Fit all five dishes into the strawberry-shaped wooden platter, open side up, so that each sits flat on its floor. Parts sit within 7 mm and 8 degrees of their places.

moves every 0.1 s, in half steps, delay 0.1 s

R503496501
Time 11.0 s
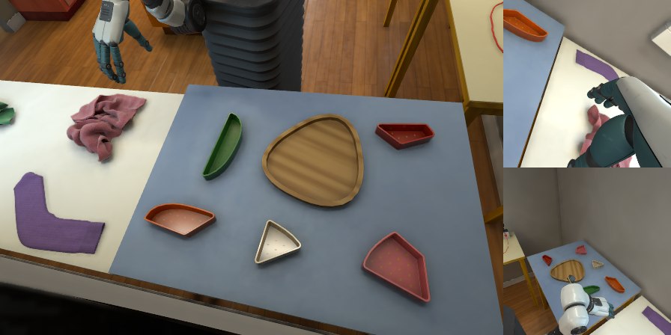C559 R414609394500600500457500410096t515488623i521606624m504606625r487607622l472604602e435624462

B500500503
B502501510
B504502520
B506504530
B507505541
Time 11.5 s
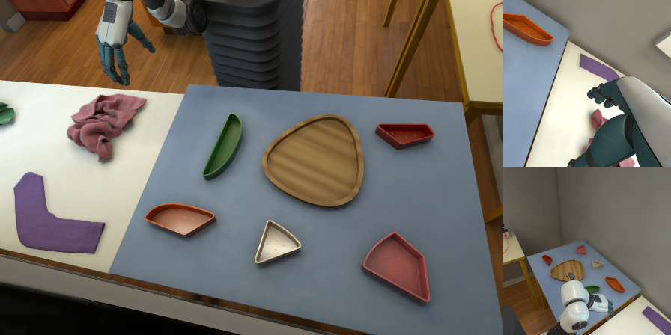C559 R418608391500600500460500408096t515488623i521606624m504606625r487607622l472604602e436624460

B509506550
B511507559
B512509565
B513510572
B513510576
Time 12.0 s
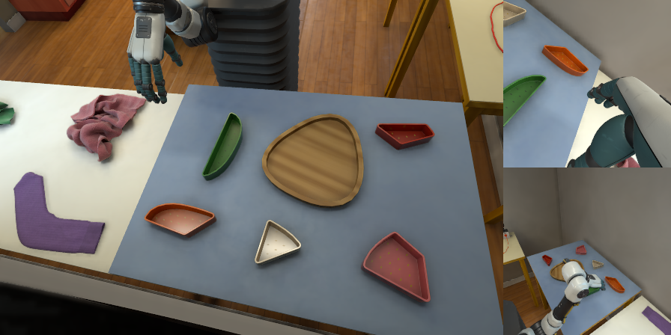C559 R443609374500600500479500402096t515488623i521606624m504606625r487607622l472604602e446624446

B514510581
R502498503 B515510583
B515511585
B515511586
B515511584
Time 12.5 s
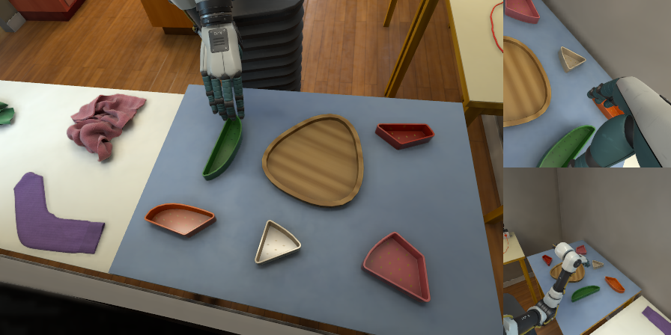C559 R484609360500600500509500400096t515488623i521606624m504606625r487607622l472604602e465624430

B514510581
B513510577
B513509572
B512508564
B510507557
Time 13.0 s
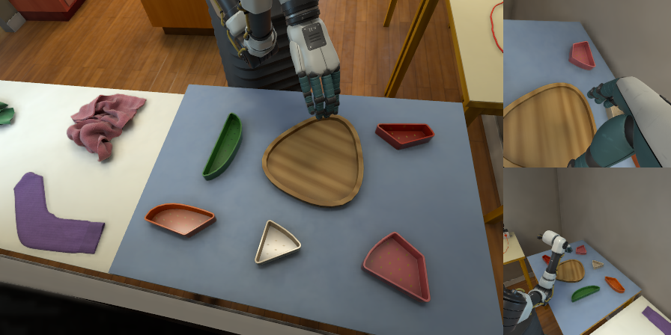C559 R526609358500600500536500407096t515488623i521606624m504606625r487607622l472604602e489624420

B508506549
B507505540
B506504530
B504502520
B502501509
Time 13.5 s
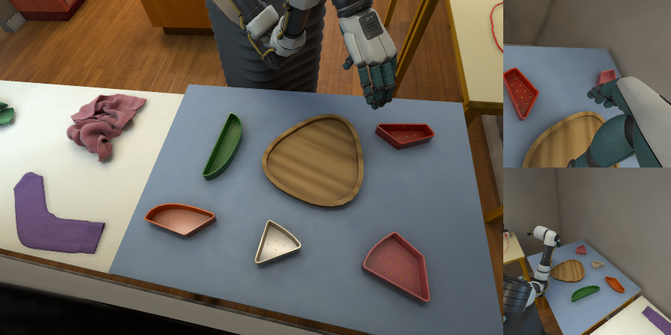C559 R548609362500600500550500413096t515488623i521606624m504606625r487607622l472604602e503624418

hold
hold
hold
hold
hold
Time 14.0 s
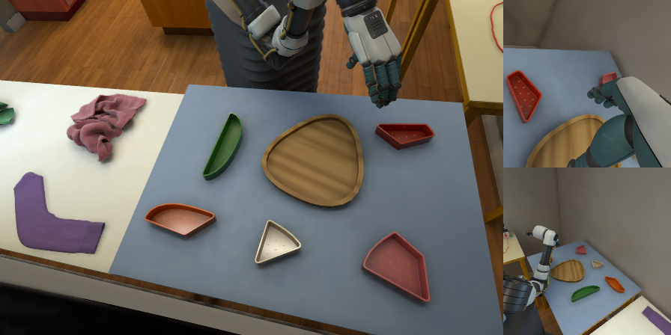C559 R549609363500600500550500414096t515488623i521606624m504606625r487607622l472604602e505624418

hold
Ri501500500r500495501
Rm501500500r500472499l501485506
Ri502500500m502500500r501440477l505454502
Rr502440452l507436478
Rr504464447l506451454
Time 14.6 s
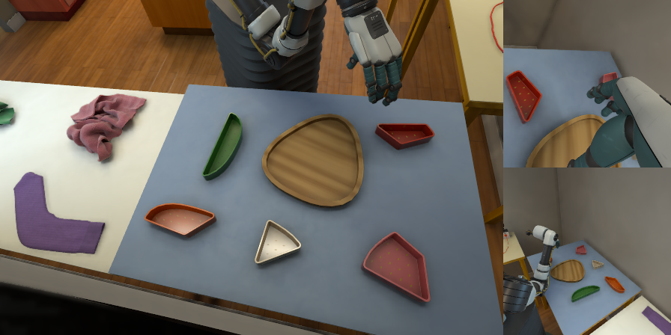C559 R549609363500600500550500414096t515488623i522605624m505606625r486576620l473587609e505624418

hold
Rr500500487l501499476
Rl500501492
Rr500500499l500501497
R500498500498500501500
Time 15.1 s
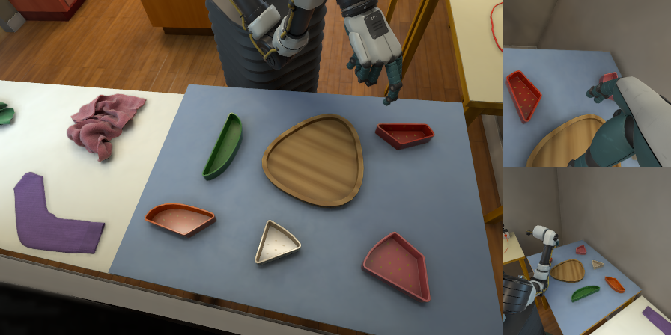C559 R549609363500600500550500414096t515488623i523606624m506606625r490540567l478539561e505624418

R498498497497500502500
R496500491494502502500
R492502484491502504500
R490502478487504506500
R486502471484504508500
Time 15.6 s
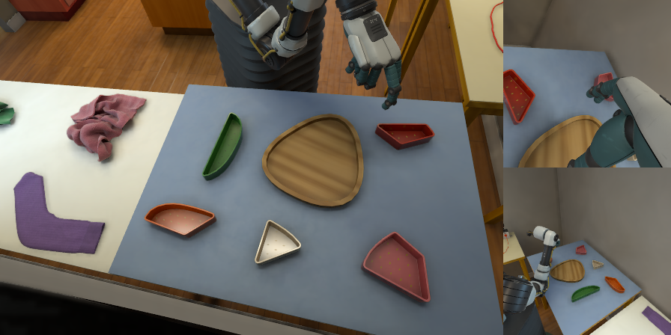C559 R548609359498600496549497413096t515488623i523606624m506606625r490540566l478539560e504624418

R484502468481504508500
R479504461479504511500
R474502457475506514500
R469502453472506516500
R464500449470506520500
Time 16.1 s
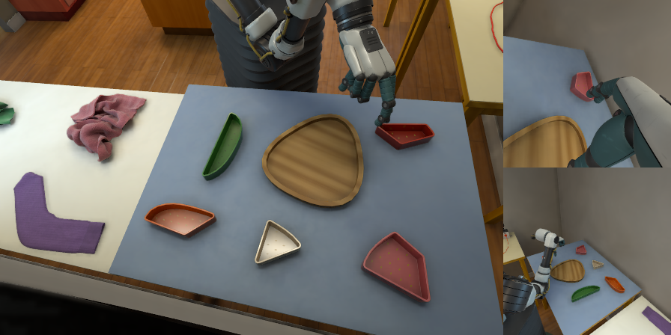C559 R542611349488597479546487412096t515488623i523606624m506606625r490540566l478539560e502626419

R459498448468506524500
R453492447465506527500
R449490447463506531500
R444484448459508536500
R442480452460508541500
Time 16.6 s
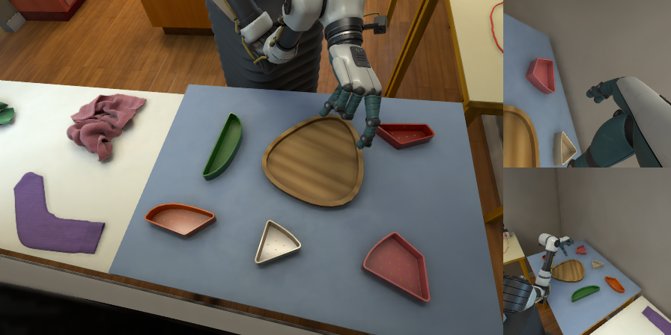C559 R530609334467582454547472416096t515488623i523606624m506606625r490540566l478539560e498630421

R440472456459506546500
R440466460457506552500
R442460466458506556500
R446454476458506561500
R452448481459504565500
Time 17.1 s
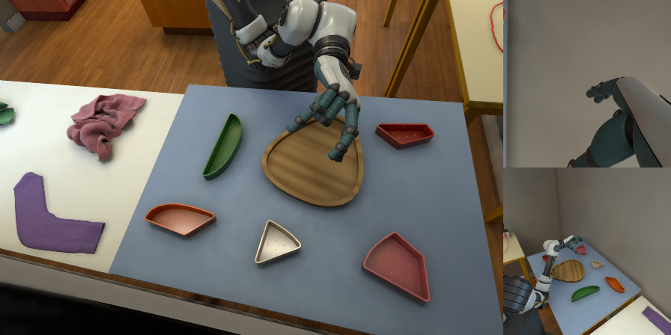C559 R514601322437542434556466425096t515488623i523606624m506606625r490540566l478539560e493634425

R460444490458504571500
R470442498456506575500
R482442509458506578500
R497446517458506582500
R511450524459504584500
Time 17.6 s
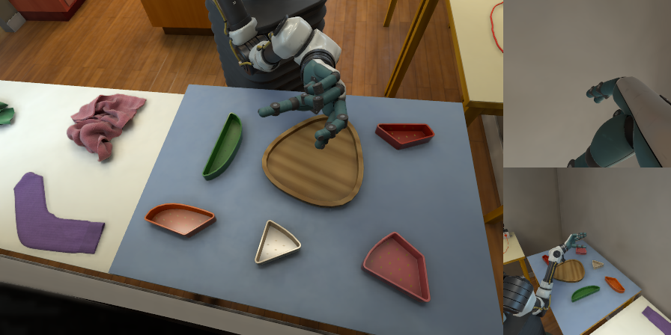C559 R506583321431467435572482433096t515488623i523606624m506606625r490540566l478539560e485639430

R527460530462504587500
R545462535463502589500
R562460540460502588500
R571460547456504586500
R575468549452506584500e474504493
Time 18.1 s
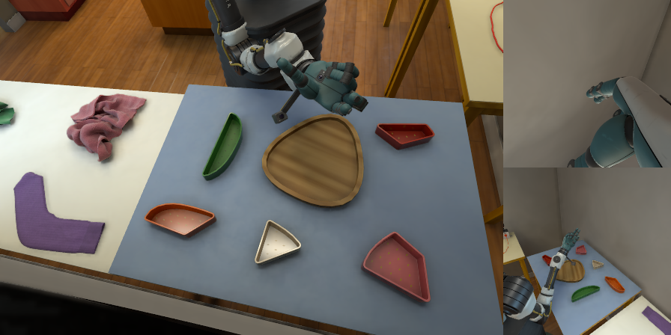C559 R517573329471415455572511432096t515488623i523606624m506606625r490540566l478539560e479641433

R574476547448508582500e465502480
R573478543439512585500e467498464
R575486537432514590500e477492458
R576504532427516593500
R572526527427516596500
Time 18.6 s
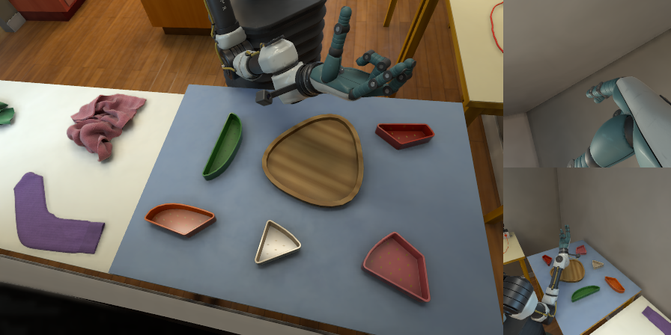C559 R538569341538408502552520417096t515488623i523606624m506606625r490540566l478539560e473641429

R561548517429514592500
R549564509432512590500
R532578498434510589500
R515584490438508588500
R498588482443504585500
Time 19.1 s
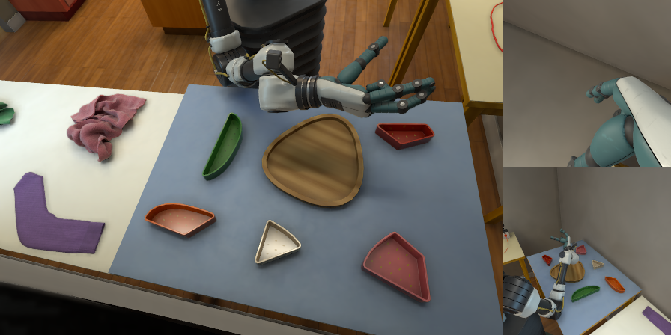C559 R552587344590473534534498406096t515488623i523606624m506606625r490540566l478539560e470638418

R482590476449502583500
R464588471453500581500
R449584466459500580500
R437576465464498576500
R427566469469496573500
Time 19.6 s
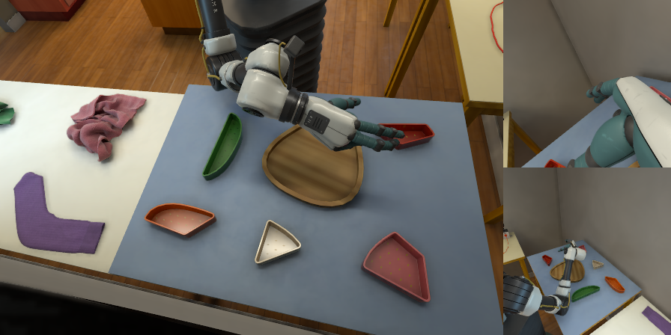C559 R542614336579555527541485410096t515488623i523606624m506606625r490540566l478539560e466633408

R418556470473496568500
R413548473479496564500
R414538478485496560500
R416528481488496555500
R419520486492496550500
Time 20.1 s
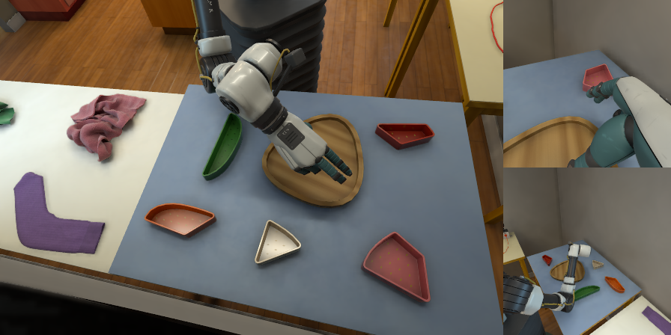C559 R520627328538591517551494414096t515488623i523606624m506606625r490540566l478539560e463630402

R421512489495498547500
R426506493497498543500
R433502496498498537500
R440498499499498532500
R448498501500498526500
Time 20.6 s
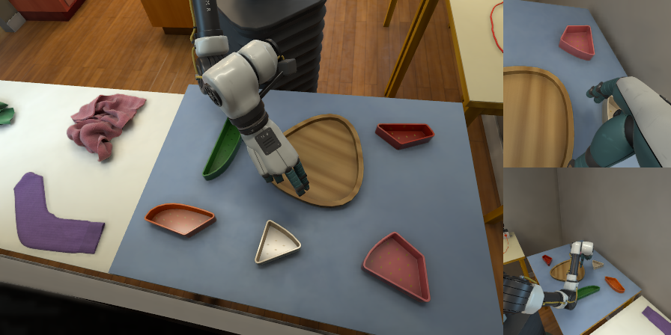C559 R502630326508599514552508415096t515488623i523606624m506606625r490540566l478539560e462627399

R456496502501498523500
R466496503502500518500
R476494504502500513500
R485494503501500509500
hold
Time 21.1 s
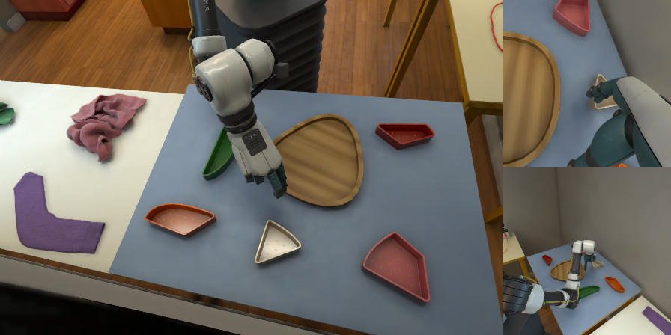C559 R492630326492598515551517416096t515488623i523606624m506606625r490540566l478539560e460626397

hold
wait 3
R501496504
R502494506
hold
hold
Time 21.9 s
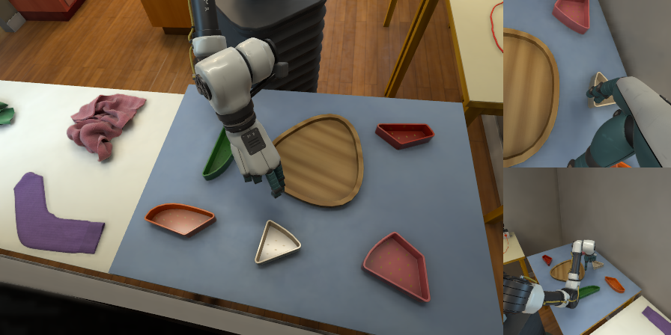C559 R492630326491598516550518416096t515488623i523606624m506606625r490540566l478539560e461625397

hold
R497496499t500509501i501487501m500491500
R491498497t500512501i501485501m500488500
R477500486501500502500t500512501i500487500m500488500
R462502479t500512500i500489500m500488500
R450502471503500501500t500513500i500488500m500488500
R440504467503500501500t500513500i500487500m500488500
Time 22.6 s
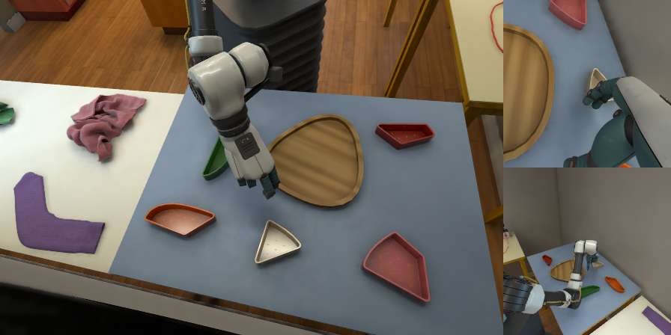C559 R486630323490598516550519416070t515503624i524587625m506591625r490540566l478539560e454623394

R435506463t500512500i500488500m500488500
R435506463501500502500t500511500i500488500m500488500
R437506462501500502500t500510500i500488500m500488500
R437504462502500503500t500509500i500495500m500488500
R437508462t500509500i500495500m500495500
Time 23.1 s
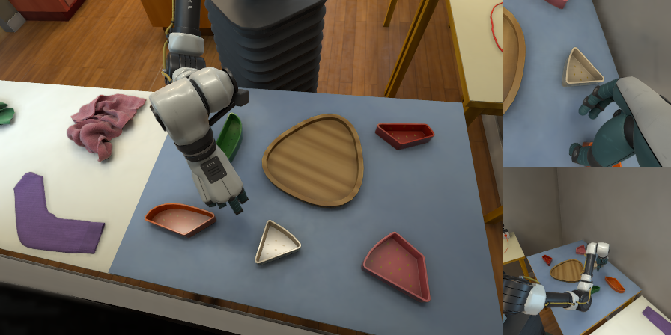C559 R472632314489598519550521416037t515519624i524569625m506574625r490540566l478539560e443618391

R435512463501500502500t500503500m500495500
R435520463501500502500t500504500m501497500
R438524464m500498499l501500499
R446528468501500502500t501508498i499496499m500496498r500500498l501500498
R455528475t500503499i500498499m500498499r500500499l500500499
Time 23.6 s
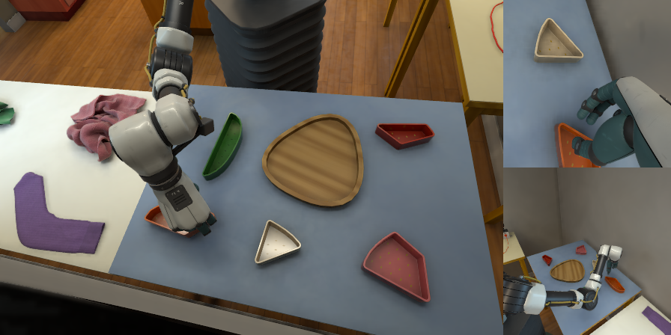C559 R456637304488597521550524417023t515527625i524565625m506565625r490540566l478539560e438611387

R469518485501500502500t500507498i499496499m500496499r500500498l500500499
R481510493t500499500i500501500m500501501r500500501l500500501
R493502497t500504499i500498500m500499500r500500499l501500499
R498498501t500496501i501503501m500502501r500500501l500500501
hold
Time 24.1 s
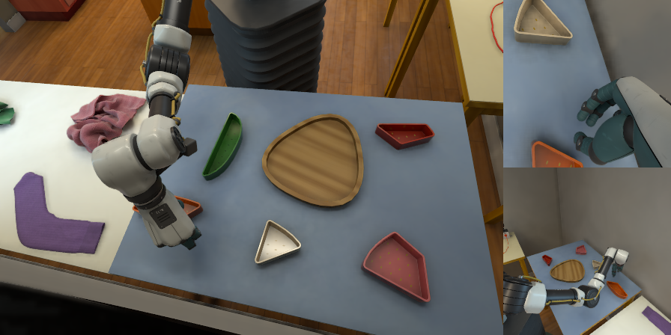C559 R449642300487597522550525417015t515533623i523562625m506563624r490540565l479539559e438608385

Rm500502501l500500501
Rt500498501i500501500
R495496508
R487496513
R470496527500498500500
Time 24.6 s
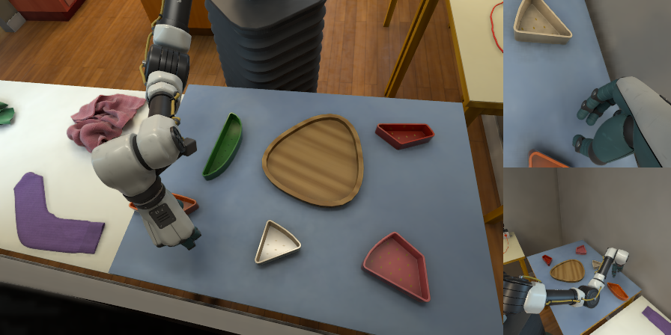C559 R448642300487597522550525417020t515529624i524564625m506564625r490540566l479539560e437608386

R450498540
R444502546501498502500
R458506537
R477514523t500503500i500499500m500499500
R492526510t500509498i499496499m500496499r500500499l500500499
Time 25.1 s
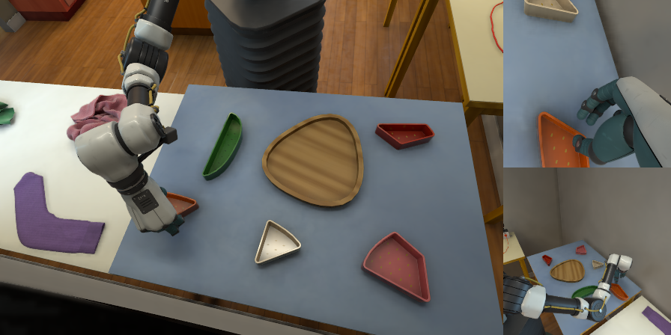C559 R437644308486597522551526418020t515530624i524564625m506564625r490540566l479539560e421608394

R499534506t500503499i500499499m500498499r500501500l501500500
R501534502t501509497i499496499m500495498r500500498l500500498
R501524502t500501501i500498501m500496501r500500501l500500501
R501516502t500500501i500498501m500497501
R501508504t499498502i501498501m500497501
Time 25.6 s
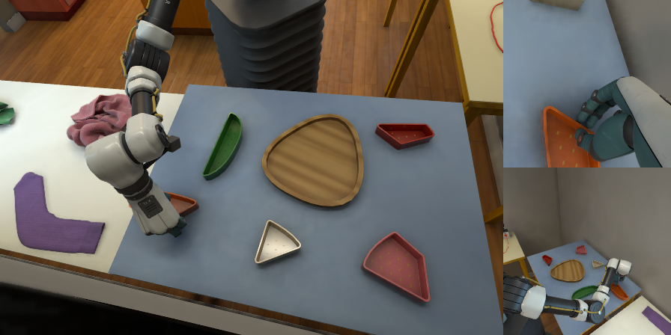C559 R437651308486597522551526418007t516537623i523560625m506559625r490540565l478539559e422610395

Rt500502501i500495500m500495500
Ri500495500m500495500
Rt500505500i500494500m500495500
Ri500495500m500499500
R501494502t500505498i500498499m500498498l501500499
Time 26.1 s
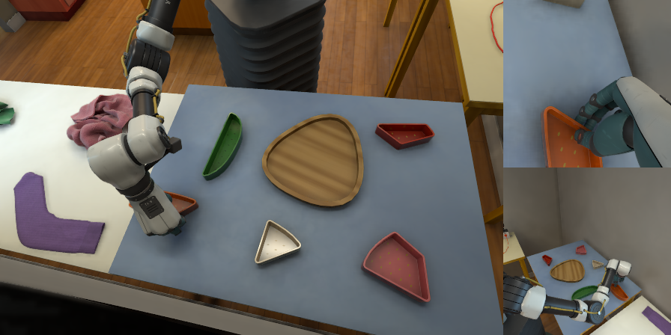C559 R437652308486597522551526418002t515537625i524555626m506554626r490540566l478539560e422611395

R501488502t501512496i499496498m500495497r500500498l501500498
R501480502t502518493i498494497m499492496r500500497l501500497
R499460503t502518493i498492497m499491496
R502442503i498491496m499491496r500500497l501500497
R504428502500506500500r500500497
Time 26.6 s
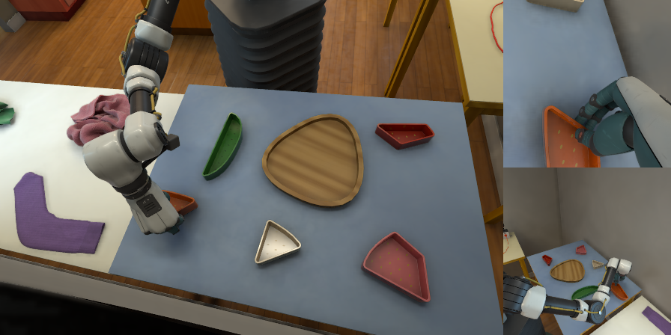C559 R437648308486597522551526418000t515539624i524554625m506554625r490540564l479539557e421610395

R508432502500514500500t502518493l501500498
R516446502500524500500i498493497r500500497l500500498
R524466501500532500500
R534482501500538500500r500501497l500500498
R539490498500540500500
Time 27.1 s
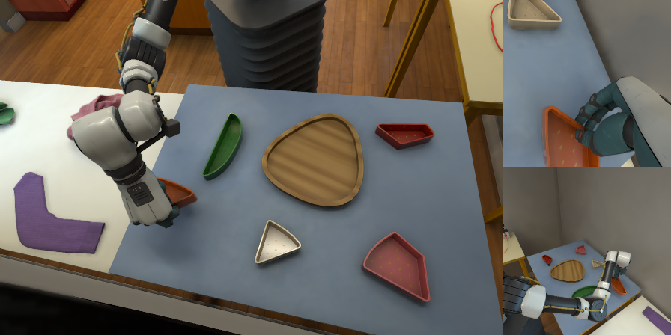C559 R441636308491597524532525409000t515539624i524554625m506553625r490540559l479539554e422608393

R544494498500540500500r500501498l500501498
R544496498501540502500
R545496499501540502500
R543496500500540500500r499501499l500501499
R543496500500540500500
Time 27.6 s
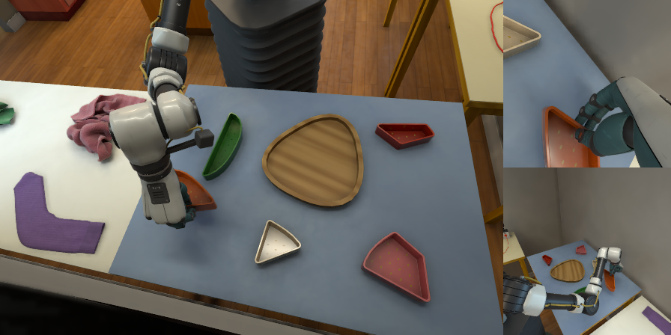C559 R451636307499597526503526403000t515539624i524554625m506553625r490541557l479540552e433613391

R543496500500538500500
R545496499501538502500r500501499l500501499
R542496499501540502500
R542496499500540500500
R543496500500540500500
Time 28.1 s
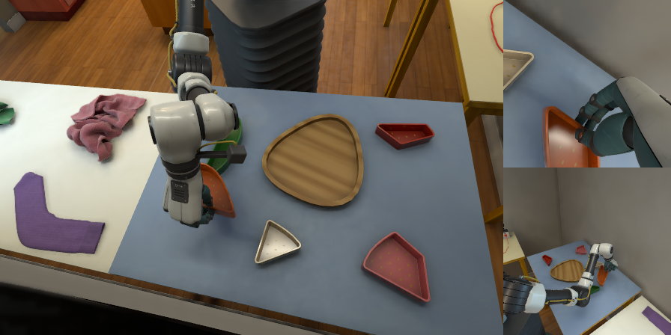C559 R462636306508597524470526408000t515539624i523554625m506553625r490542556l478542551e449616389

R543500500500538500500
R543502500501538502500
R538504499500538500500
R532502501500538500500
R520502501500530500500
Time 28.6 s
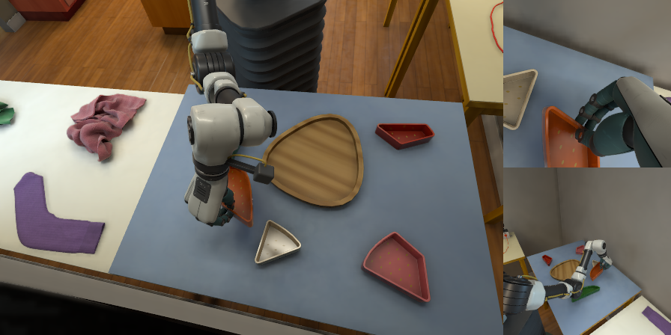C559 R473638305516597520439526425000t515539624i523554625m506553625r490542556l478542551e465616388

R511498502500522500500
R505496504
R502496503
hold
hold
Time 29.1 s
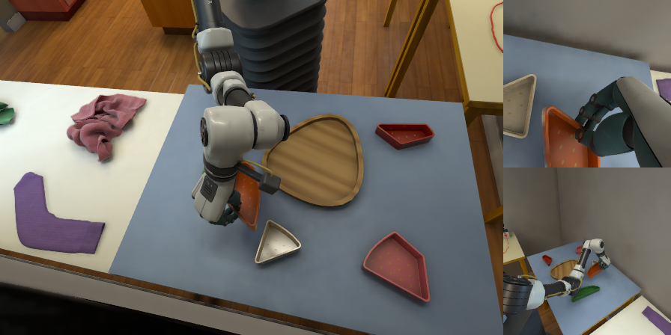C559 R475638305518597518432525431000t515539624i523554625m506553625r490542556l478542551e468615387

hold
B500503500
B500511500
B499523500
B499536500
B498548500
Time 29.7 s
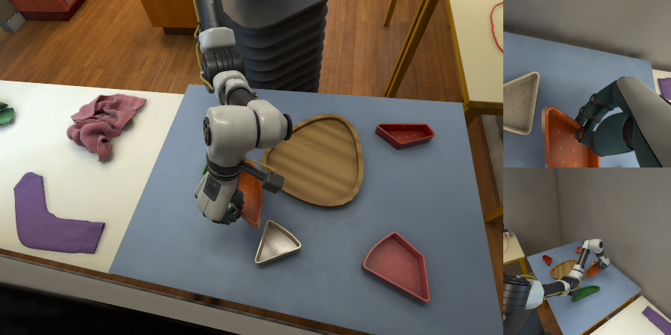C559 R477639307518597518433526431000t515539624i523553625m506553625r490542556l478542551e472615390

B498557500
B498563500
B498566500
B498567501
B498565501
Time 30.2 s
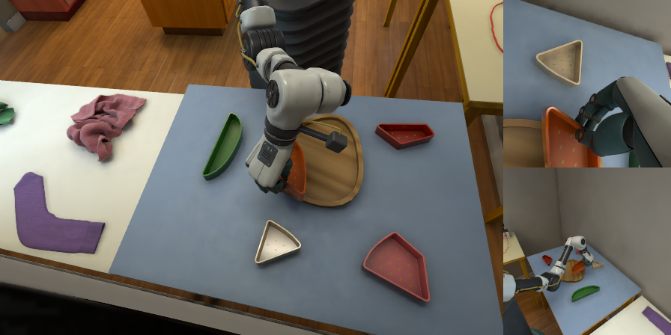C559 R504638323518597518432525431000t515539624i523553625m506553625r490542556l478542551e497615405

B498562500
B498556500
B498548500
B498537500
B499525500
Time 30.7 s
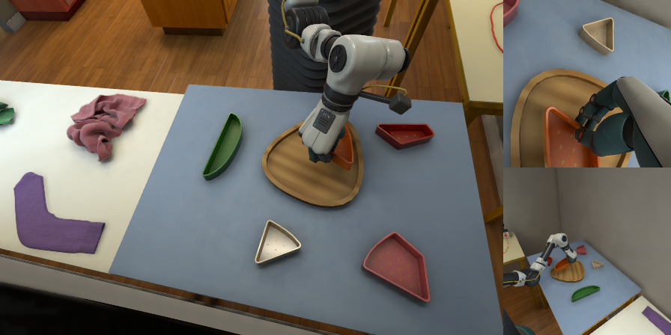C559 R530638339517597518433525431000t515539624i523553625m506553625r490542556l478542551e523615421

B500512500
hold
hold
hold
hold
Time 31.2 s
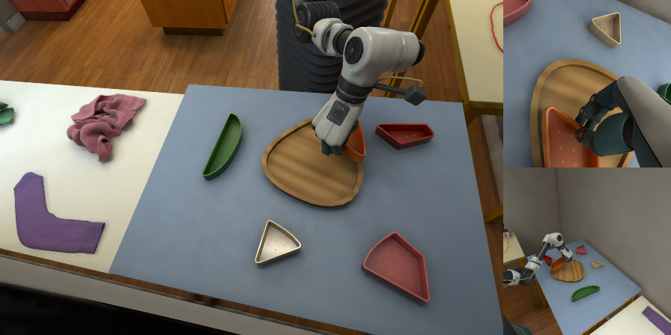C559 R535638342518597518433526431000t515539624i523553625m506553625r490542556l478542551e528615425

hold
hold
hold
hold
hold
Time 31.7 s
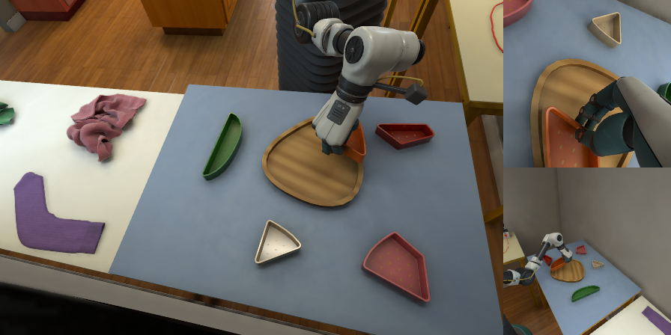C559 R535638343518597518433525431000t515539624i523553625m506553625r490542556l478542551e529615425

hold
R499494503503500501500
R498496501507500500500
R494498499513498498500
R492500495516496499500
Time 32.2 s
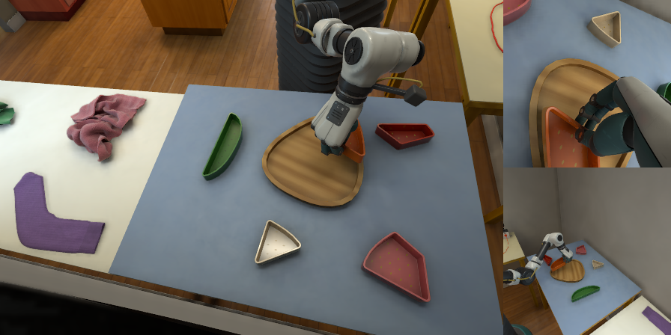C559 R535638343518596520432527431000t515539624i523553625m506553625r490542556l478542551e529614424

R492502498514498500500
R496506501512498500500
R498516501
R501524502
R499530503
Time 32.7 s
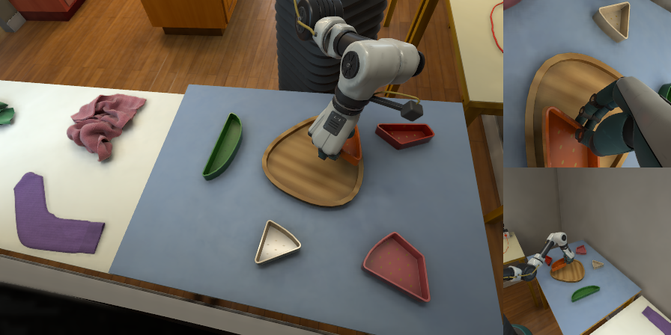C559 R533641342518594531434534433000t515539624i523553625m506553625r490542556l478542551e529610421

R501528504
R499524503t501519493i499494498r500501500
R502522503
R503516505
R506506506
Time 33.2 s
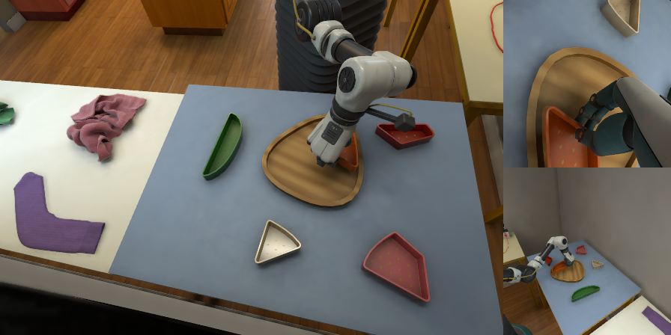C559 R533648342518594531434534433000t515539624i524554625m506554625r490543556l478542551e529612422

R507500507
R506498506t501514495i499495498m500493497
R503498505t500505499i499498500m500498499
Rt500499500i500501500m500501500
Rt500497500i500503500m500503500
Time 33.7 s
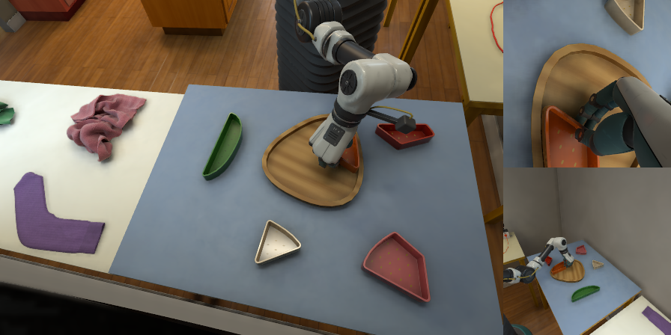C559 R534650343518594530434534433000t516539625i524554625m507554625r490543556l478542551e530613423

Rt500496500i500506500m500505500
R499498503t500494499i500508500m500508500r500498503l500498504
Rt500496499i500505500m500505500r500497504l500499503
Rr500498507l501498506
Rl501499503
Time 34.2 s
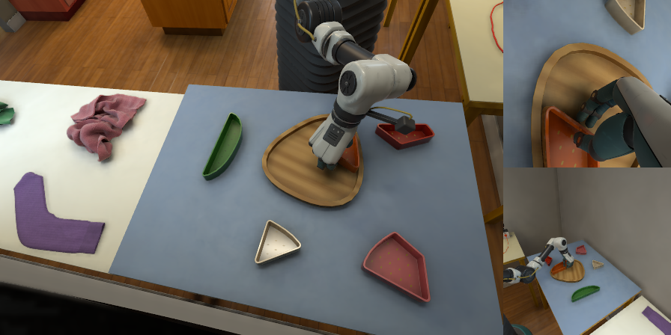C559 R534650343518594531434534433014t515532624i524562625m506561625r490541559l478540553e530613423

Rr500499503l500500502
Rr500500502l500500502
Rr500500502
Rr500500502
Rr500500502l500500502
R502490503t499497501i500503500m500503500
R502480503l501500501
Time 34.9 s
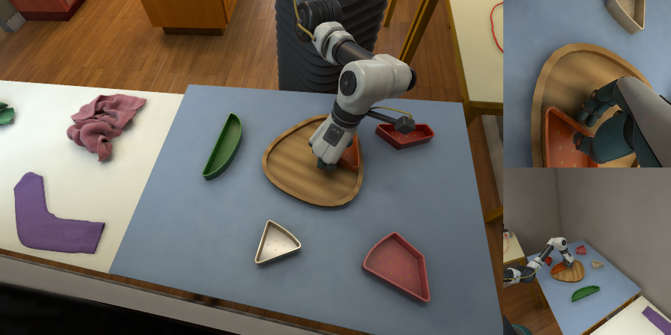C559 R534650343518594531434534433015t516532624i524562625m507561625r490540566l478539559e530613423

R505462504498502501500i500502500
R510444505497504502500t500499500
R528440510494506502500
R550450518492506503500
R571470525491508504500
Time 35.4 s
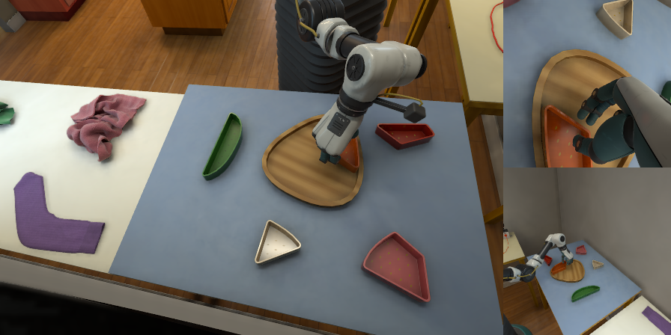C559 R537641343518594528432532434020t515529625i524564625m507564625r490540566l479540559e532611422

R591486529489510505500
R599502531489512505500
R605512532489510505500
R596518530489510505500
R587520527489510505500
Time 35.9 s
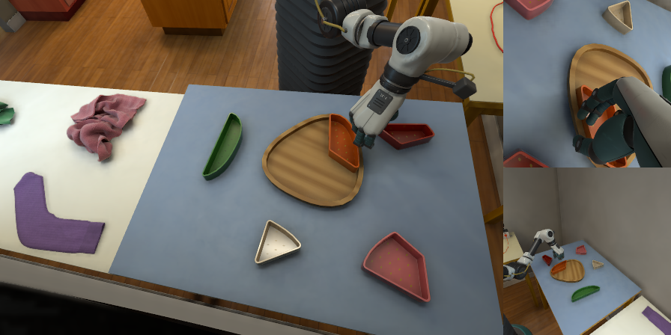C559 R557639349516597518426524437020t515529625i524564625m507564625r490540566l479540559e547614429

R565516522490510507500
R542510513493508504500
R522504507495504503500
R508500505
hold
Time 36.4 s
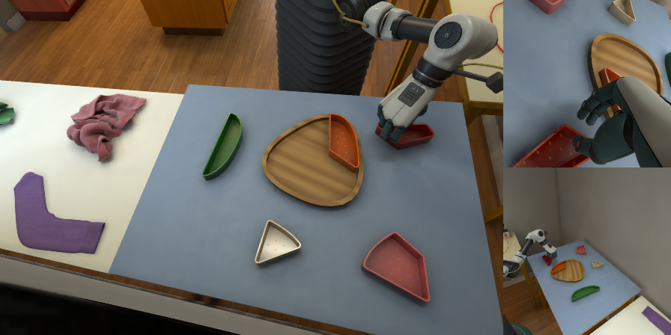C559 R572643353513599510421516441020t515529625i524564625m507564625r490540566l479540559e557614435

hold
hold
R499502503501500497500
R501508504t500501500i500499500m500499500
R499520503t501506499i499498500m500497499r500500499
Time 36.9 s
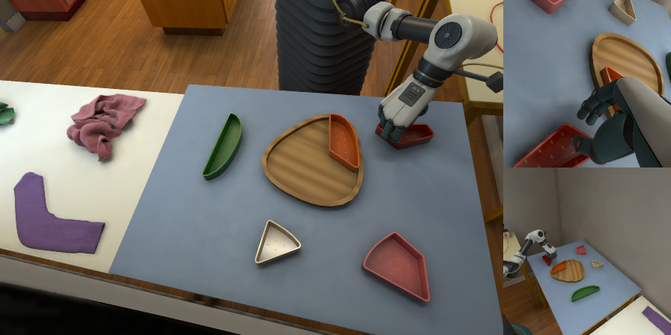C559 R572644353514599510421517441020t515529625i524564625m507564625r490540566l479540559e557614436

R502526503t500503500i500497500m500497500r499500500
R501530502t501507498i500497499m500497499r500500499
R501524502t500503500i500496500m500496500r500500501
R499518503t500503500i500496500m500495500
R501512504
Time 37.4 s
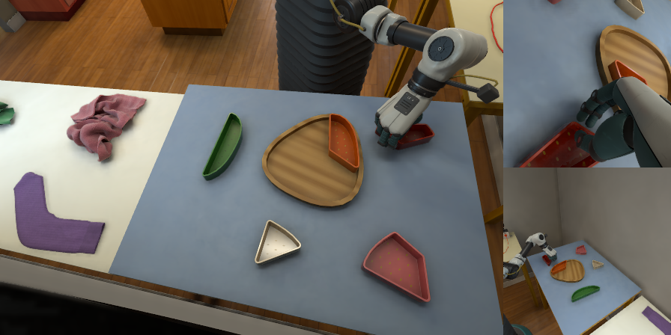C559 R572651353514599510421517441009t516536624i524560625m507560625r490540566l479540559e556616437

Rt499502500i500496500m500496500
Rt499503500i500496500m500495500
R501496502t500503500i500496500m500495500
Rt500503500i500495500m500497500
Rt500501500i500499500m500499500
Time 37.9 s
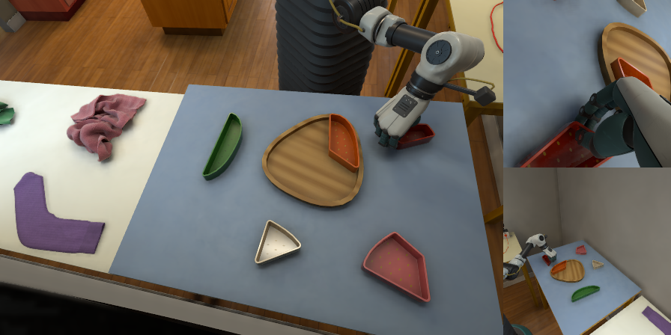C559 R572652353514599510421517441002t515537624i524554625m507554626r490540567l479539559e556617437

R501492502t501508497i499498499m499497498r500500498l500500499
R499486503t502515494i498495497m499494496r500500497l500500497
R499472503t502518493i498493497m499492495
R499452503t502516494r500500497
R497438499500502500500i499492497r500500497l501501498
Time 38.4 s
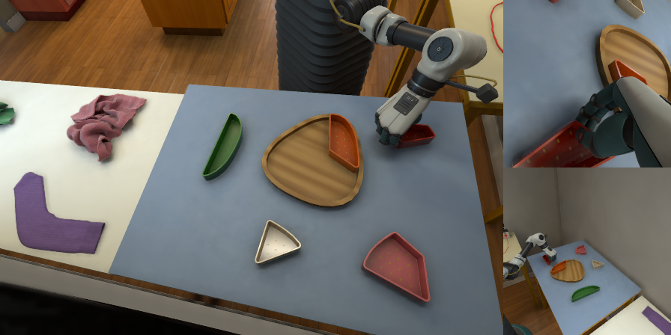C559 R572648353514599510421517441000t515539624i523554625m506553625r490540563l479540556e557616436

R492432495500508500500l501501498
R477442484500516500500t501516494r500500497l501501498
R459456470500524500500r500500497l500500498
R435476456500530500500
R417488449500534500500r500501497l500500498
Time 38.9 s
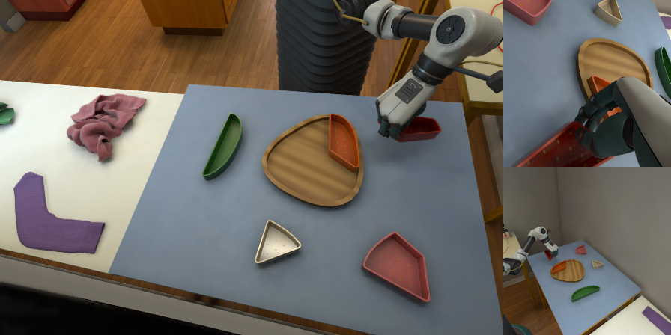C559 R566637349515599508415517451000t515539624i524553625m506553625r490540560l479541554e556610431

R403496451500536500500
R397498460500534500500
R391498469500534500500m499493497r500501499l500501499
R384502480498534501500
R388506490498534501500
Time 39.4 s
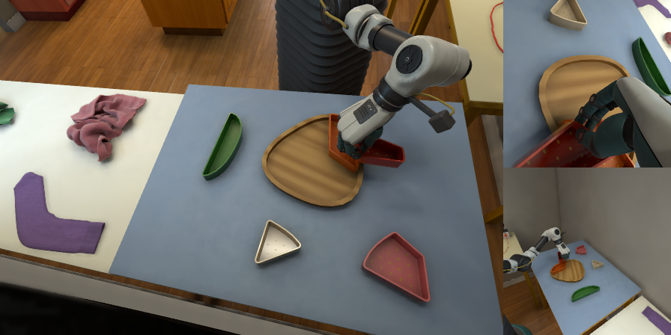C559 R542637337517599504404517478000t515539624i524553625m506553625r490541557l479541552e545602420

R399508499500534500500r499501499
R423504503500530500500
R448502505501522502500
R476498504500512500500
R491496504500506500500
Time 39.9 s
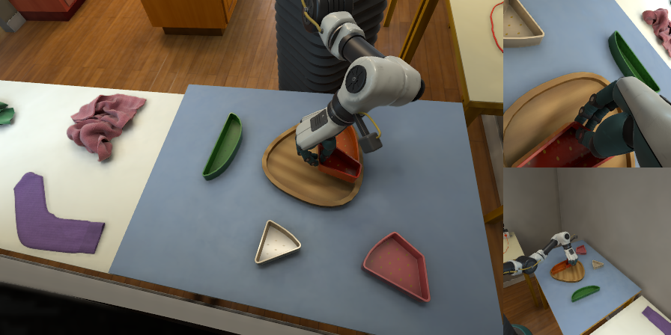C559 R521640336517599500401517502000t515539624i524553625m506553625r490542556l478542551e533600416

hold
hold
R502494503
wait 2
R501498504498498497500
R501500504497498492500
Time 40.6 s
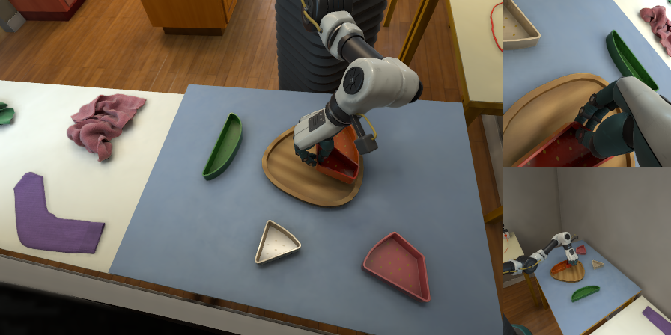C559 R521640336517599500401517503000t515539624i524553625m506553625r490542556l478542551e533600416

R499504506498496489500
R499508506498496489500
R499520506
R501530504501500497500
R502534503
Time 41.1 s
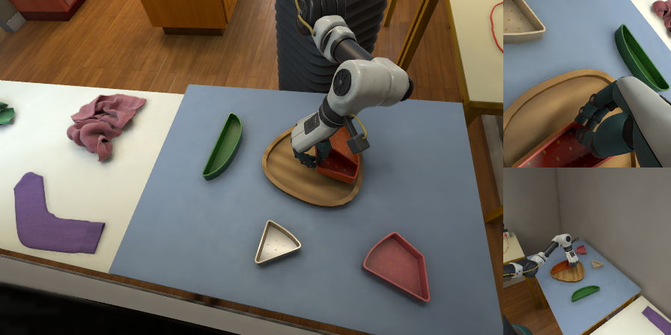C559 R521643336523597499403523500000t515539624i524553625m506553625r490542556l478542551e530603417

R502526503
R503516505
R505506504
R508500505
R505498504t500512496i498494498m500494498
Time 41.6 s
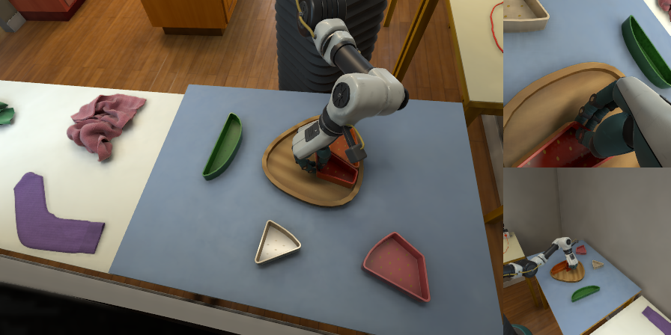C559 R522649336523597499403523501000t515539624i524553625m506553625r490542556l478542551e530605418

R503498505t500504499i499498499m500498499
R501498504t500499500i500501500m500501500
Rt500497500i501504500m500504500
Rt500495500i501505500m500505500
Rt500495500i500507500m500507500r500500503l500499502
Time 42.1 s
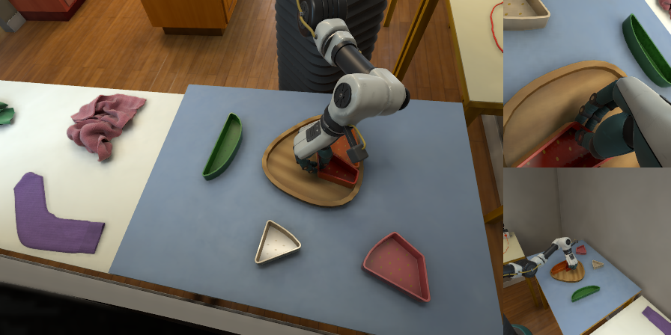C559 R523650337524597499403524501004t515536624i524555625m506555625r490542556l478542551e531605418

Rt500497500r500499504l501498505
Rr500498507l500499504
hold
Rm501500500r500499505l500500502
Rr500500502
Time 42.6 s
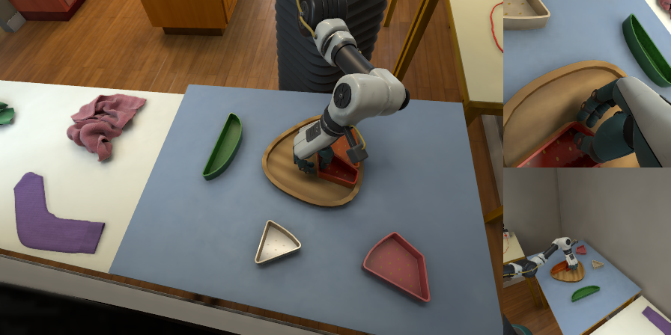C559 R523650337524597499403524501014t515532624i524562625m506561625r490540563l478540556e531605418

Rr500500502
Rl500500502
Rr500500501
R499492503t500497500i500503500m500503500
R501482504
R499464503498496501500l501499501
R500444500496492501500
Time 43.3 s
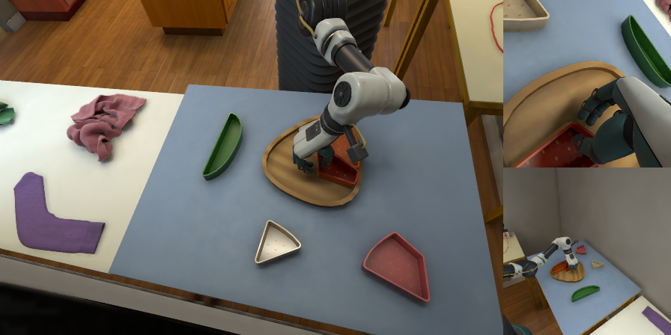C559 R523648337524597500403524501019t514530624i524564625m507564625r490540566l478540559e530605418

R495440496493484500500
R490452492492474498500
R487472487490466499500
R484484482490462499500
R481492479489462498500
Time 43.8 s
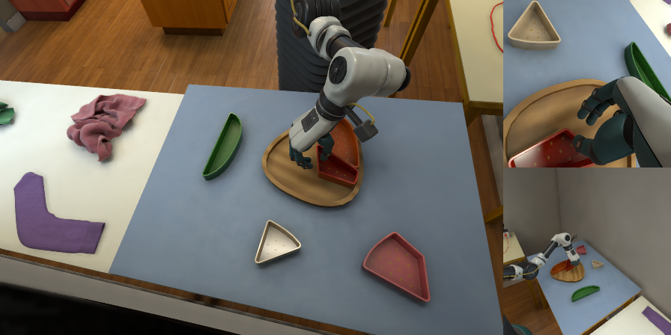C559 R521638334524597498405523480020t514529624i524565625m507564625r490540566l479539559e527606418

R481496479489464498500
R481496479488464496500
R480498480488464496500
R479500478490464495500
R479506478490464495500
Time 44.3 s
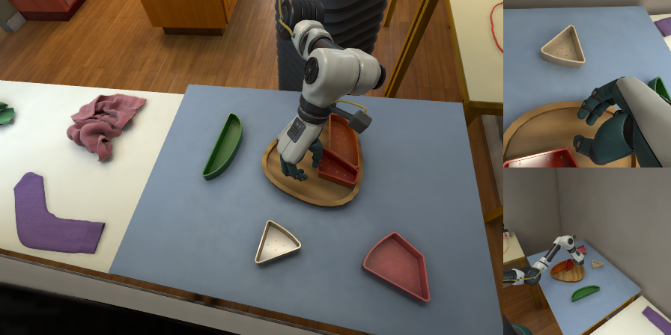C559 R515638327528596498418523447020t514529624i524565625m507564625r490540566l479539560e517609420

R481508479490464492500
R482510483490464492500
R488506489491468494500
R491504494492476495500
R496500498496486498500
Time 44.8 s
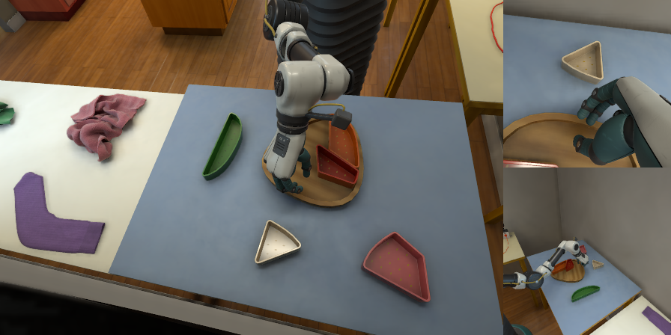C559 R511641323534594500437522425020t514529624i524565625m507564625r490540566l479539560e508610421

hold
hold
hold
B502499501
B508496505
B518491510
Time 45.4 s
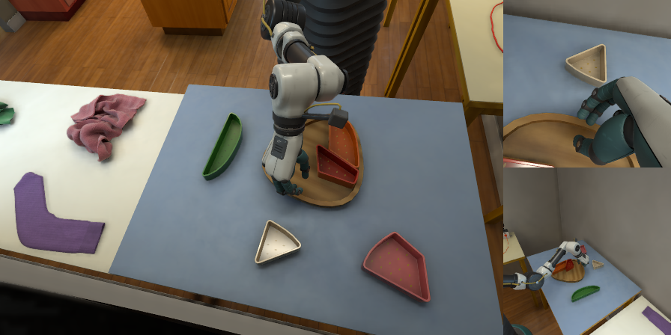C559 R512641322534594500440522423020t514529624i524565625m507564625r490540566l479539560e508609420

B527486515
B536482520
B542479524
B545477526
B545477526
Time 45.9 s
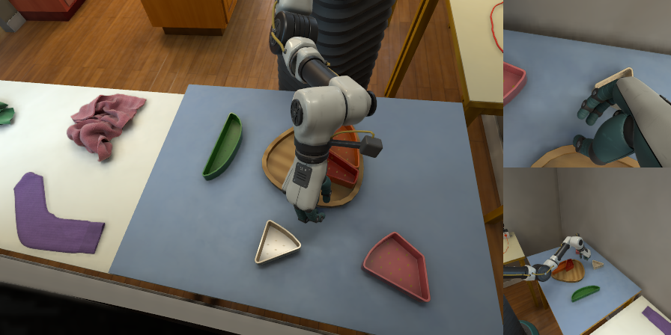C559 R523641304534594502444522420020t514529624i524565625m507564625r490540566l479539560e514609402

B545478526
B542480524
B537482521
B529485517
B521489512
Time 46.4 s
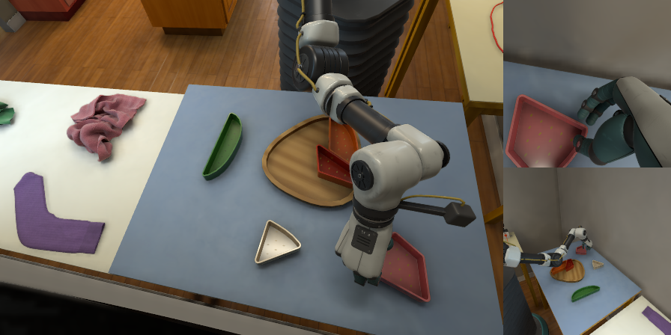C559 R545642277533594505451522416020t514529624i524565625m507564625r490540566l479539560e526610374

B512494507
hold
hold
hold
hold
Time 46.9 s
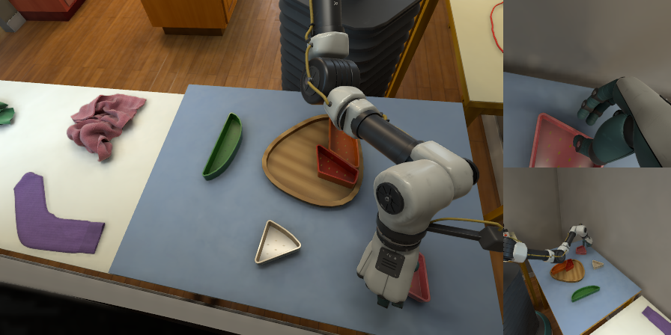C559 R550641271533594506453522414020t514529624i524565625m507564625r490540566l479539560e530610367

hold
hold
hold
hold
hold
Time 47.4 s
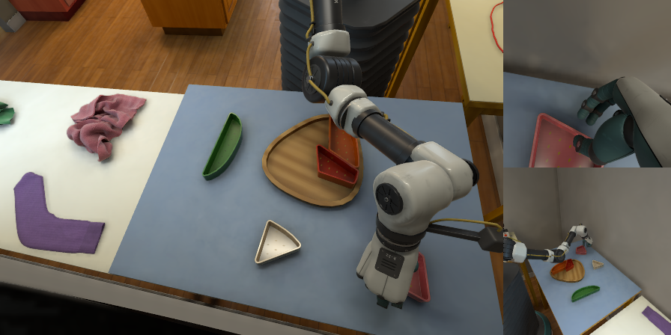C559 R551641270533594506453522414020t514529624i524565625m507564625r490540566l479539560e530610367

hold
hold
R501502504
R500508507
R500518507
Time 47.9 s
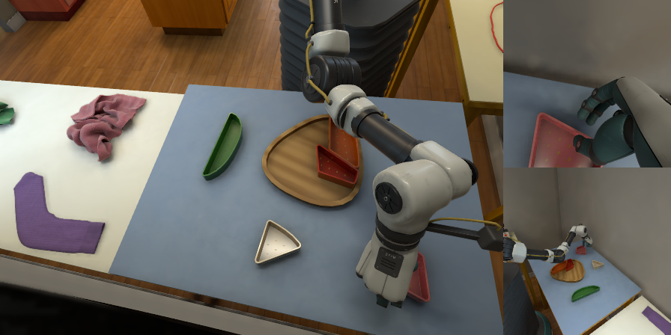C559 R550642271533594506453522414020t514529624i524565625m507564625r490540566l479539560e530610367

R501524504t501503500i500497500m500497500
R501528504t501505499i499499500m500498499
R501526504t500503500i500497500m500498500
R501522504t500505499m500498499
R501520504t500502501i500496501m500496501
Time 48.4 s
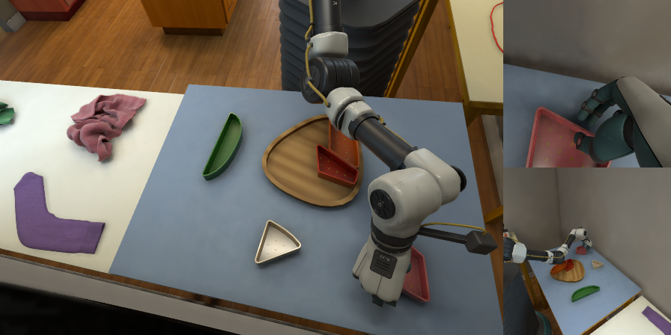C559 R550649271533594506453522414014t515533624i524562625m507562625r490540566l479539560e530612369

R499516503t500503500i500496500
R499510503t500502501i500495500m500496501
R501502502t500504500i500494500m500494500
Ri500495500m500494500
Rt500505500i500494500m500494500
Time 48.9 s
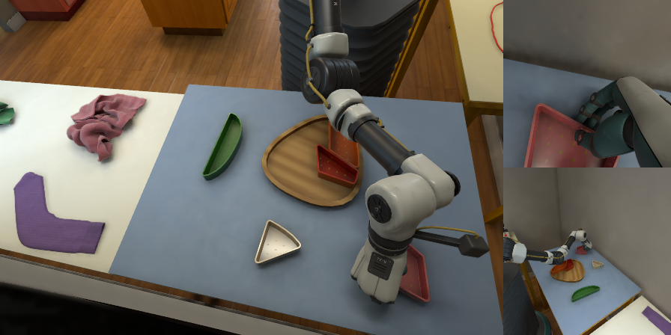C559 R551652271533594506453522414003t515537625i524555626m507555626r490540566l479539560e530613369

Rt500503499i500498499m499498499
Rt501510496i499496498m499496497r500501498l500500498
R499492503t502517493i498494496m499493495r500500497l501500497
R499486503t502518493i498492497
R499470503i498492497m499492496r500500497l501501497
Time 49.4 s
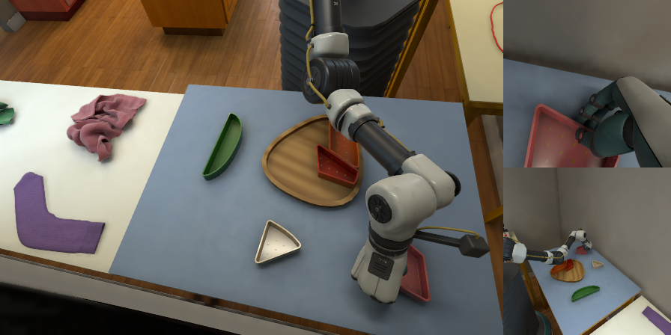C559 R551652271533594506453522414000t515539624i524554625m506553625r490540564l479539557e530613369

R501450504r500500497
R503436508500496500500l500500498
R508430512500492500500m500492496r500500497l500500498
R517440522500484500500
R530456538500476500500r500501497l500501498
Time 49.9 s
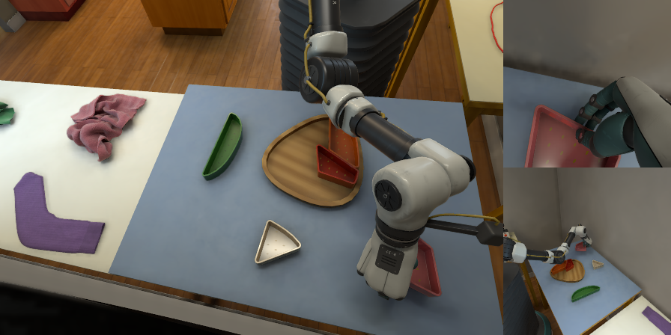C559 R551640272533594507456522413000t515539624i524553625m506553625r490540560l479540554e529611368

R544476557502470499500
R556490571502468499500
R563494578500468500500r500501498l500501498
R565498582500468500500
R565498582502468499500
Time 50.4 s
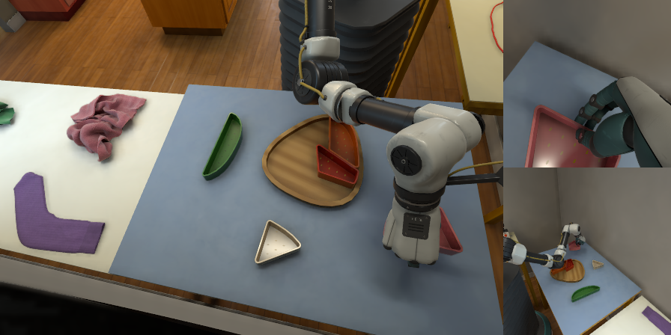C559 R565636289530594515481521404000t515539624i524553625m506553625r490541557l478541551e526618374

R565502582502466499500r500502499
R562502577500466500500
R554504568500468500500
R541504552502472499500
R526502533502478499500
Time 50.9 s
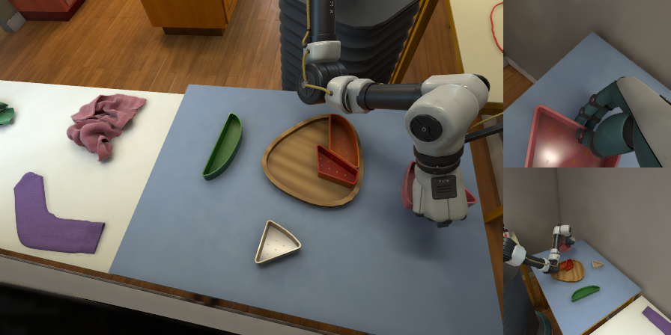C559 R578638305525594522506521402000t515539624i524553625m506553625r490543556l478541551e529625381

R513498516502488499500
R505496508500494500500
hold
hold
hold
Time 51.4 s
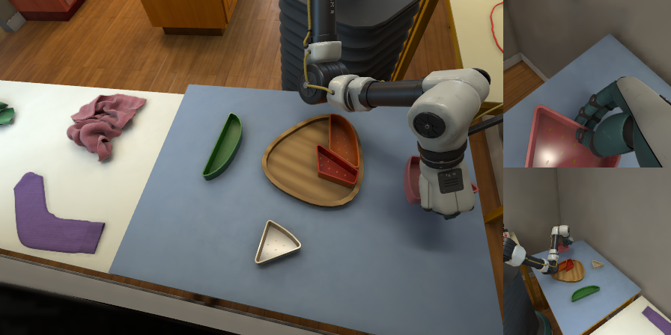C559 R580638308523594524514522403000t515539624i524553625m506553625r490543556l478541551e530626382

B499501497
B498503487
B495505472
B492508456
B490511444
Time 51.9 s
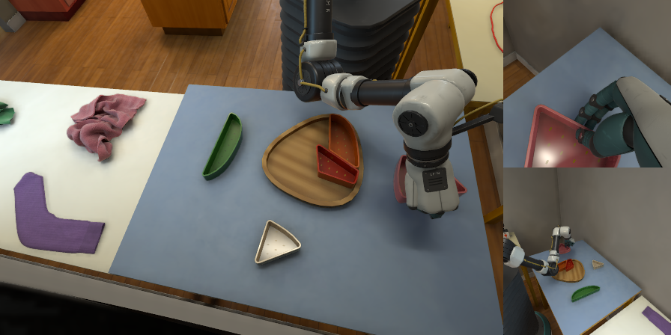C559 R572639309525594523509522403000t515539624i524553625m506553625r490543556l478541551e527626385

B489513434
B488515427
B487515424
B487515423
B487515426
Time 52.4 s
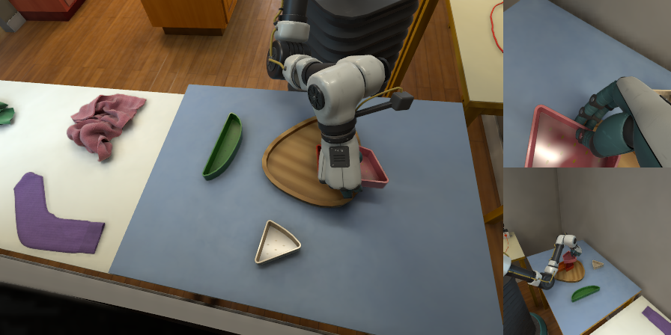C559 R535638322530594516484522404000t515539624i524553625m506553625r490543556l478541551e510626404

B489514433
B490511443
B492508455
B494506468
B498503484
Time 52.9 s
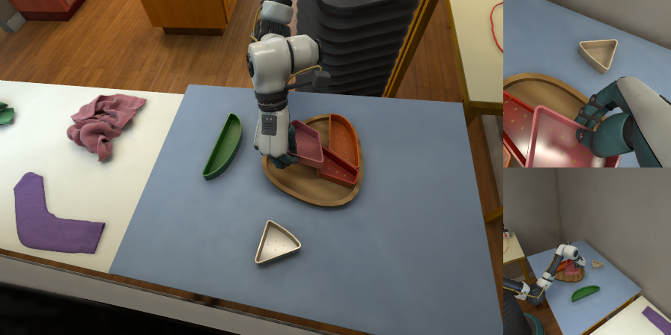C559 R506638339532594510465521409000t515539624i524553625m506553625r490543556l478541551e499626426

hold
hold
hold
hold
hold
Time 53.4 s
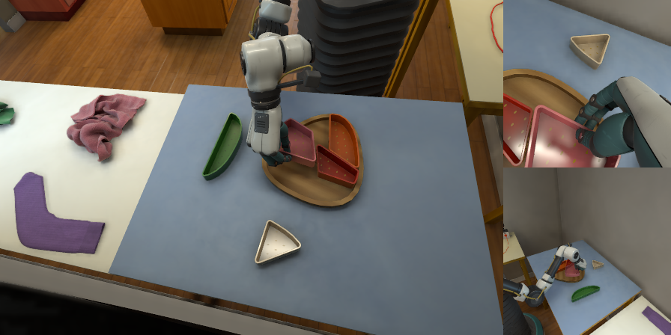C559 R504639339533594509463522410000t515539624i524553625m506553625r490543556l478541551e498626429

R504496502500502500500
R504500499
R506506498502504499500
R506510498
R504518499
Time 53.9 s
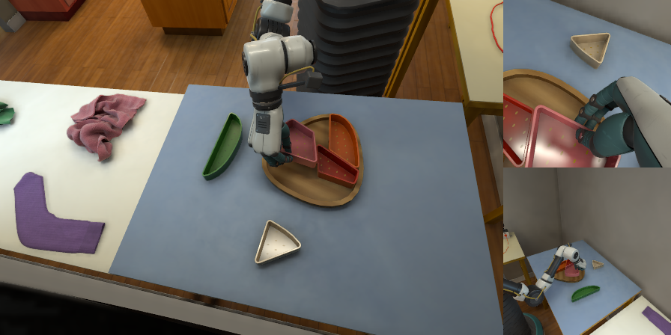C559 R505640339533594509461522411000t515539624i524553625m506553625r490543556l478541551e499627429

R503524501
R502526503
R502524503
R501522502
R501520502
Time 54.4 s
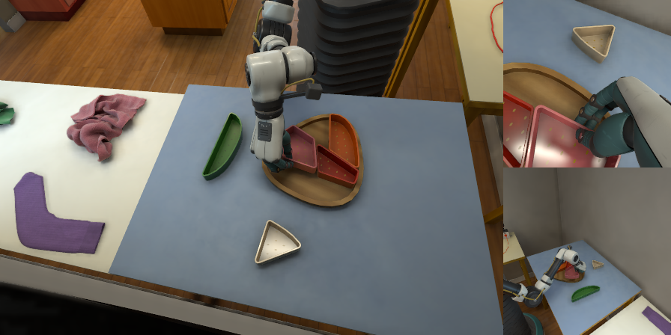C559 R505647339533594509461523411000t515539624i524553625m506553625r490543556l478541551e500629431

R502512506
R503506508
R503500508
R503500508t501513495i499494498m500494497
Rt500505498i500498499m500498499
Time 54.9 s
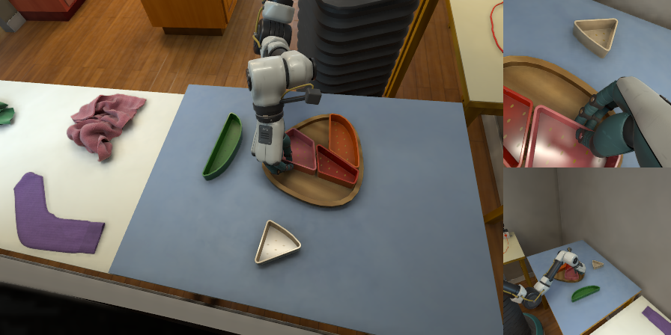C559 R505649340533594509461522411000t515539624i524553625m506553625r490543556l478541551e500630432

R502498503t500499500i500501500m500501500
R501496502499500498500t500497500i500503500m500503500
Rt500495500i500505500m500505500
Rt500494500i500507500m500507500r500498504l500500503
Rt500496500l500499503
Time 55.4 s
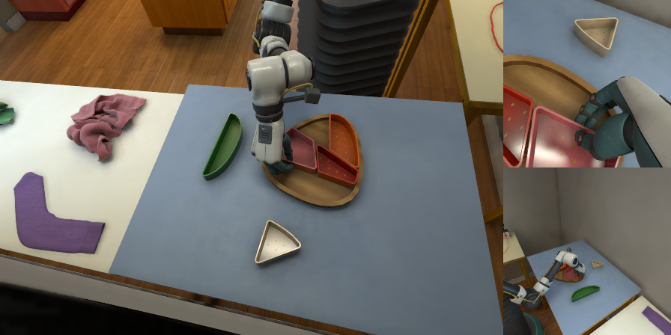C559 R505650340534594509462522410010t515534624i524558625m507559625r490543556l478541551e499630433

Rm500503500r500498507l501498506
Rl500499503
Rl501498503
Rr500500502l501499503
Rr500500502
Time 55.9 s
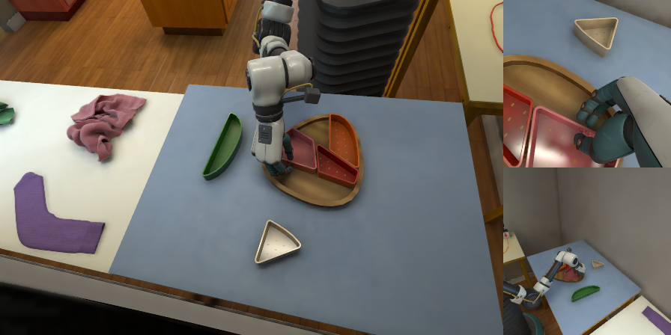C559 R505650340534594509462522410015t515532624i524561625m507562625r490541563l479539557e499630433

Rl500500502
Rr500500502
R501492502t500498500i500503500m500503500
R501482502
R501464502501498502500
R499446503501492502500
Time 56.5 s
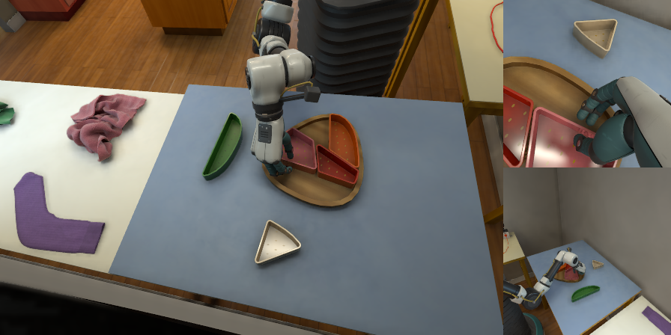C559 R505647340534594509462523410019t515530624i524564625m507564625r490541566l479539559e499629432

R494442506501480504500
R488450508501470504500
R482470512502462506500
R477484513502460506500
R474494515500458507500
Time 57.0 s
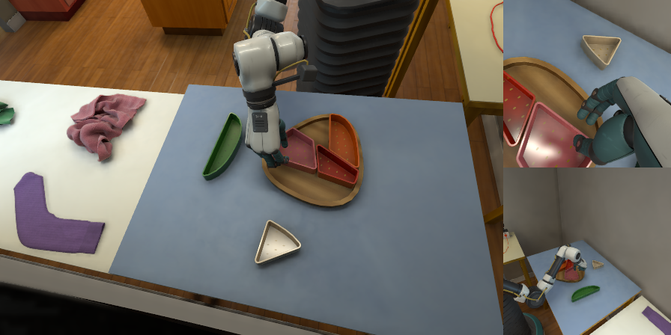C559 R502638342527595517481522404020t515530624i524564625m507565625r490541566l479539559e494624429

R472496516500460507500
R472496516500460507500
R472496516499460506500
R472496516499458506500
R473496518497458507500
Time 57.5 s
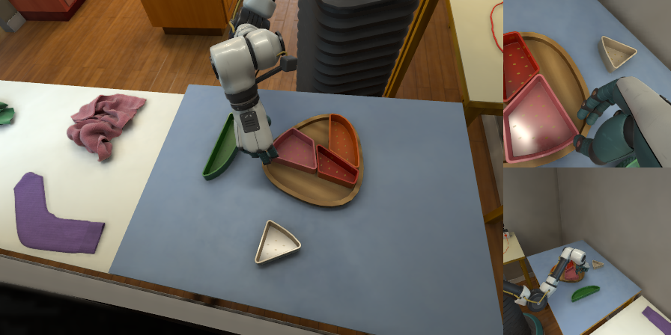C559 R494638345515596524514522403020t515530624i524564625m507565625r490541566l479539559e485619430

R473496518497460507500
R473496518497460507500
R472496516497460507500
R472494516496458505500
R473496518496460505500
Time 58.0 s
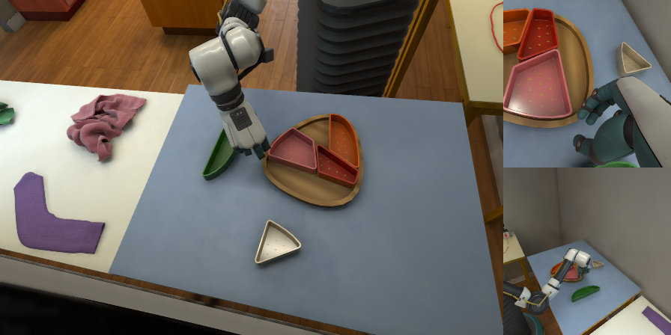C559 R487638349501597524545522413020t515530624i524564625m507565625r490541566l479539559e477615431

R472496519496460505500
R473498520496460505500
R474498519494460506500
R474504519493460504500
R472512519493458504500
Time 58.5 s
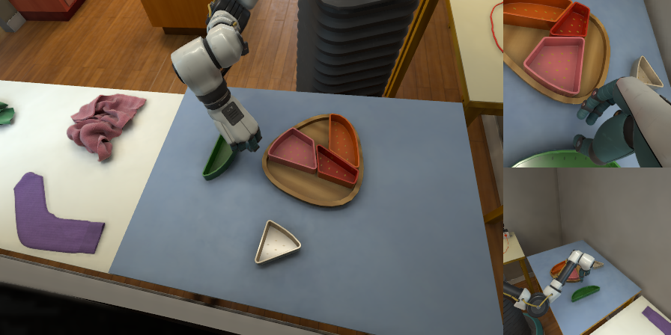C559 R479638353489598519571521433020t515530624i524564625m507565625r490541566l479539559e472610433

R473518518495458503500
R478520517495458503500
R484514513495466503500
R489508509496474501500
R494502506498484501500
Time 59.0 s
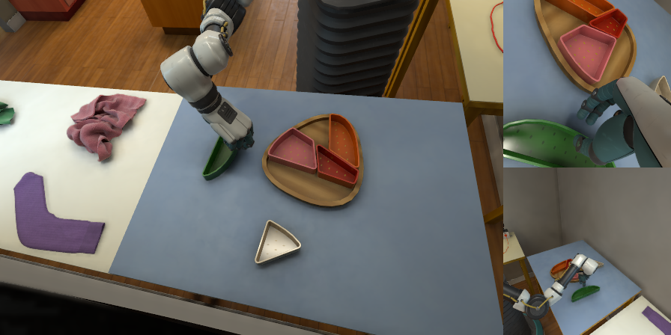C559 R473643356482598509589521458020t515530624i524564625m507565625r490541566l479539559e469608435

hold
hold
hold
R502502503498498501500
R502510503i500499500m500499500
R502520503t501505499i499498499m500497499r500500499
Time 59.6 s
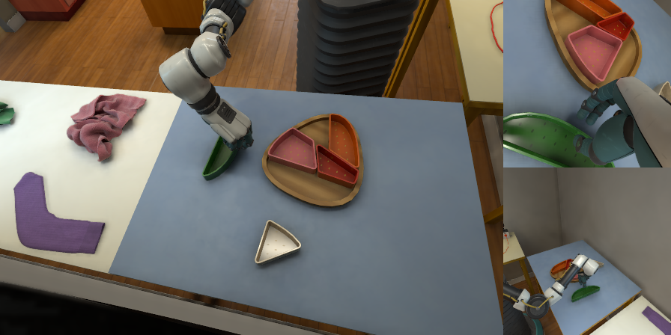C559 R472644356481598508591521463020t515530624i524564625m507565625r490541566l479539559e469608435

R501524502t500502500i500497500m500497500r499500500
R501524502t501506499i499498499m499498499r500500499
R501522502t500502501i500498501m500496501r500500501
R502516503t500502501i500496501m500496501
R502510503t500501501i500497501m500496501
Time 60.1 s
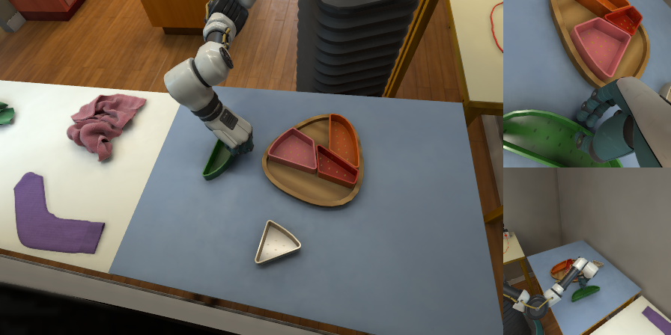C559 R472650356481598507591521464012t515535624i523562625m506561625r490541566l479539559e471611435

R501504502t500504500i500494500m500494500
Rt500505500i500493500m500494500
Rt500505500m500494500
Rt500501500i500495499m500498499
Rt500507497i499497498m499496497r500500499
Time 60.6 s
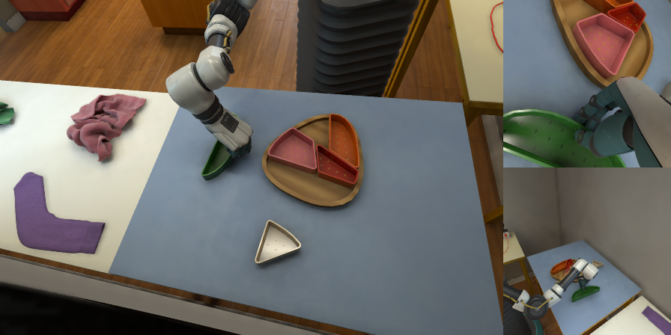C559 R472652356481598507591521464002t515537625i524554626m507554626r490541566l479539559e471612435

R502492503t501514494i498495497m499494496r500500497l501501498
R502486503t502519492i498493496m499492495
R502470503m500492496r500500497l501501497
R501450502t502517494i499492497r500500497
R503434501500502500500l500500498
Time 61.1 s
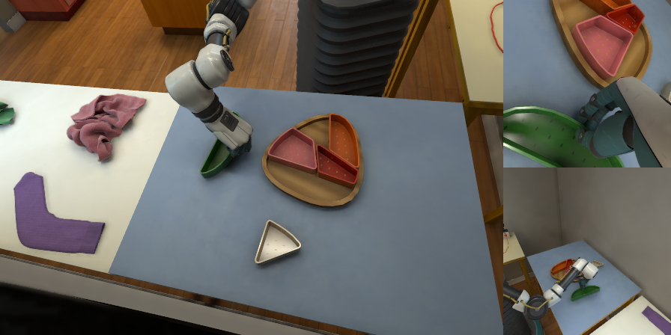C559 R472650356481598507591521464000t515539624i523554625m506553625r490541564l479540557e470611436

R506430498500508500500r500500497l500500498
R512440492500520500500
R519458485500532500500r500500497l500501498
R526474478500538500500
R535486473500542500500r500501497l500501498
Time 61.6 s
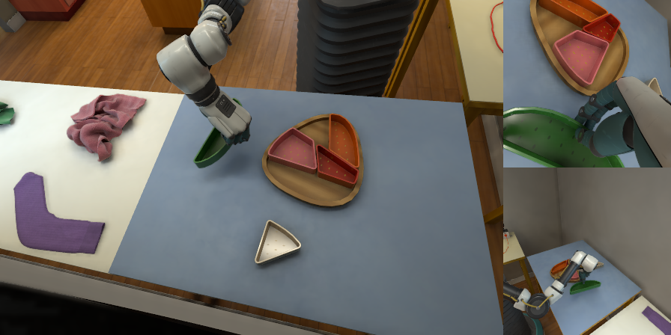C559 R474636354482598510584521450000t516539624i524554625m507553625r491541559l479540554e469607433

R537494469500542500500
R539496468500542500500
R539496468500542500500r499501499l500501499
R539496468501542502500
R539496468501542502500
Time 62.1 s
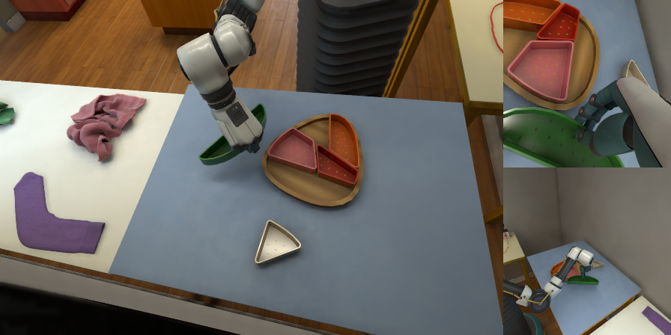C559 R482635347487598516564521426000t516539624i524554625m507553625r490541557l479541552e477612429

R537496469500542500500r500501499l500500499
R537496469498542501500
R537496469498542501500
R540494469498542501500
R538496470500542500500
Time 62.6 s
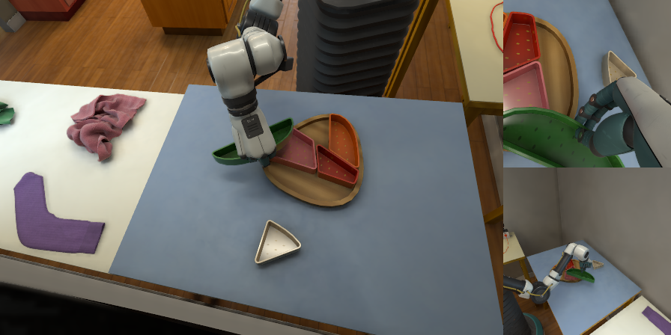C559 R491635338493598520534521408000t516539624i524554625m507553625r490543556l478542551e492617422

R537496469500542500500
R537496469501542502500
R537496469499542503500
R538498470500542500500
R538500470500542500500
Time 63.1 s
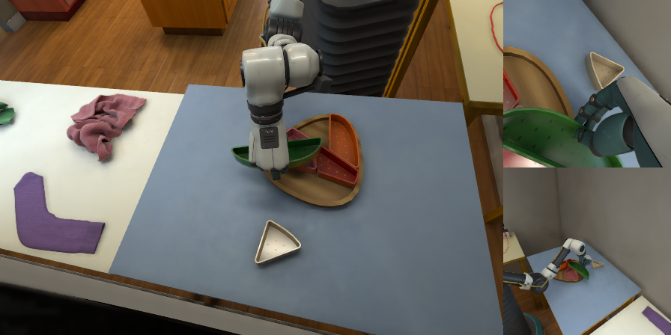C559 R501635330500598521499521402000t516539624i524554625m507553625r490543556l478542551e508618415

R537502469500542500500
R534506471498542501500
R530508476498542501500
R524506482498536501500
R515502490501526502500
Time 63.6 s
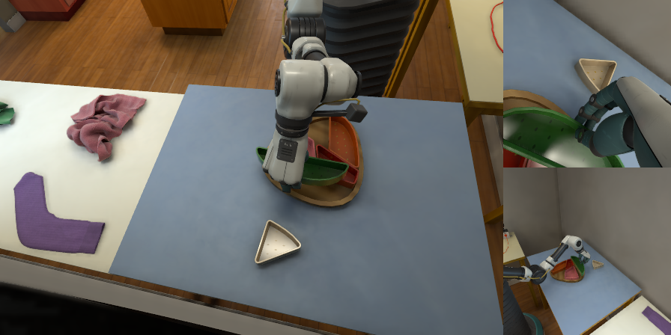C559 R509637323508598519464521409000t516539624i524554625m507553625r490543556l478542551e521615410

R508498497500516500500
R503496501500508500500
R502498503
hold
hold
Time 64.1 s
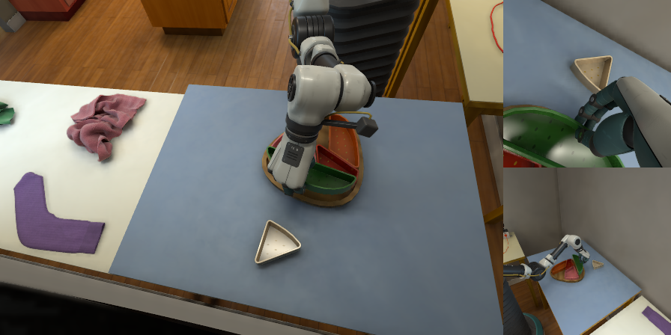C559 R511638321510598518452521415000t516539624i524554625m507553625r490543556l478542551e525613408

R501496502501498502500
R501500502502496503500
R503504501502496503500
R503510501502496503500
R501516502
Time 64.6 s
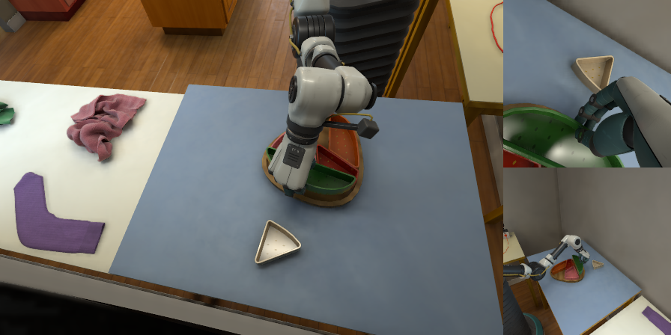C559 R511639321508598519453521414000t516539624i524554625m507553625r490543556l478542551e525613408

R501522502
R501526502
R501524502
R501522504
R502520503
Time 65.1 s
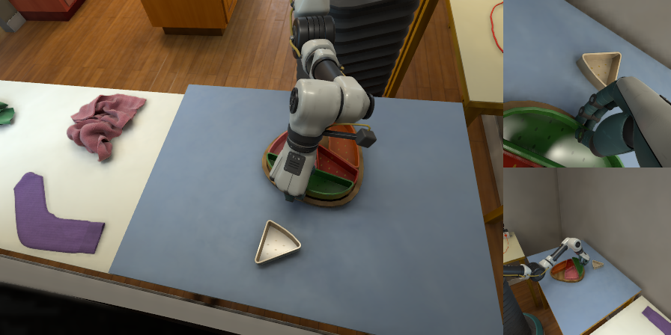C559 R511646321507598520454521414000t516539624i524554625m507553625r490543556l478542551e525614409

R502514503
R501508502t501513495i498494498m499494497
R501502502t500505498i499498499m500498499
Rt500499500i500502500m500501500
R501502504501500502500t500497500i501504500m500504500
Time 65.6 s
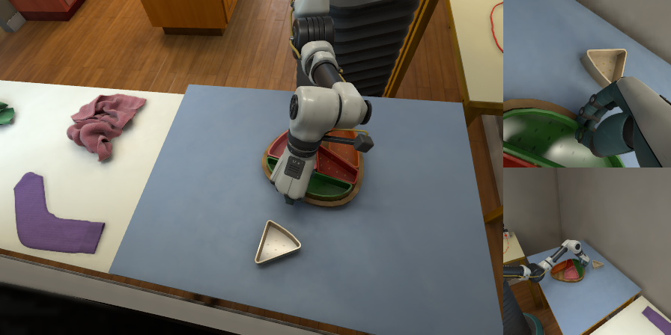C559 R511649320507598520454521414000t515538624i524553625m507553625r490543556l478542551e525615410

Rt500496500i501506501m500506500
Rt500494500i501509501m500508500r500500503l500499504
Ri501510501r500499504l500499503
Rt500498500i500511501m499505500r500498507l501498506
Ri500510502m499503501r500499504l500499502
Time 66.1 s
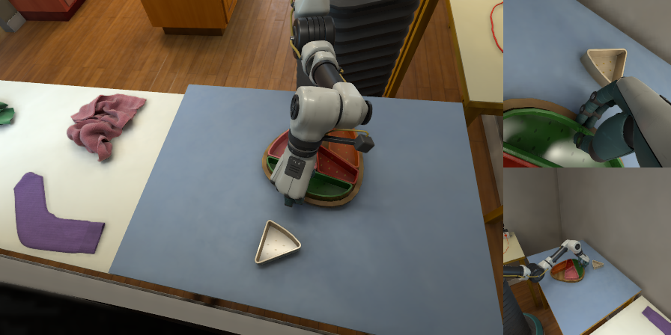C559 R511649321507598520454521414012t515532624i524557624m507560625r490542558l478541553e525615410

Rt500501500i500509502r500501504l500500502
Ri500509502r500500502l500500502
Ri501509503r500500502
hold
Rm500501501r500499501l501500502
R501498502t500497500i501512502m500503500r500499501
R501490502i501513502m500502500
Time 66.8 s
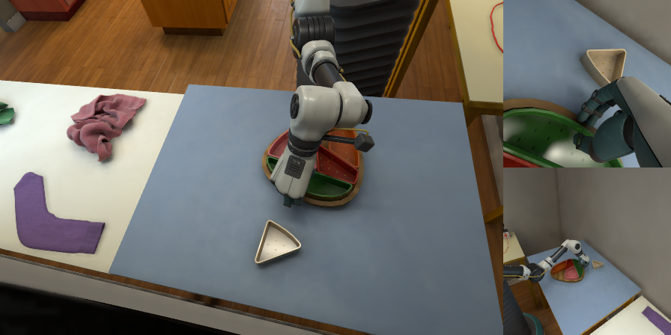C559 R511649321507598520454520414015t515532624i523561625m506562625r490541565l479540558e525615410

R500474500498500501500i502513502r500500501l500499501
R499450498493502504500t500499500i501500500r500500501
R496440491486506507500i500493499
R493450478478510510500i499492499
R487472465473512513500i499495499
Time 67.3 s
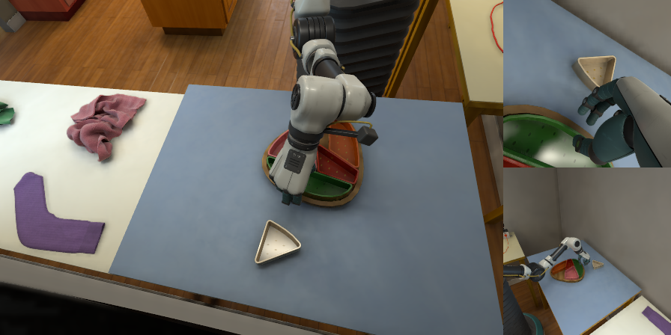C559 R510642319505599515452516414023t515529624i524570626m506564625r490540566l479539560e526615409

R484490453472512516500
R480504448472512516500
R480512444470512517500
R480518451472512519500
R483520456472514519500
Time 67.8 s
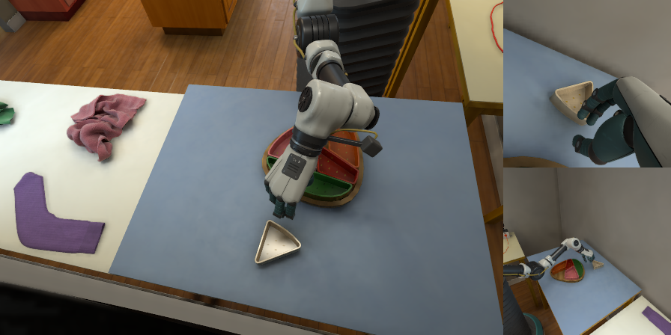C559 R505641305492599490443487419021t515529624i524565625m506564625r490540566l479539560e528613408

R488516467475512516500
R494510480480508513500
R499504491488504508500
R502500499495502503500
R501496502
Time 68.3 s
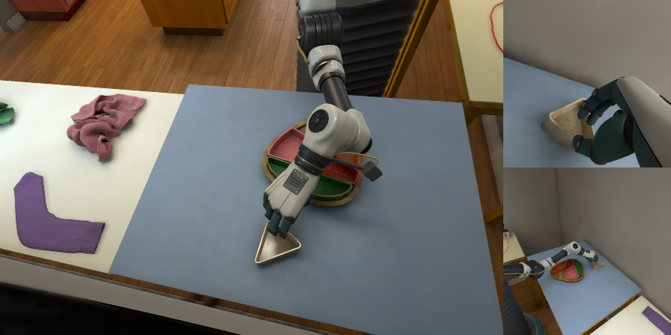C559 R502644298480595476439469427021t515529624i524565625m506564625r490540566l479539560e529613408

hold
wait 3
R501496504
hold
hold
hold
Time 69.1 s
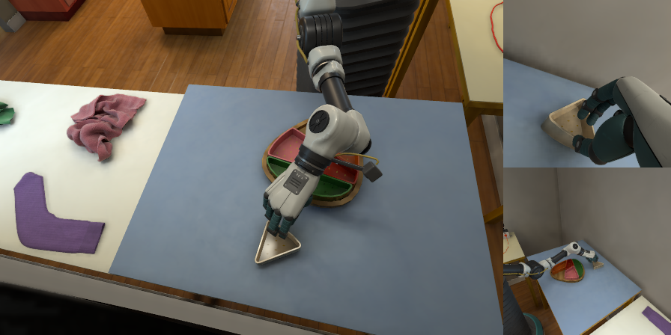C559 R502644298480595476439468427021t515529624i524565625m506564625r490540566l479539560e529613408

R502502503498500501500
R504508502t500501500i500499500
R504518502499500503500t500505499i500498499m500497499r500500499l500500499
R504520502t500503500i500497500m500497500r499500500
R502520503t500506499i500497500m500497499r500500499
R502518503t500502500m500496500r500500501l501500500
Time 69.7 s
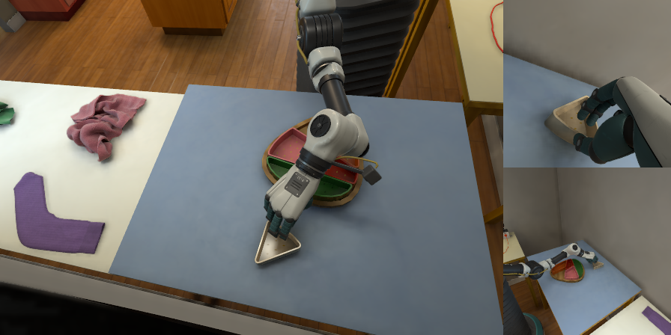C559 R502648298479594475440467427016t515532624i524563625m506562625r490540566l478539559e529614409

R499514503t500503500i500496500m500496500
R499510503t500502501i500496500
Rt500503500i500495500m500496500
Rt500504500i500495500m500496500
Rt500505500i500495500m500496500
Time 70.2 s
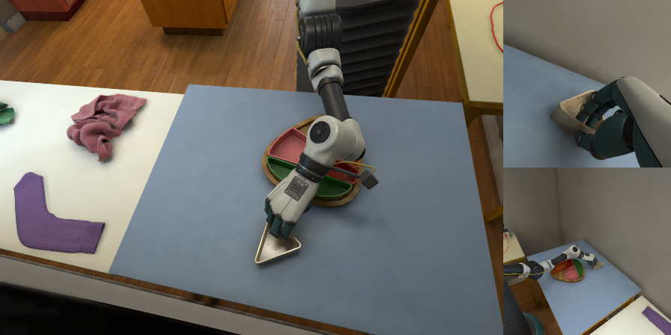C559 R502652298479594475440467427007t515536624i524558625m506558625r490540566l479539559e529614409

Ri500495500m500495500
Rt500502499i500499499m500499499
R502494503t501509497i499496498m500496498r500500498l500501499
R502488503t501516494i498494497m500494496r500500497l500500497
R501472502t502517493i498492497m499492496
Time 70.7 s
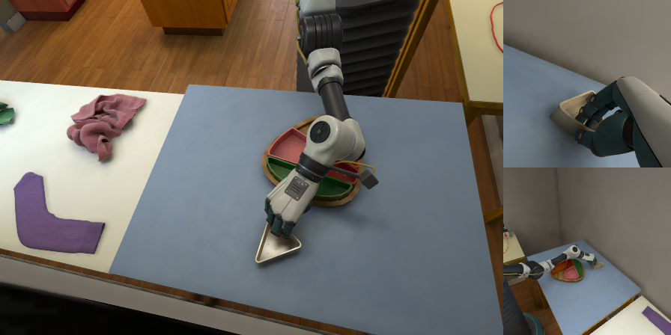C559 R502651298479595475440467427002t515538624i524554625m506555625r490540566l479539559e529614409

R501450502t502517493i498491497m499491496r500500497l501500497
R502436506498496501500r500500497l501501497
R505432516500490500500
R509444532500482500500r500500497l500500498
R514458551500472500500r500500497l500500498
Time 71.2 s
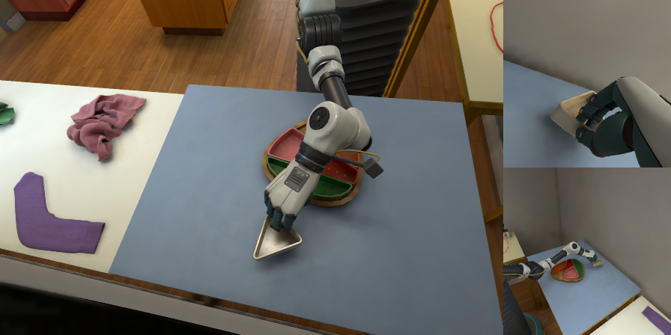C559 R503640300480595474443467425000t515540624i524554625m506554625r490540561l479540554e528617411

R518478572500466500500
R522486588500462500500r500501497l500501498
R525492601500462500500
R528496608500460500500
R531496613499458498500
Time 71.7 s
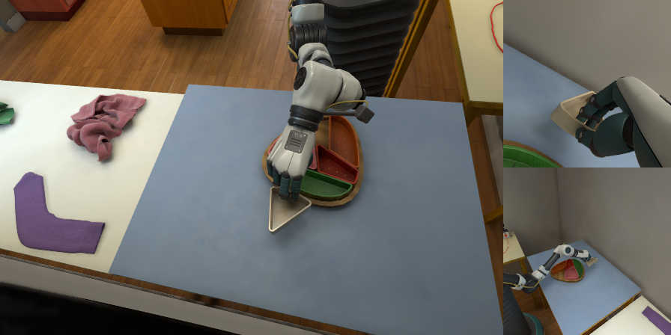C559 R507636316487594470464467413000t515540624i524554625m506554625r490541557l479540552e523630426

R531496616500458500500r499501499l500501499
R531496616500458500500
R531498613502458499500
R530500612502458499500t501516494r500502499
R530504612502458499500
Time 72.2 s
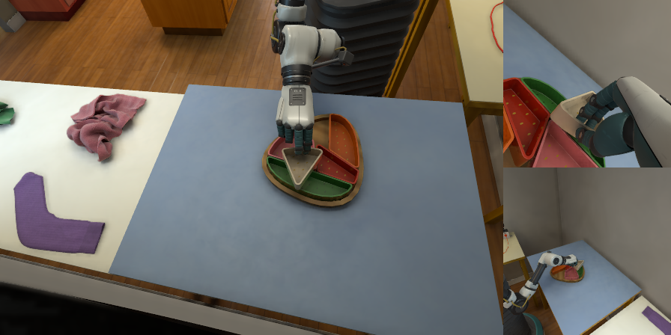C559 R514636344498594467497467406000t515540624i524554625m506554625r490542556l478542551e511641450

R528508608501458497500
R526508598501458497500
R522508581502460499500
R516506554502468499500
R513504530502478499500
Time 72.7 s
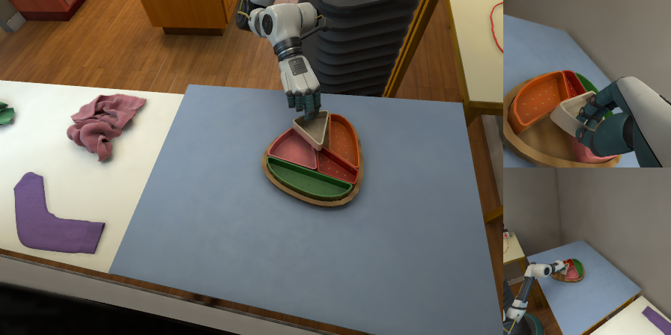C559 R521638371510595469532467411000t515539624i524554625m506554625r490543556l478542551e478630475

hold
hold
R503498498
hold
R502498499499500498500
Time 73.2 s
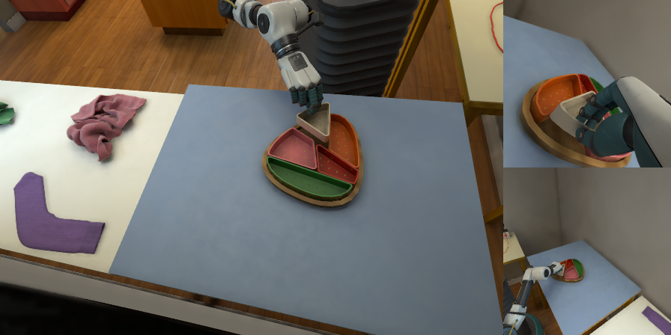C559 R522639373513595470538468413000t515539624i524554625m506554625r490543556l478542551e473627476

hold
hold
R503500498
R503502498498498501500
R502506496
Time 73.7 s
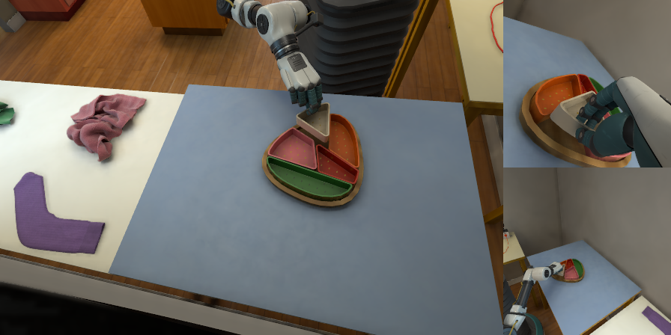C559 R522639373514594470538467414000t515539624i524554625m506554625r490543556l478542551e473626476

R501512497498496501500
R501524497497498499500
R502534499
R504536499
R504528499
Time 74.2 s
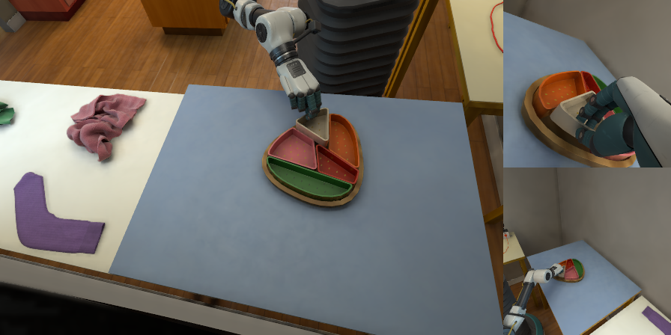C559 R521644372514594469540466415000t515539624i524554625m506554625r490543556l478542551e475628479

R503520501
R503512501t501512496i499494498m500494497
Rt500503499i500498499m500498499
R502500499t500499500i500501500m500501500
Rt500496500i500503500m500503500
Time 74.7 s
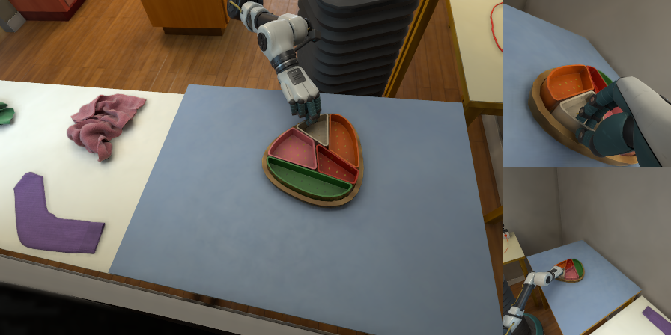C559 R522649372514594468540465415000t515539624i524554626m506554625r490543556l478542551e479631481

Rt500494500i499506500m500505500
Rt500492500i500507499m500506499r500499502l500499501
R503500501t500491501i500505500r500498506l500498505
Rt499490502i500502500m500502500r500498504l500499504
R503500501501500502500t499490502r500498507l501499506
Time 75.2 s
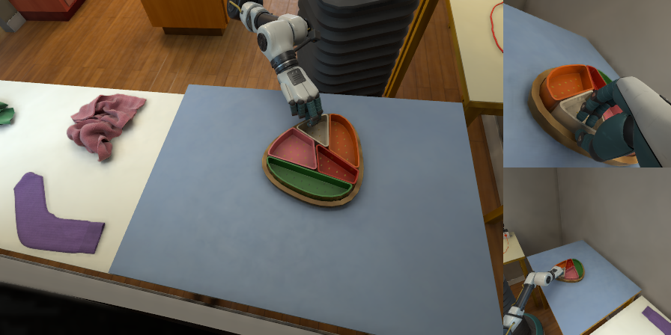C559 R522649372514594468540465415011t515536623i524562625m506562625r490542559l478540553e479631481

Rt499490502
Rt499490502r500499505l501499504
Rt499490502r500500502l500500502
Rt500489502
Rt500486502i500502500m500502500r500500501l500500501
R501482502t500473501i500514500m500514500
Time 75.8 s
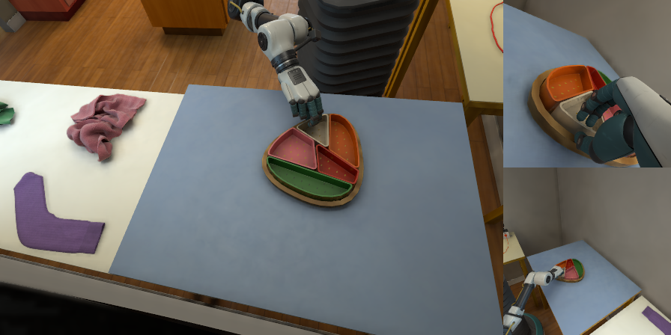C559 R522648372514594468540466415013t515533623i524562625m506561625r490540565l479539559e479631480

R501452502t500457498i500523500m500522500
R504444495t500463497i500525500m500523500
R513462487t500489499i500516500m500516500
R523468473t502506501
R533444459t502511502
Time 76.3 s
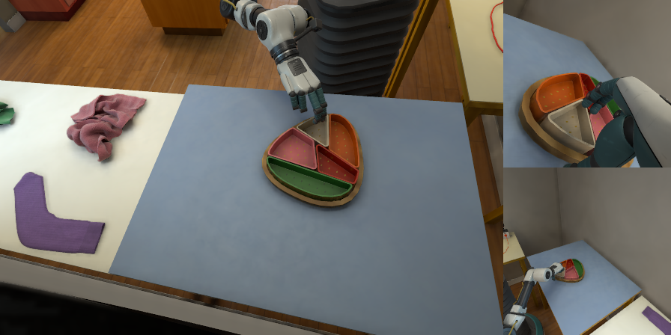C559 R522641371514594469540466415079t515493622i524588626m506586625r490540566l479539560e476629476

R534420456t500507501
R527414468
R515434483
R506464494
R503490501
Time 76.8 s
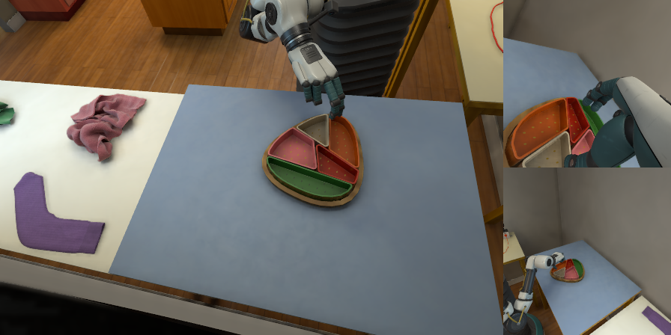C559 R528624363514594469540466415070t516504625i524589626m506589625r490540566l479539560e489635458

hold
hold
hold
hold
R503498498
R505500497
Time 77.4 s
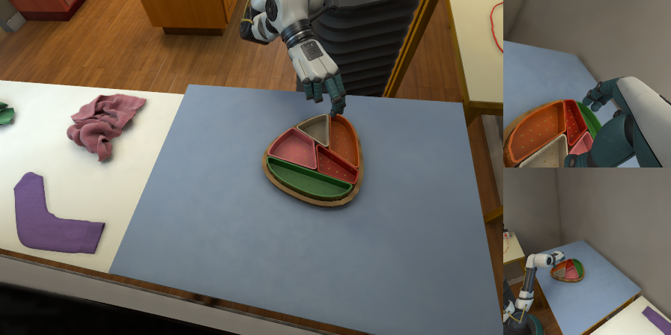C559 R528624363514594469540466415070t516504625i524589626m506589625r490540566l479539560e489635458

hold
hold
hold
hold
hold
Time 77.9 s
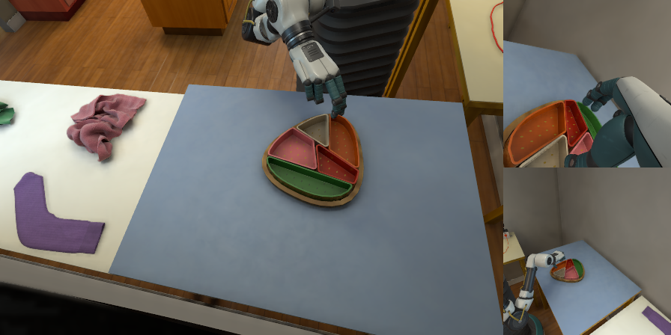C559 R529624363514594469540466415070t516504625i524589626m506589625r490540566l479539560e490636457

hold
hold
hold
hold
hold
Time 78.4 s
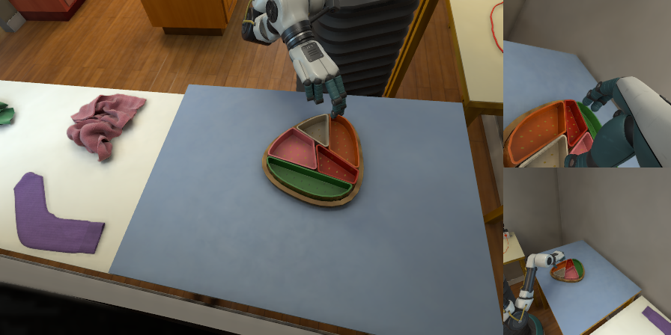C559 R528624363514594469540466415070t516504625i524589626m506589625r490540566l479539560e490636457

done
